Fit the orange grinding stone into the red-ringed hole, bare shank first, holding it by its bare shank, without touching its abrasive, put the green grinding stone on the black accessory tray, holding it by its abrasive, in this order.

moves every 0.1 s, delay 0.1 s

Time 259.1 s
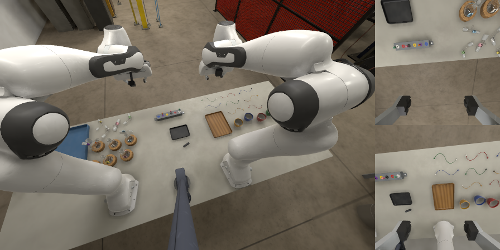C561 R544645411500600500598500521080e580563301 L427644398500600500402500479080e408565283

hold
L501501500499502500500
L502504499498506500500
L504509497495512501500
L507514495492519502500
L509519494489525502500
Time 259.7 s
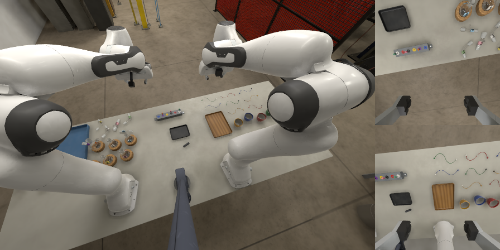C561 R544645411500600500598500521080e580563301 L429647398499600495400498493080e409566285

L509520493488528503500
L509522493488530504500
L510522493488530504460
L509522493488530506460
L509521494489530507460
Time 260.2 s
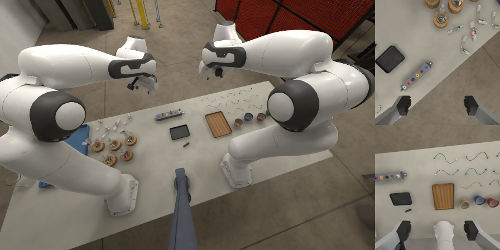C561 R544645411500600500598500521080e580563301 L434658394484596477412497547078e411569295

L509521494490529508460
L509522494491529510462
L509522494493530511500
L509522494494530512500
L509521495495530512500
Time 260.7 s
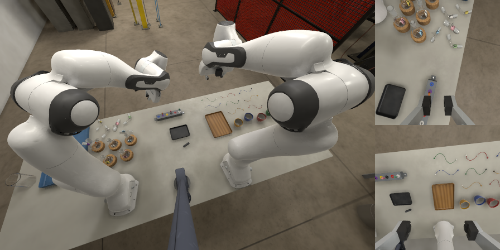C561 R544645411500600500598500521080e580563301 L439670391454586479453497588019e417573303

L510521495497530512500
L510521495499530513500
L510521496500531513500
L510521496501531513500
L510521496503530512500
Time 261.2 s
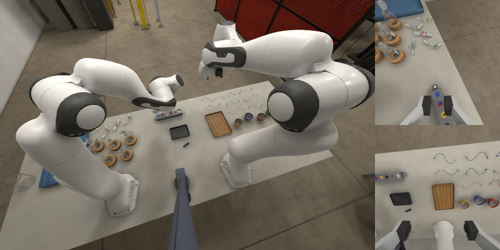C561 R544645411500600500598500521080e580563301 L444681389431572509510498599019e422575304

L511522496505530512500
L510522496506531511500
L511521495507531510500
L511521496509530510500
L512522496510531509500
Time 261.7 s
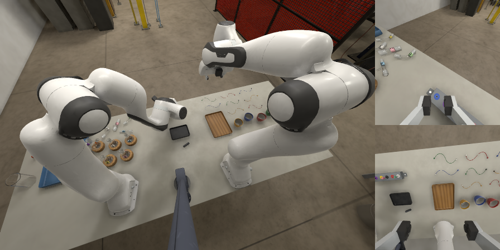C561 R544645411500600500598500521080e580563301 L450693387435553555564497577019e426576303

L512522496510531508500
L511522497509528507500
L509525498508524506500
L505527501506518504500
L502528504503510502500
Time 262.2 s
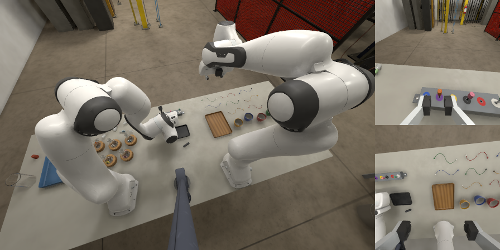C561 R544645411500600500598500521080e580563301 L456706385467533588594499535019e431580307

L499523507502504501500
L498518506
L498511503
L499505501
hold
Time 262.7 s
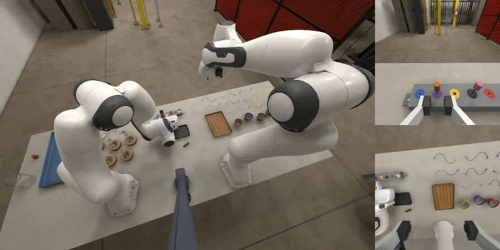C561 R544645411500600500598500521080e580563301 L455715388472530591596500529019e436588315

hold
hold
L499501503
L497502507
L496503509
L497504509
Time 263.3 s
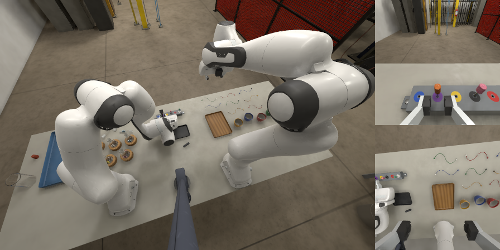C561 R544645411500600500598500521080e580563301 L454716390472531591596500529019e435589316

L499504505
L500504502
L501504500
L500503500
hold
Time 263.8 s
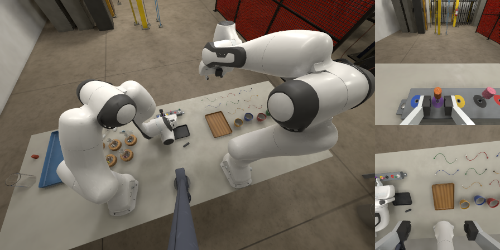C561 R544645411500600500598500521080e580563301 L454718392472531591596500529019e436591318

L500501500
hold
L500501500
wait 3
L500500500500500500487
hold
hold
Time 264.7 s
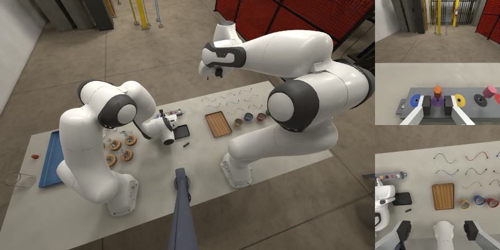C561 R544645411500600500598500521080e580563301 L454719392472531591596500529019e436591319

hold
hold
hold
L500501500500500500495
hold
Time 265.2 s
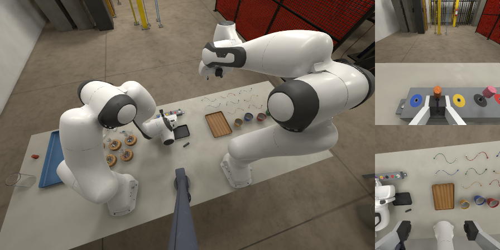C561 R544645411500600500598500521080e580563301 L454719392472531591596500529002e436591319

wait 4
L500498500
L500496500
L500493500
L500492500
L500491500
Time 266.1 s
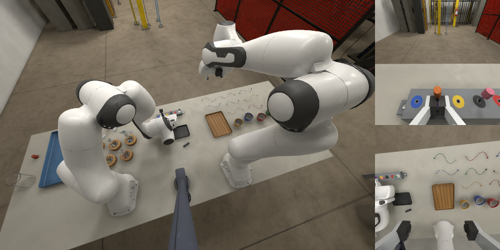C561 R544645411500600500598500521080e580563301 L454717392472531591596500529001e435590317

L500489499
L501483497
L504479496
L512480498
L520484501
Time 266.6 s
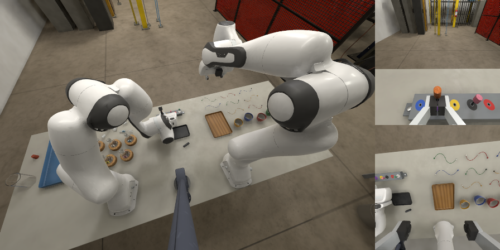C561 R544645411500600500598500521080e580563301 L455709391472531591596500529001e433585313

L533490508
L543497513
L543503513
L536507512
L522515511
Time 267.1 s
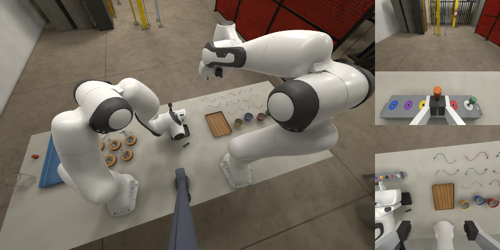C561 R544645411500600500598500521080e580563301 L473705395471531591595500530001e438587313

L509523509
L501522506
L499516502
L499508501
hold
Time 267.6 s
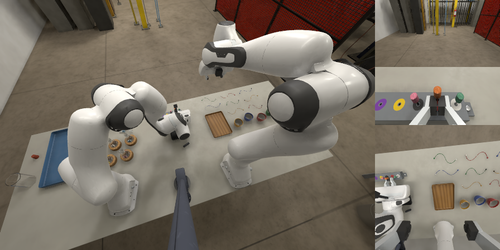C561 R544645411500600500598500521080e580563301 L479714399472530591596500529001e442596319

hold
hold
hold
L500502500
L500503500
L500503500
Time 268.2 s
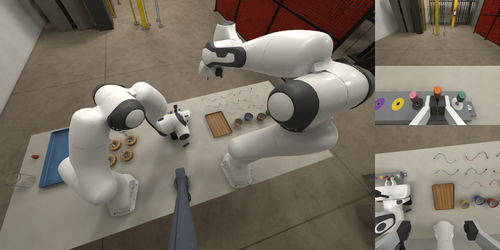C561 R544645411500600500598500521080e580563301 L478716399472531591596500529001e443597319

L500502500
L500502500
L500502500
L500503500
L500504500
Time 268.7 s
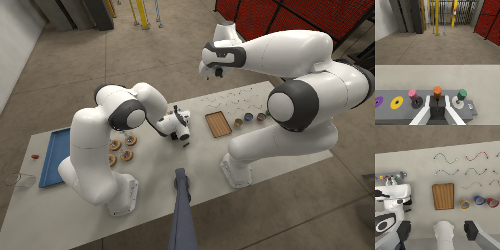C561 R544645411500600500598500521080e580563301 L478717399472531591596500529001e443598320

L500504500
L500503500
L500502500
hold
L500501500
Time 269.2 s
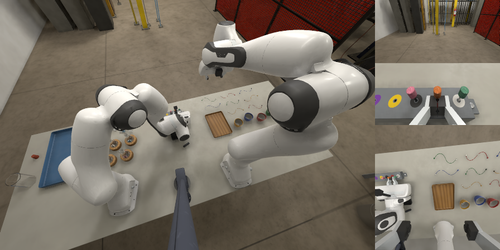C561 R544645411500600500598500521080e580563301 L478719399472531591596500529001e444599320

hold
hold
hold
L500500500500500500500
L500500501500500500500
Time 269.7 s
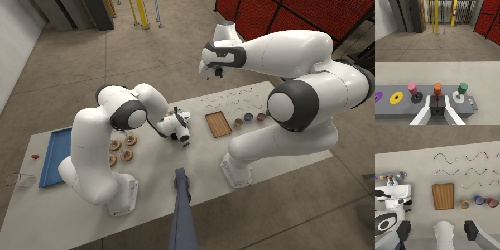C561 R544645411500600500598500521080e580563301 L479719398473531591596500529000e444599320

hold
hold
hold
hold
hold
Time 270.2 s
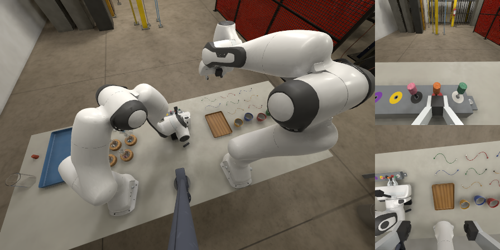C561 R544645411500600500598500521080e580563301 L479719398472531591596500529000e444599320

hold
hold
hold
hold
hold
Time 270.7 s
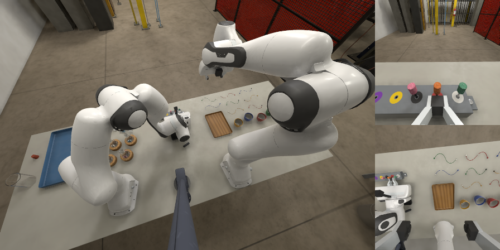C561 R544645411500600500598500521080e580563301 L479719398472531591596500529000e444599320

L500500501500500500500
hold
hold
hold
hold
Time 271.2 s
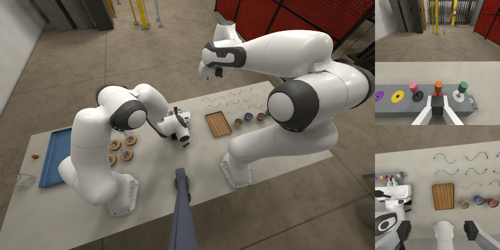C561 R544645411500600500598500521080e580563301 L479719397473531591596500529000e444599320

hold
L501501504
hold
hold
L501500500
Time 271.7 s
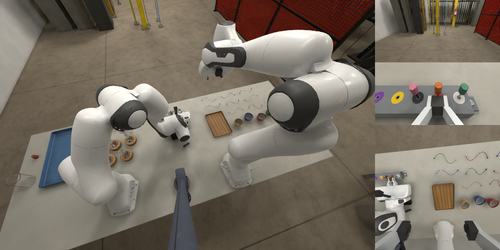C561 R544645411500600500598500521080e580563301 L478719398471531591595501530000e444599320

L501499501
L499500502500500500500
L501500500
hold
hold
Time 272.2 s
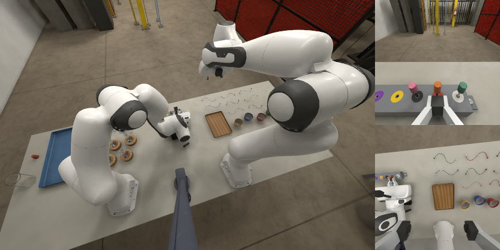C561 R544645411500600500598500521080e580563301 L479719398471530591595500530000e444599320

hold
hold
hold
L500500502
hold
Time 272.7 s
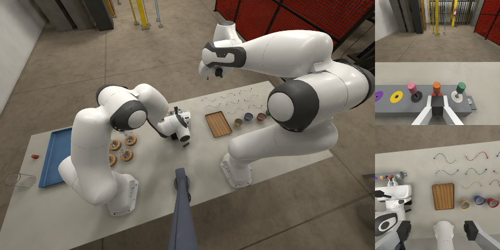C561 R544645411500600500598500521080e580563301 L479718398471531591595500530000e444599320

hold
hold
hold
hold
hold
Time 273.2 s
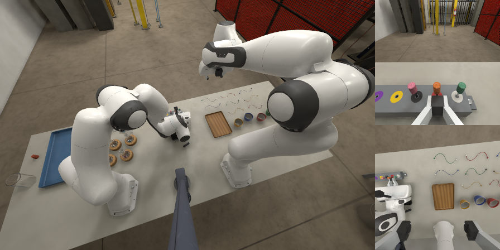C561 R544645411500600500598500521080e580563301 L478719398471531591595500530000e444599320

hold
hold
hold
L501500501
hold
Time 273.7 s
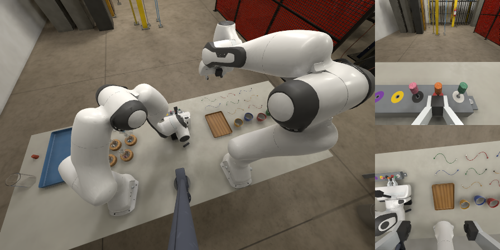C561 R544645411500600500598500521080e580563301 L479719398472530591596500529000e444599320

hold
hold
hold
hold
L501501501
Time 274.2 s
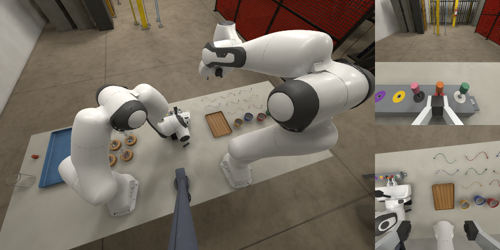C561 R544645411500600500598500521080e580563301 L479718398471530591595500530000e444599320

hold
hold
hold
hold
hold
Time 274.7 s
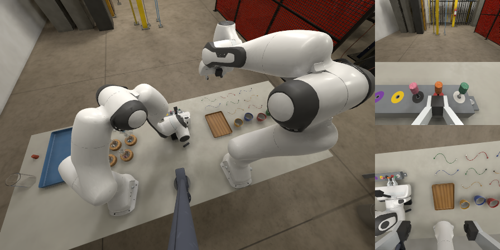C561 R544645411500600500598500521080e580563301 L478719398472530591595500530000e444599320

hold
hold
hold
hold
hold
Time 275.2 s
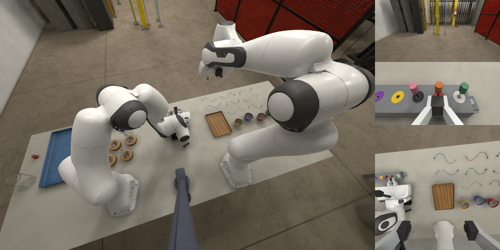C561 R544645411500600500598500521080e580563301 L478719398472531591595500530000e444599320

hold
hold
hold
hold
hold
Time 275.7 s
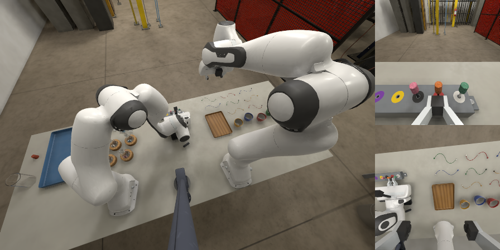C561 R544645411500600500598500521080e580563301 L478719398472531591595500530000e444599320

hold
hold
hold
hold
hold
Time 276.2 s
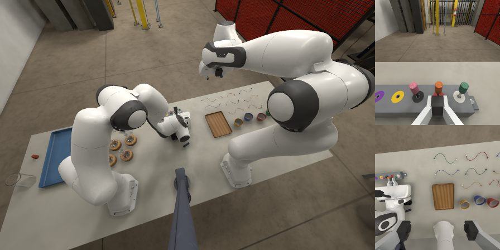C561 R544645411500600500598500521080e580563301 L478719398472531591596500530000e444599320

hold
hold
hold
hold
hold
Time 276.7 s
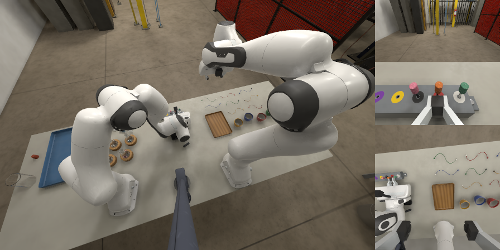C561 R544645411500600500598500521080e580563301 L478719398472530591595500530000e444599320

hold
hold
hold
hold
hold
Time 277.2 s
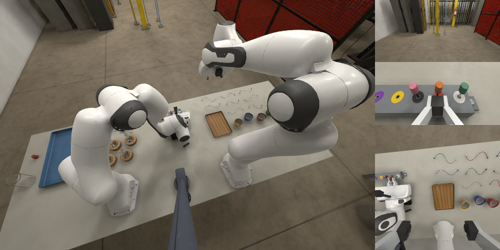C561 R544645411500600500598500521080e580563301 L478719398472531591595500530000e444599320

hold
hold
hold
hold
hold
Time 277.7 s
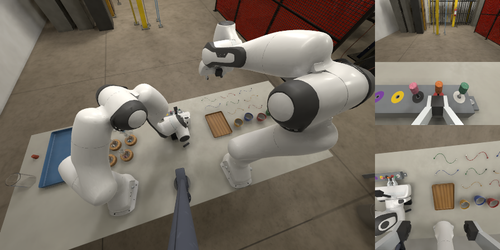C561 R544645411500600500598500521080e580563301 L478719398472531591595500530000e444599320

hold
hold
hold
hold
hold
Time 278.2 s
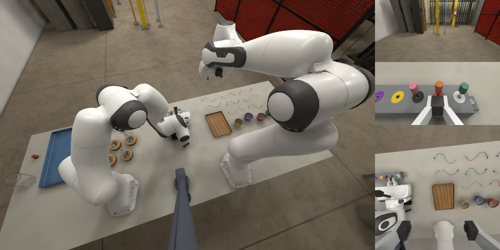C561 R544645411500600500598500521080e580563301 L478719398472531591595500530000e444599320

hold
hold
hold
hold
hold
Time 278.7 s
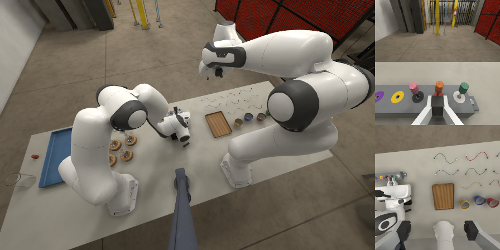C561 R544645411500600500598500521080e580563301 L478719398472531591595500530000e444599320

hold
hold
hold
hold
hold
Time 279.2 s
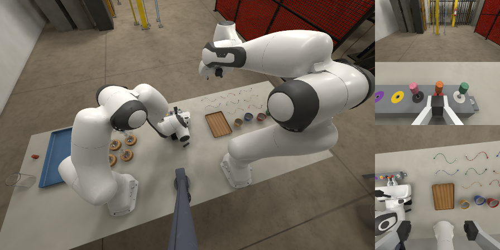C561 R544645411500600500598500521080e580563301 L478719398472531591595500530000e444599320

hold
hold
hold
hold
hold
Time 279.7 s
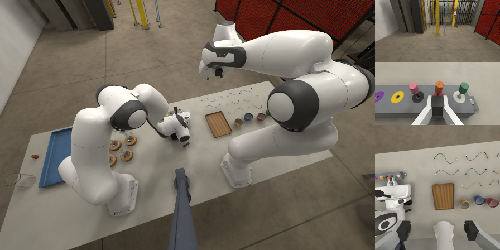C561 R544645411500600500598500521080e580563301 L478719398472531591595500530000e444599320

hold
hold
hold
hold
hold
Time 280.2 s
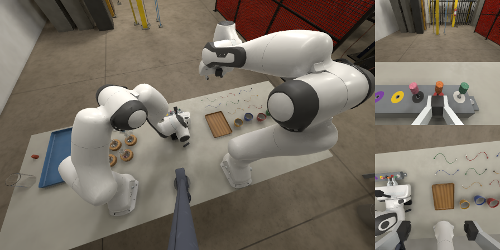C561 R544645411500600500598500521080e580563301 L478719398472531591595500530000e444599320

hold
hold
hold
hold
hold
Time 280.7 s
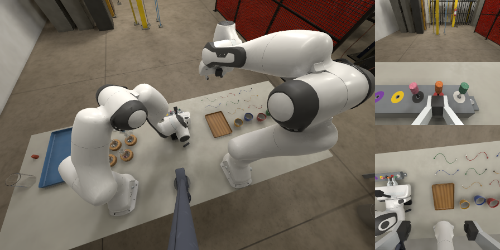C561 R544645411500600500598500521080e580563301 L478719398472531591595500530000e444599320

hold
hold
hold
hold
hold
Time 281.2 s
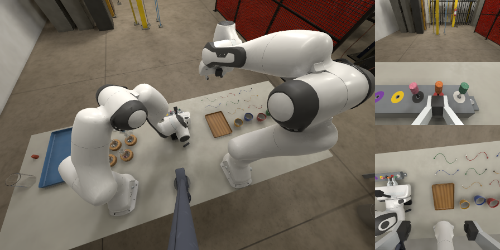C561 R544645411500600500598500521080e580563301 L478719398472531591595500530000e444599320

hold
hold
hold
hold
hold
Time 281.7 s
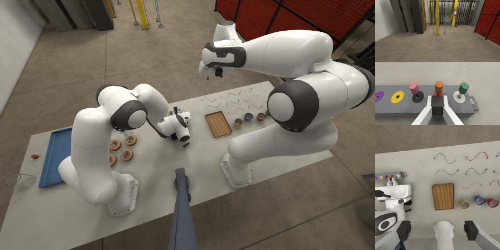C561 R544645411500600500598500521080e580563301 L478719398472531591595500530000e444599320

hold
hold
hold
hold
hold
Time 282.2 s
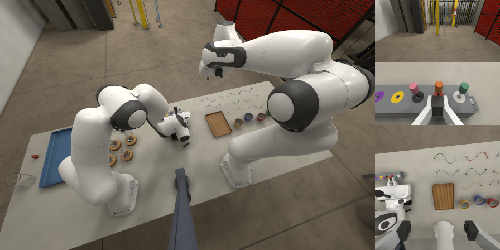C561 R544645411500600500598500521080e580563301 L478719398472531591595500530000e444599320

hold
hold
hold
hold
hold
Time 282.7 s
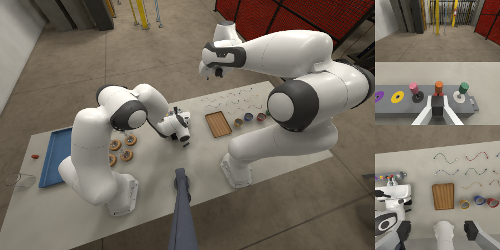C561 R544645411500600500598500521080e580563301 L478719398472531591595500530000e444599320

hold
hold
hold
hold
hold
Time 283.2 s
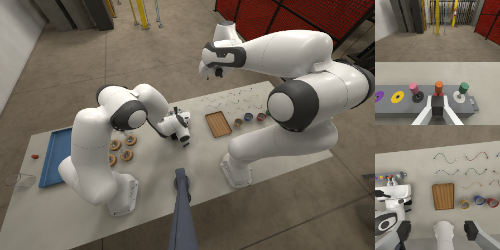C561 R544645411500600500598500521080e580563301 L478719398472531591595500530000e444599320

hold
hold
hold
hold
hold
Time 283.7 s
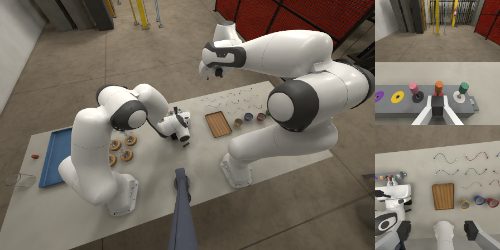C561 R544645411500600500598500521080e580563301 L478719398472531591595500530000e444599320

hold
hold
hold
hold
hold
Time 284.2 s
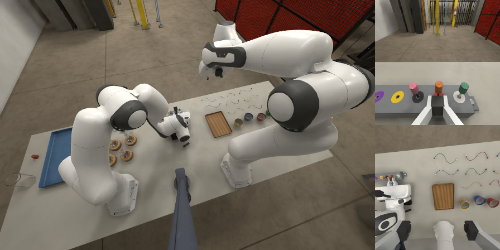C561 R544645411500600500598500521080e580563301 L478719398472531591595500530000e444599320

hold
hold
hold
hold
hold
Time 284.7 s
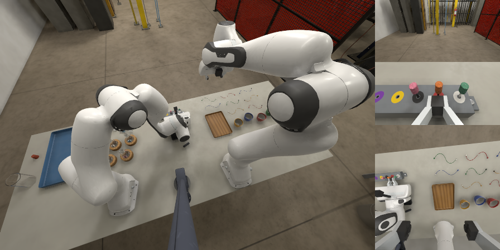C561 R544645411500600500598500521080e580563301 L478719398472531591595500530000e444599320

hold
hold
hold
hold
hold
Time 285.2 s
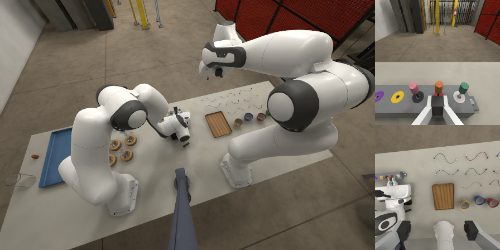C561 R544645411500600500598500521080e580563301 L478719398472531591595500530000e444599320

hold
hold
hold
hold
hold
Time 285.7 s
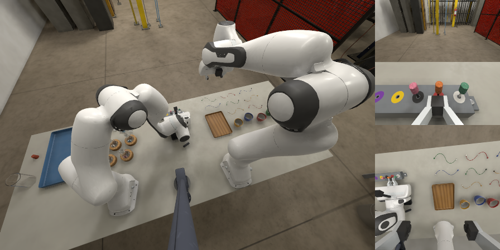C561 R544645411500600500598500521080e580563301 L478719398472531591595500530000e444599320

hold
hold
hold
hold
hold
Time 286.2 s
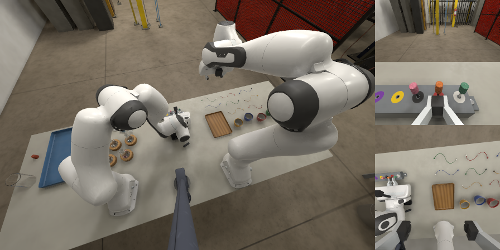C561 R544645411500600500598500521080e580563301 L478719398472531591595500530000e444599320

hold
hold
hold
hold
hold
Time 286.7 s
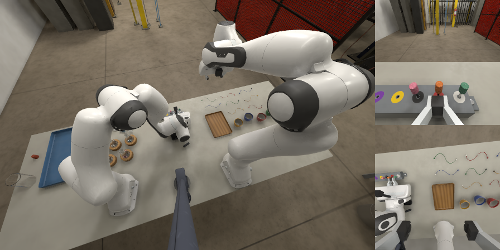C561 R544645411500600500598500521080e580563301 L478719398472531591595500530000e444599320

hold
hold
hold
hold
hold
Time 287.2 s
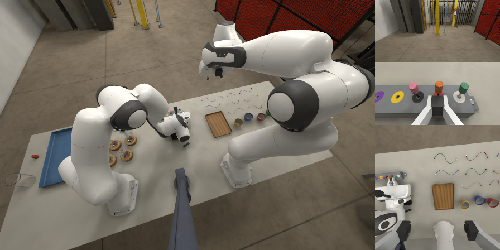C561 R544645411500600500598500521080e580563301 L478719398472531591595500530000e444599320

hold
hold
hold
hold
hold
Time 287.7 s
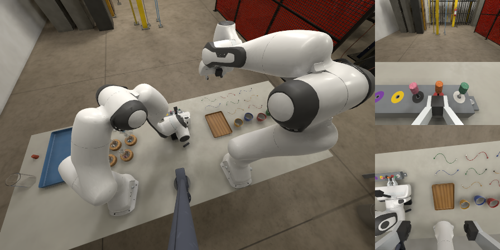C561 R544645411500600500598500521080e580563301 L478719398472531591595500530000e444599320

hold
hold
hold
hold
hold
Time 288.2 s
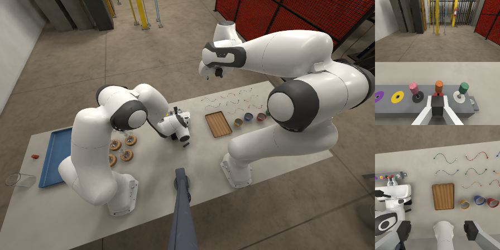C561 R544645411500600500598500521080e580563301 L478719398472531591595500530000e444599320

hold
hold
hold
hold
hold
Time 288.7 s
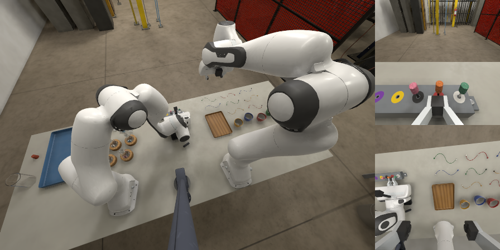C561 R544645411500600500598500521080e580563301 L478719398472531591595500530000e444599320

hold
hold
hold
hold
hold
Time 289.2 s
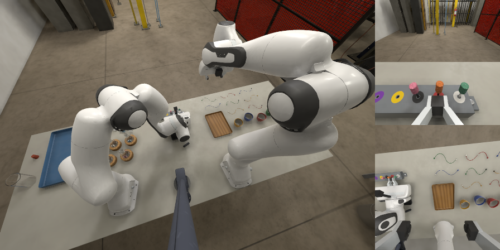C561 R544645411500600500598500521080e580563301 L478719398472531591595500530000e444599320

hold
hold
hold
hold
hold
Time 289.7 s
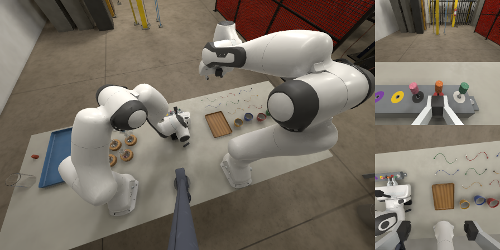C561 R544645411500600500598500521080e580563301 L478719398472531591595500530000e444599320

hold
hold
hold
hold
hold
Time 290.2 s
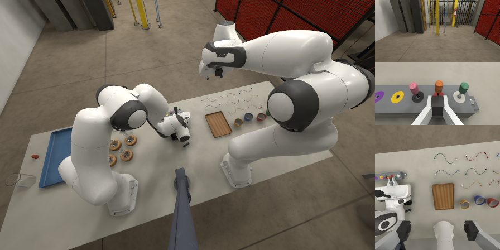C561 R544645411500600500598500521080e580563301 L478719398472531591595500530000e444599320

hold
hold
hold
hold
hold
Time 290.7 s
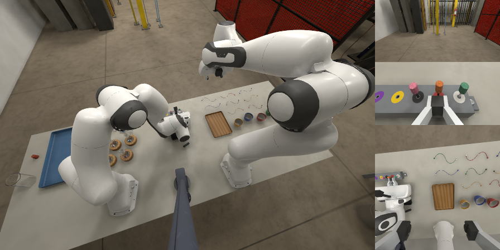C561 R544645411500600500598500521080e580563301 L478719398472531591595500530000e444599320

hold
hold
hold
hold
hold
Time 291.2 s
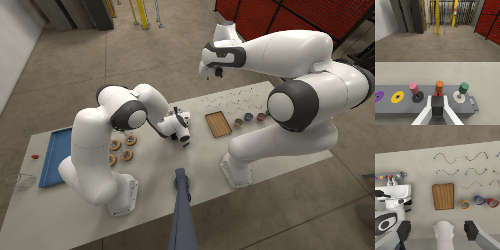C561 R544645411500600500598500521080e580563301 L478719398472531591595500530000e444599320

hold
hold
hold
hold
hold
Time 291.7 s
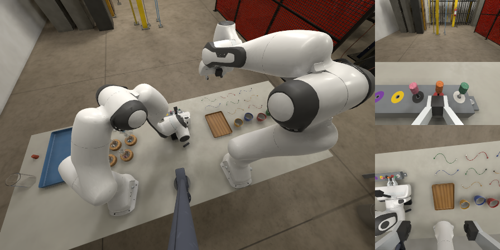C561 R544645411500600500598500521080e580563301 L478719398472531591595500530000e444599320

hold
hold
hold
hold
hold
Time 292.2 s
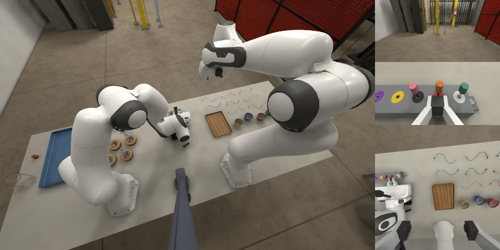C561 R544645411500600500598500521080e580563301 L478719398472531591595500530000e444599320

hold
hold
hold
hold
hold
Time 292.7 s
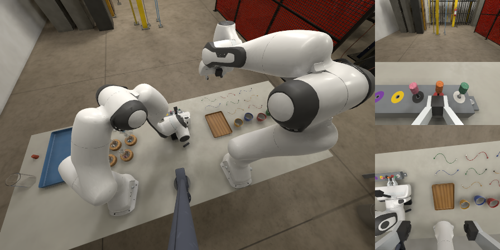C561 R544645411500600500598500521080e580563301 L478719398472531591595500530000e444599320

hold
hold
hold
hold
hold
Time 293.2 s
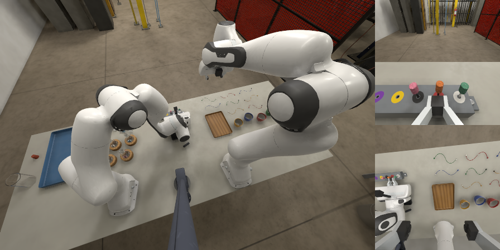C561 R544645411500600500598500521080e580563301 L478719398472531591595500530000e444599320

hold
hold
hold
hold
hold
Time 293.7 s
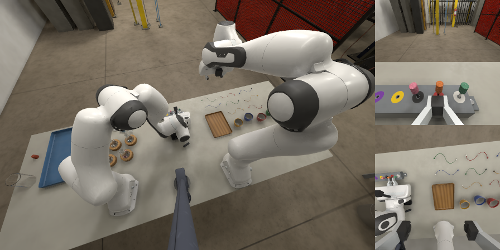C561 R544645411500600500598500521080e580563301 L478719398472531591595500530000e444599320

hold
hold
hold
hold
hold
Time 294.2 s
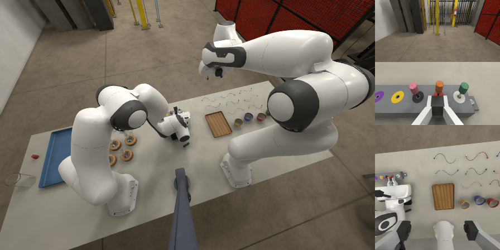C561 R544645411500600500598500521080e580563301 L478719398472531591595500530000e444599320

hold
hold
hold
hold
hold
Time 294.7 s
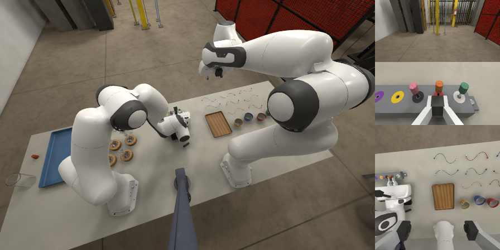C561 R544645411500600500598500521080e580563301 L478719398472531591595500530000e444599320

hold
hold
hold
hold
hold
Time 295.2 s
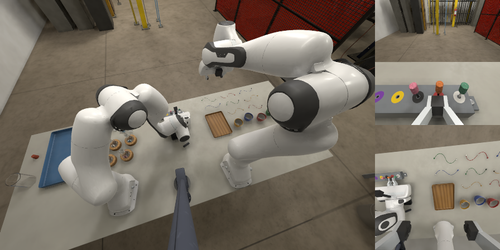C561 R544645411500600500598500521080e580563301 L478719398472531591595500530000e444599320

hold
hold
hold
hold
hold
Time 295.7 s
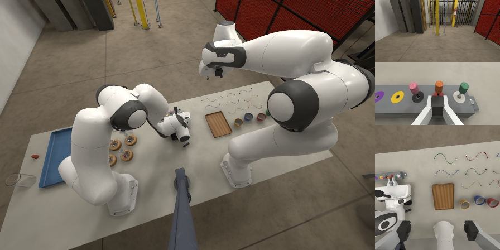C561 R544645411500600500598500521080e580563301 L478719398472531591595500530000e444599320

hold
hold
hold
hold
hold
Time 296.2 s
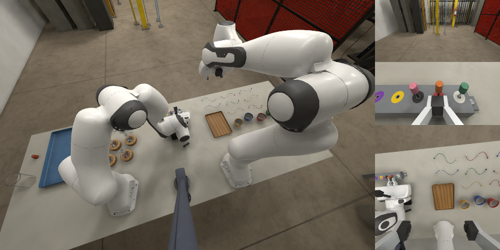C561 R544645411500600500598500521080e580563301 L478719398472531591595500530000e444599320

hold
hold
hold
hold
hold
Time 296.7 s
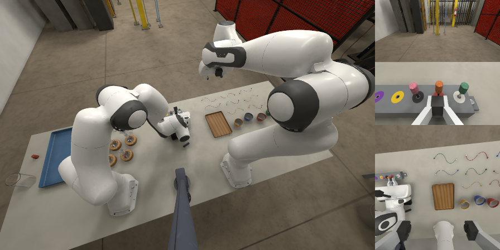C561 R544645411500600500598500521080e580563301 L478719398472531591595500530000e444599320

hold
hold
hold
hold
hold
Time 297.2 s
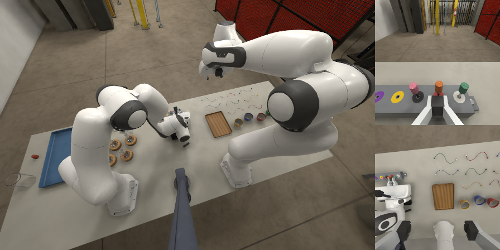C561 R544645411500600500598500521080e580563301 L478719398472531591595500530000e444599320

hold
hold
hold
hold
hold
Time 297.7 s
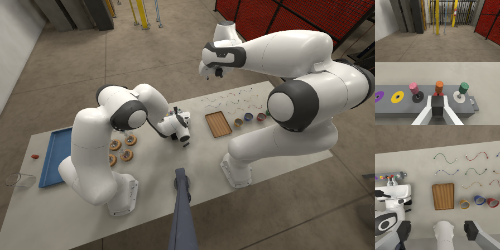C561 R544645411500600500598500521080e580563301 L478719398472531591595500530000e444599320

hold
hold
hold
hold
hold
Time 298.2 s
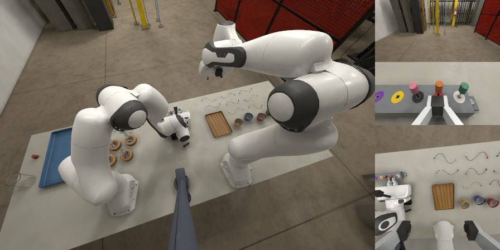C561 R544645411500600500598500521080e580563301 L478719398472531591595500530000e444599320

hold
hold
hold
hold
hold
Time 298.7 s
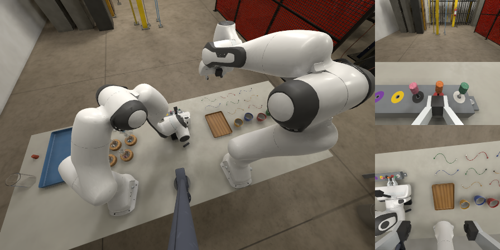C561 R544645411500600500598500521080e580563301 L478719398472531591595500530000e444599320

hold
hold
hold
hold
hold
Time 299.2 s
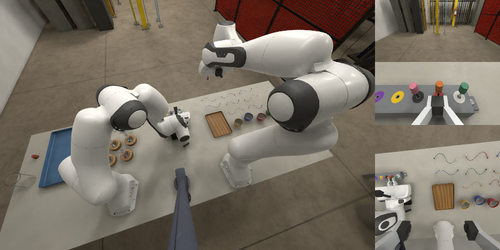C561 R544645411500600500598500521080e580563301 L478719398472531591595500530000e444599320

hold
hold
hold
hold
hold
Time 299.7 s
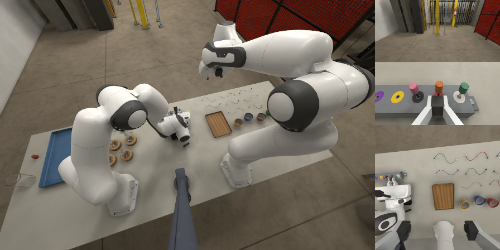C561 R544645411500600500598500521080e580563301 L478719398472531591595500530000e444599320

hold
hold
hold
hold
hold
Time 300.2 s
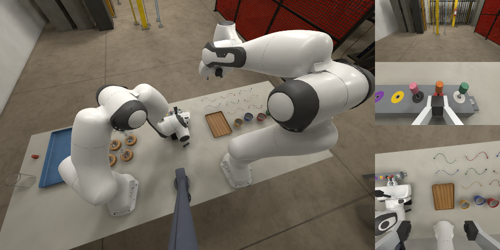C561 R544645411500600500598500521080e580563301 L478719398472531591595500530000e444599320

hold
hold
L500500500500500500519
hold
hold
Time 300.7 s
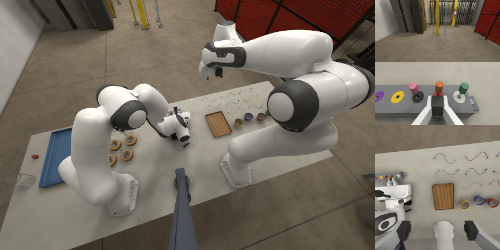C561 R544645411500600500598500521080e580563301 L478719398472531591595500530000e444599320

hold
hold
hold
hold
L500499501496500499500
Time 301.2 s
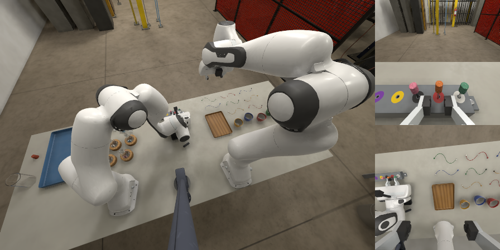C561 R544645411500600500598500521080e580563301 L478719398472531591595500530019e444599320

L500498501493500498500
L500498502491499497500
L501500502491500497500
L500499503495500498500
L500500501498500499500
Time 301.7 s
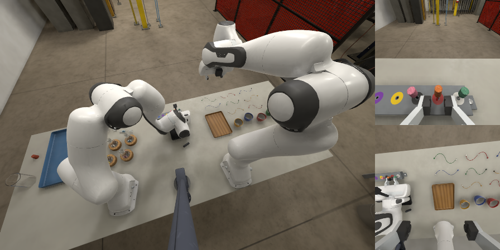C561 R544645411500600500598500521080e580563301 L478718399473543586595500530019e440596320

hold
hold
hold
hold
hold
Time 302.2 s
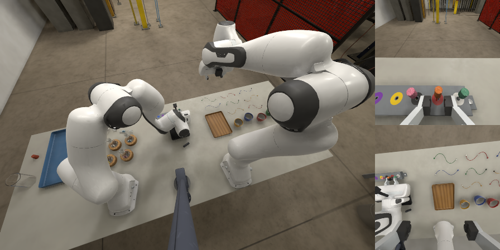C561 R544645411500600500598500521080e580563301 L478718399473544586595500530019e439596320

hold
hold
hold
hold
hold
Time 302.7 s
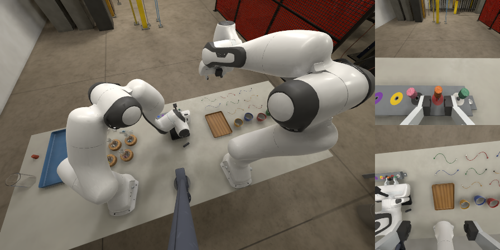C561 R544645411500600500598500521080e580563301 L478718399473544586595500530019e439596320

hold
hold
hold
hold
hold
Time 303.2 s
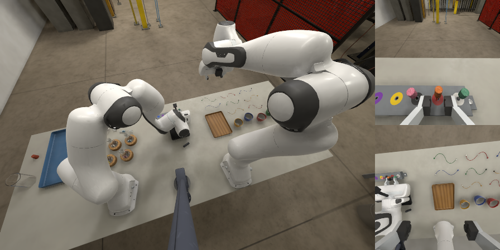C561 R544645411500600500598500521080e580563301 L478718399473544586595500530019e439596320

hold
hold
hold
hold
hold
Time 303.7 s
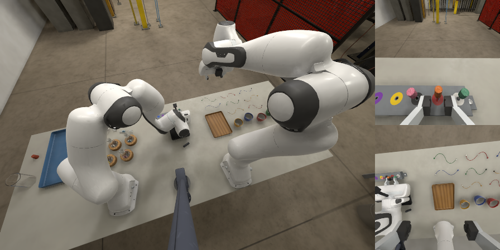C561 R544645411500600500598500521080e580563301 L478718399473544586595500530019e439596320

hold
hold
hold
hold
hold
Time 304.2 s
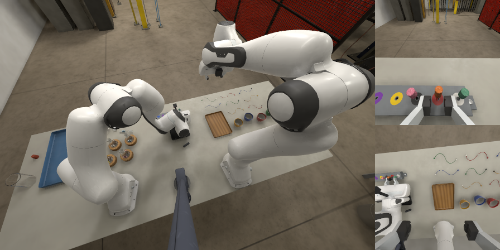C561 R544645411500600500598500521080e580563301 L478718399473544586595500530019e439596320

hold
hold
hold
hold
hold
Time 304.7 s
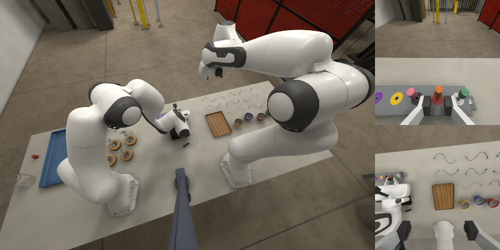C561 R544645411500600500598500521080e580563301 L478718399473544586595500530019e439596320

hold
hold
hold
hold
hold
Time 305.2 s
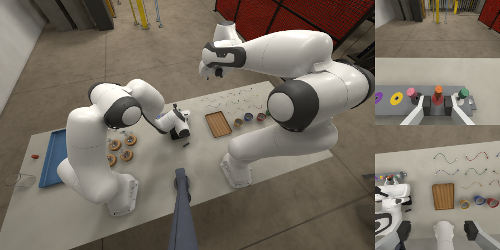C561 R544645411500600500598500521080e580563301 L478718399473544586595500530019e439596320

hold
hold
hold
hold
hold
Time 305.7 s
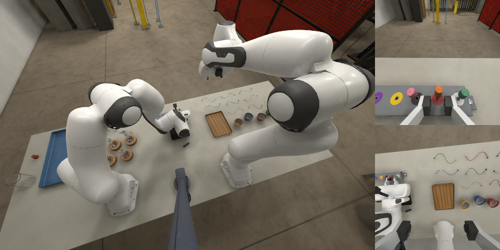C561 R544645411500600500598500521080e580563301 L478718399473544586595500530019e439596320

hold
L500501501
L500502501499500500500
hold
L500501500
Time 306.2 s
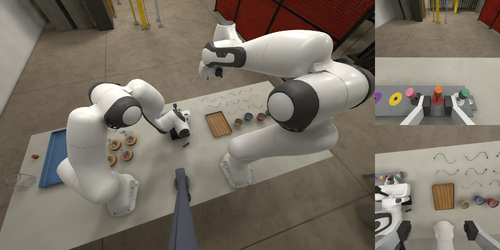C561 R544645411500600500598500521080e580563301 L478719399473545585595500530019e439596321

hold
hold
hold
hold
hold
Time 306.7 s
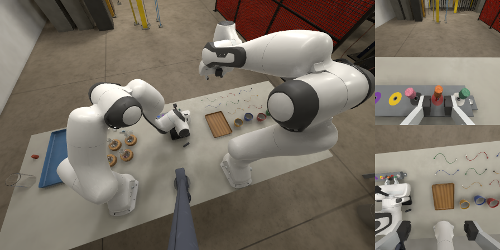C561 R544645411500600500598500521080e580563301 L479719399473545585595500530019e439596321

hold
hold
hold
hold
hold
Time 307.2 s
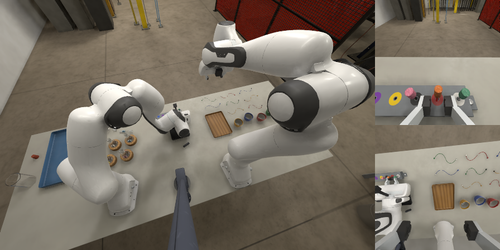C561 R544645411500600500598500521080e580563301 L478719399473545585595500530019e439596321

hold
hold
hold
hold
hold
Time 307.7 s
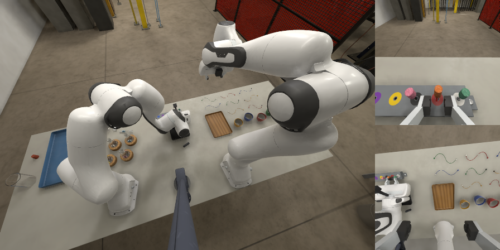C561 R544645411500600500598500521080e580563301 L478719399473545585595500530019e439596321

hold
hold
hold
hold
hold
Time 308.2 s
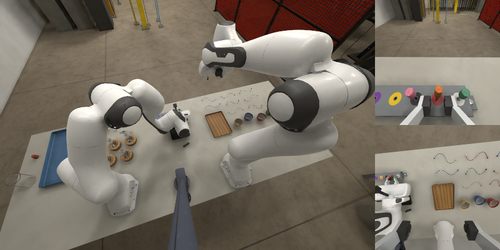C561 R544645411500600500598500521080e580563301 L478719399473545585595500530019e439596321

hold
hold
hold
hold
hold
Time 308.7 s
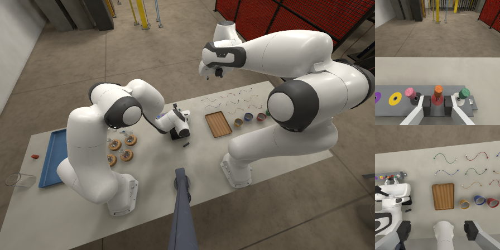C561 R544645411500600500598500521080e580563301 L478719399473545585595500530019e439596321

hold
hold
hold
hold
hold
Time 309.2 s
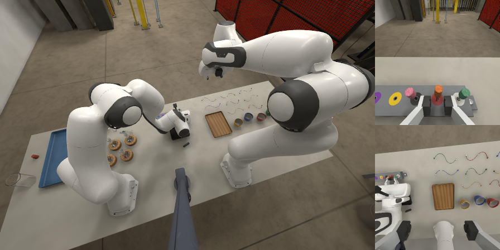C561 R544645411500600500598500521080e580563301 L478719399473545585595500530019e439596321

hold
hold
hold
hold
hold
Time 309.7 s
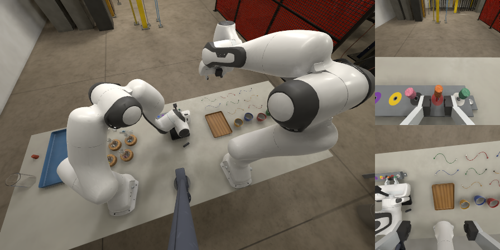C561 R544645411500600500598500521080e580563301 L478719399473545585595500530019e439596321

hold
hold
hold
hold
hold
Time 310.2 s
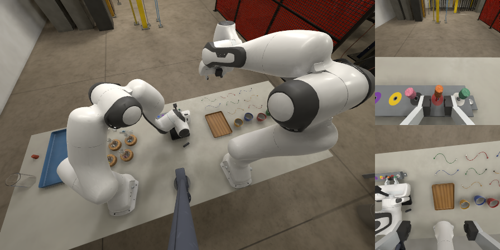C561 R544645411500600500598500521080e580563301 L478719399473545585595500530019e439596321

L500500500500500500487
hold
hold
hold
hold
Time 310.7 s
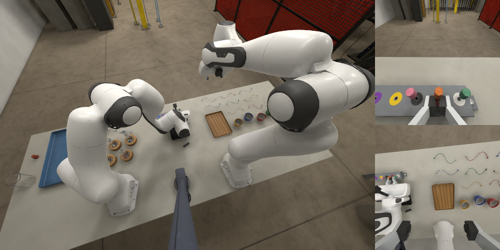C561 R544645411500600500598500521080e580563301 L478719399473545585595500530003e439596321

L500500501500500500500
hold
hold
hold
L500500502500500500500
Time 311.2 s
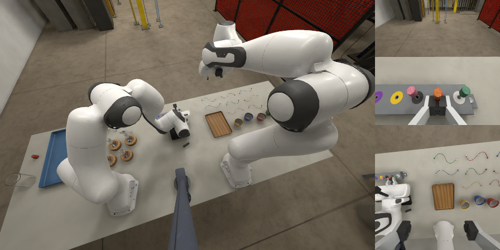C561 R544645411500600500598500521080e580563301 L478719399473545585595500530003e439596320

L501500501
hold
hold
L501499501
L500500500500500500500
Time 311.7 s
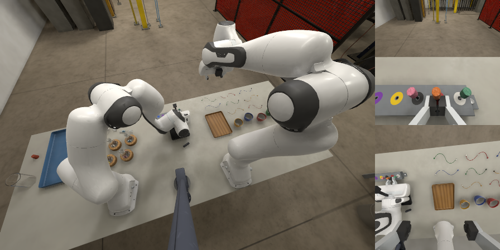C561 R544645411500600500598500521080e580563301 L478719399473545585595501530003e439596321

hold
hold
hold
hold
L500499500
L500497500
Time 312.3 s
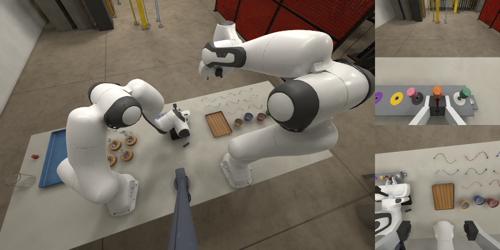C561 R544645411500600500598500521080e580563301 L478719399473545585595501530003e439596320

L500494500
L500492500
L500489500
L500485500
L500482499499500500500
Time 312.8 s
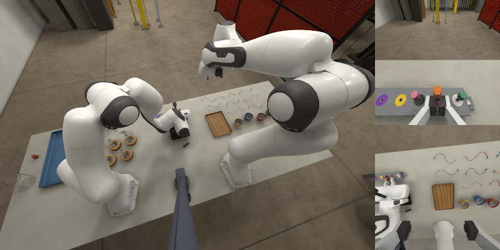C561 R544645411500600500598500521080e580563301 L478714399473545585595501530002e438592318

L501480497497500499500
L503486489491500497500
L505494480483499495500
L506500472477499493500
L508502468474500492500
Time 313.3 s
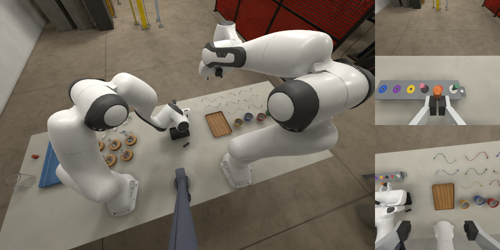C561 R544645411500600500598500521080e580563301 L480708392475561576595501530002e433586314

L509503466473500492500
L509503466472500491500
L509502466472500491500
L509502466472500491500
L509502465472500491500
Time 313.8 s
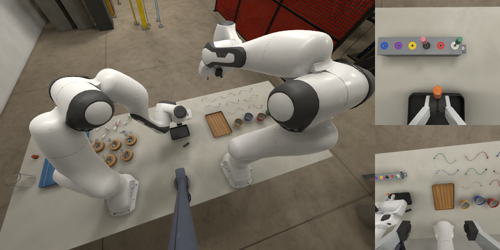C561 R544645411500600500598500521080e580563301 L485709372489594532596501529002e423579310

L508503466472500491500
L508506468473500492500
L507511471474499492500
L505519480478499493500
L503525490483500495500
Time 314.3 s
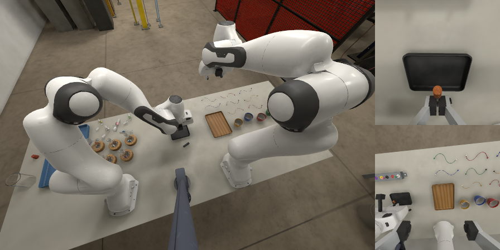C561 R544645411500600500598500521080e580563301 L489712357503599490596500530002e415581315

L501523495489500497500
L500516498494499498500
L500508499497500499500
L500503500499500499500
hold
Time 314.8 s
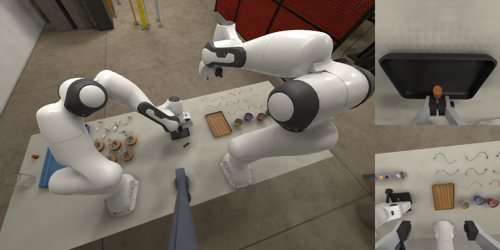C561 R544645411500600500598500521080e580563301 L489721355508597475596500530002e411591326

hold
L500504500
L500508500
L500511500
L500510500
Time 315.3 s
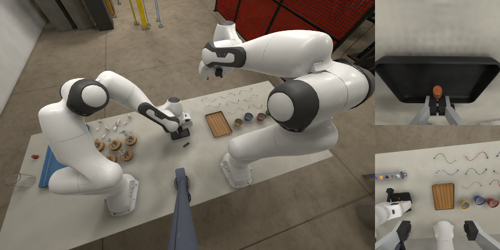C561 R544645411500600500598500521080e580563301 L489723355508597475596500530002e412592327

L500508500
L500505500
hold
L500501500500500500516
hold
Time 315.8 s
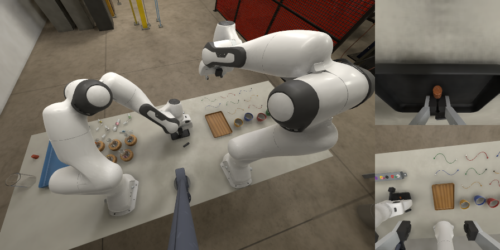C561 R544645411500600500598500521080e580563301 L489726355508597475596500530002e413595329

hold
hold
hold
hold
L500500502501500501500
L499499504503500501500
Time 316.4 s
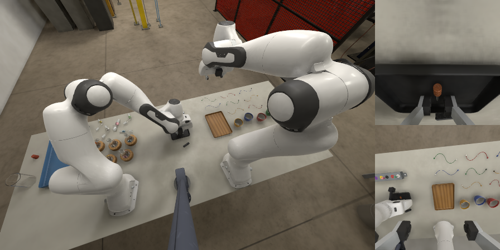C561 R544645411500600500598500521080e580563301 L489727355508597475596500530018e413595329

L499499504503500501500
L498499504503500501500
hold
L500500501
hold
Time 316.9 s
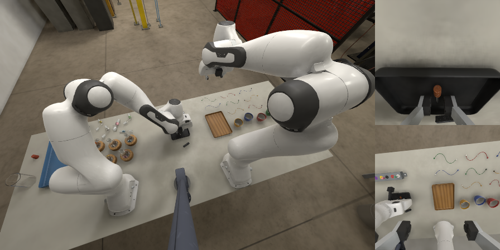C561 R544645411500600500598500521080e580563301 L489726357506598480596500530018e414593328

L500500500
hold
hold
L500500500500500500487
hold
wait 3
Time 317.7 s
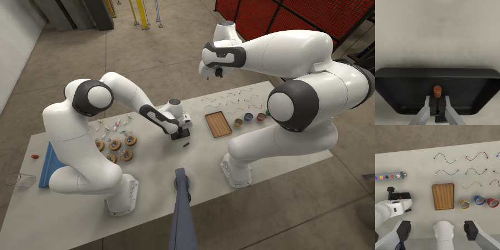C561 R544645411500600500598500521080e580563301 L489726357506598480596500530002e414593328

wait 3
L500498500
L500495500
L500490500
L500486500501500500500
L499480501504500501500
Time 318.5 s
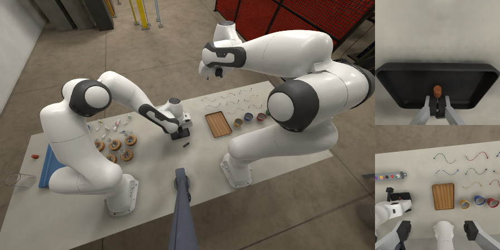C561 R544645411500600500598500521080e580563301 L489723357506598480596500530002e414592327

L499476501507500502500
L499472505512500504500
L497474511516500505500
L496481520521500507500
L494490527525500508500
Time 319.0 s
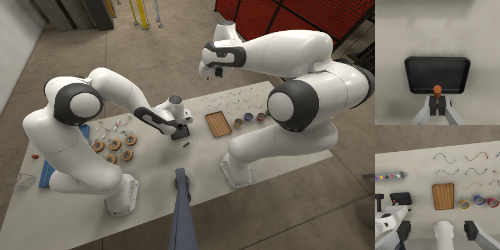C561 R544645411500600500598500521080e580563301 L488710361500600501595500530002e416581314

L493495531528500508500
L492497533528500508500
L493498532528501509500e516504499
L493497532529501509500
L492497532529500509500
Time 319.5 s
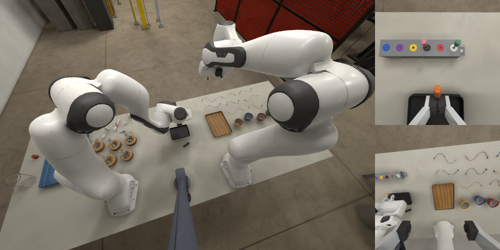C561 R544645411500600500598500521080e580563301 L484708377485586549595500530002e427579309

L492497533529500509500
L493497533529500509500
L493497531528500509500
L495500526524500508500
L496506520520500506500
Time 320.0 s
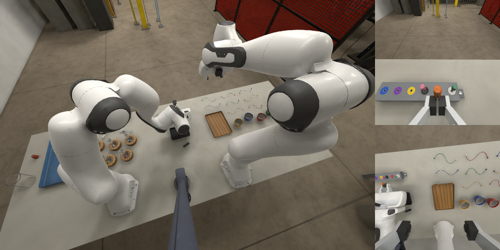C561 R544645411500600500598500521080e580563301 L479706395474547584595500530002e436585311

L497516512513500504500
L498524504
L499522500
L500515500501501501500
L500507500
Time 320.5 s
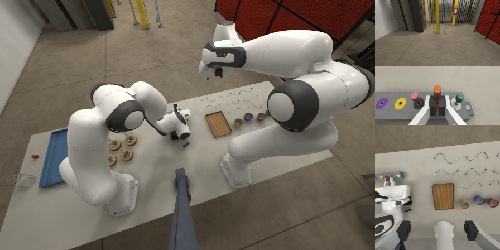C561 R544645411500600500598500521080e580563301 L478714399472532590595500530002e443595317

L499503500500500500500
hold
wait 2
L500501499
L500502499
L500503500
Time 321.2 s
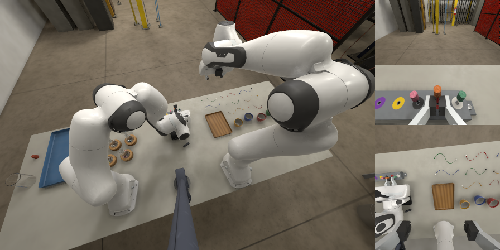C561 R544645411500600500598500521080e580563301 L478716399472532591596500529002e444596318

hold
L500501500
L501501500
L501502500
L500502500
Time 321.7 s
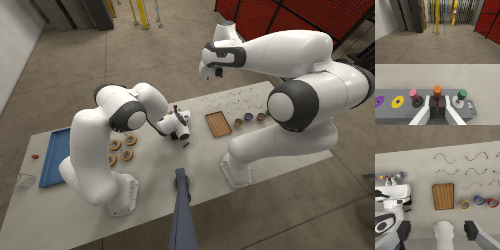C561 R544645411500600500598500521080e580563301 L478717399472532591596500529002e444597318

hold
hold
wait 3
L500501501
L500503501
L500503500
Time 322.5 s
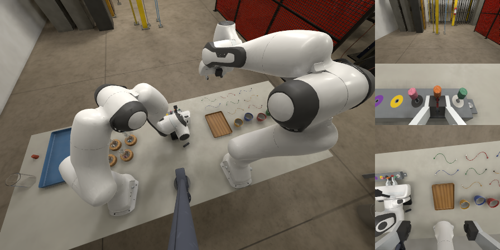C561 R544645411500600500598500521080e580563301 L478717399472532591596500529002e444598319

L500502500
L500502500
hold
L500501500
hold
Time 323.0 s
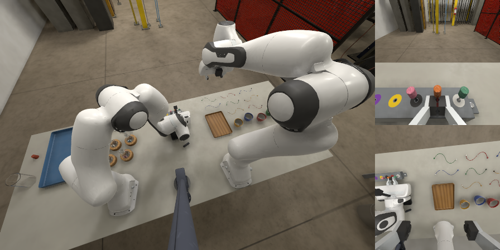C561 R544645411500600500598500521080e580563301 L478719399472532591596500529002e445598319

hold
hold
hold
hold
L500501500
hold
L500500500500500500516
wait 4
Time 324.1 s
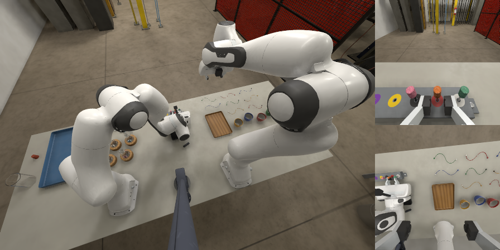C561 R544645411500600500598500521080e580563301 L478719399472532591596500529018e445599319

hold
hold
hold
hold
L501496497
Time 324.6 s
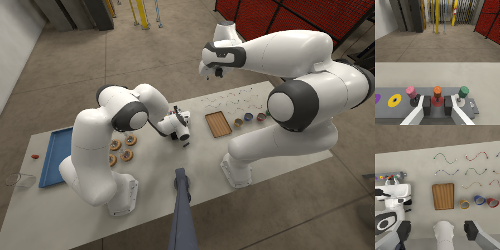C561 R544645411500600500598500521080e580563301 L478719399472532591596500529018e445599319

L502491494
L507489490501500500500
L511491489502500501500
L518495495505500502500
L521498505507499502500
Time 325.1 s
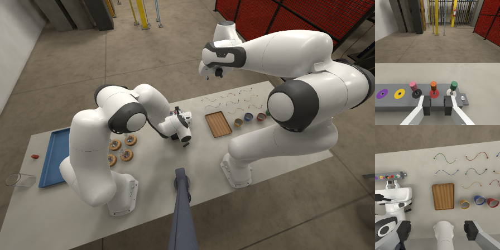C561 R544645411500600500598500521080e580563301 L483714396472528592596500529018e447597316

L514500511505500502500
L505499514503500501500
L498500514
L498501511
L497500507
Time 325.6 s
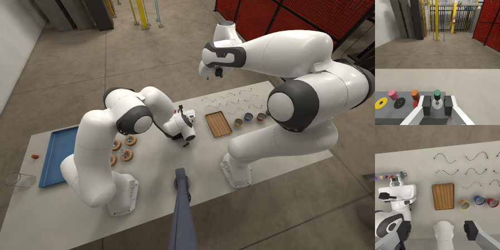C561 R544645411500600500598500521080e580563301 L487714401471523593595500530018e449601318

hold
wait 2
L501500500500500500489
hold
L500500500
hold
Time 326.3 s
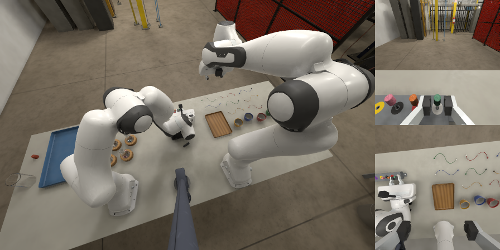C561 R544645411500600500598500521080e580563301 L486714403471523593595500530017e449601319

hold
hold
L500500500500500500497
hold
hold
L500496500
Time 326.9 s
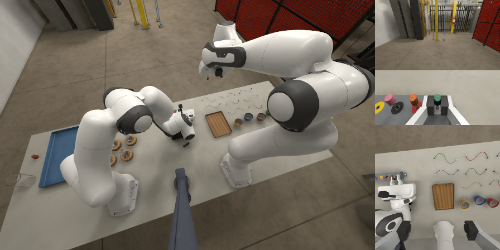C561 R544645411500600500598500521080e580563301 L486714403471523593595500530008e449601319

L500491500
L500486500
L500483500
L500480499499500500500
L500481496497500499500
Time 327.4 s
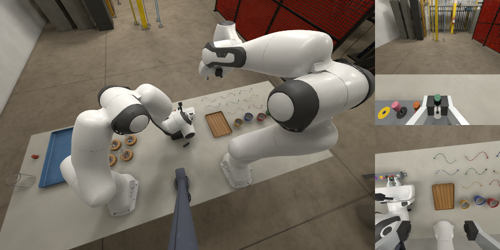C561 R544645411500600500598500521080e580563301 L486707402471523593596500530008e446596316

L500488490490500497500
L500496482483500495500
L500502476476499493500
L500506470471499491500
L500507468470500491500
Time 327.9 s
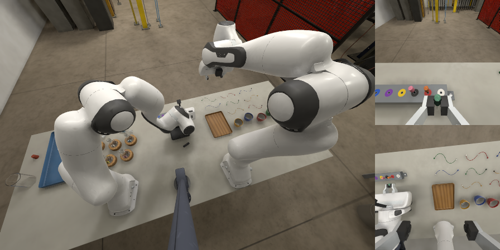C561 R544645411500600500598500521080e580563301 L486704393474551582595501530008e439587312

L501506467469500491500
L501506467468500490500
L501506468468500490500
L501506467469499490500
L501506467469499490500
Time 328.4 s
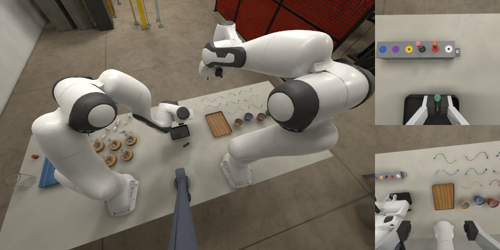C561 R544645411500600500598500521080e580563301 L487708375487590541596501529008e428580309

L501509470470500490500e476503514
L500515474472500491500
L501522483477500493500
L501526491483500495500
L500523496489499497500
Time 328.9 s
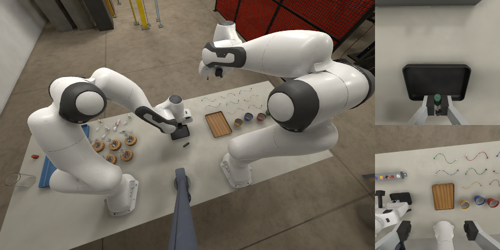C561 R544645411500600500598500521080e580563301 L488715362501600494596500529008e417583317

L500515498494499498500
L501507500
L500502500499500499500
hold
hold
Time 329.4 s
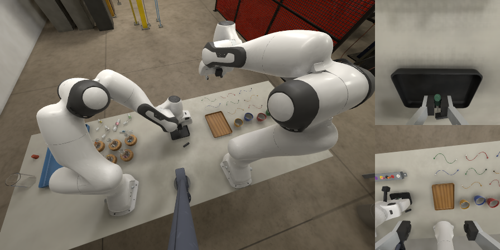C561 R544645411500600500598500521080e580563301 L487721362504599486595500530008e414589324

hold
L500505500
L500509500
L500512499
L500511500
L500508500
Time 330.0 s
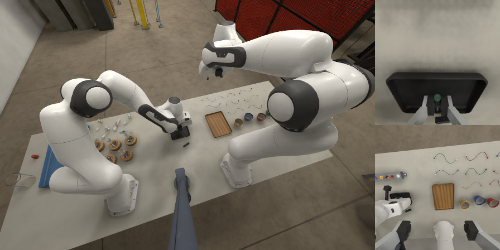C561 R544645411500600500598500521080e580563301 L488724362504599486596500530008e415591326

L500504500
L500502500
L500502500
hold
hold
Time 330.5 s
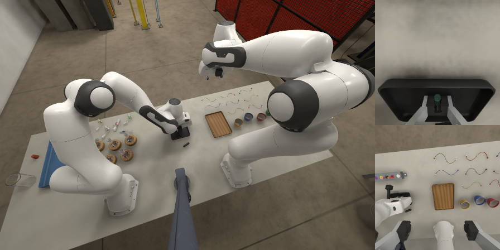C561 R544645411500600500598500521080e580563301 L488727362504599486596500530008e416593327

hold
L500500500500500500515
hold
hold
hold
hold
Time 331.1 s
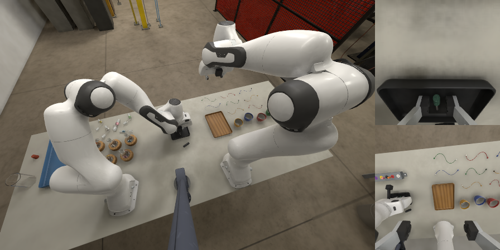C561 R544645411500600500598500521080e580563301 L488727362504599486596500530023e416593327

hold
L500498500
L499494500
L499488500
L500483500
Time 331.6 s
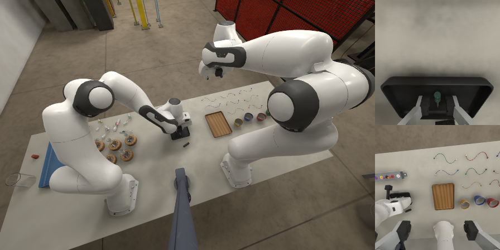C561 R544645411500600500598500521080e580563301 L487725362504599486595500530023e415592327

L501475500
L500467501
L500463501
L500465500
L500472500
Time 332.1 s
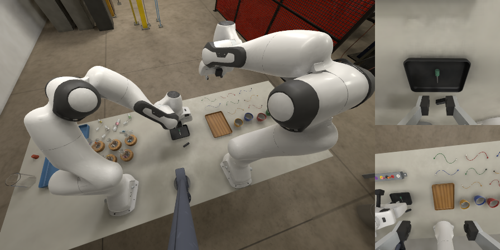C561 R544645411500600500598500521080e580563301 L487709362505599487595499530023e412584319

L500482500
L500490500
hold
hold
hold
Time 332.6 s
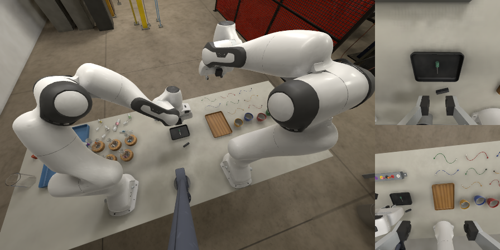C561 R544645411500600500598500521080e580563301 L487702362505599486595500530023e410579313

hold
hold
hold
hold
hold
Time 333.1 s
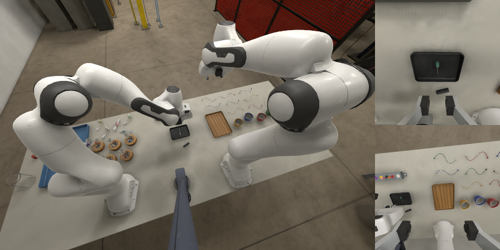C561 R544645411500600500598500521080e580563301 L487702362505599486595500530023e410579313

hold
hold
hold
hold
hold
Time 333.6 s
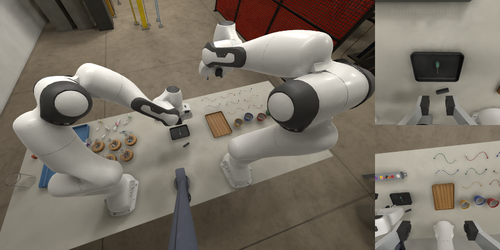C561 R544645411500600500598500521080e580563301 L487702362505599486595500530023e410579313

done
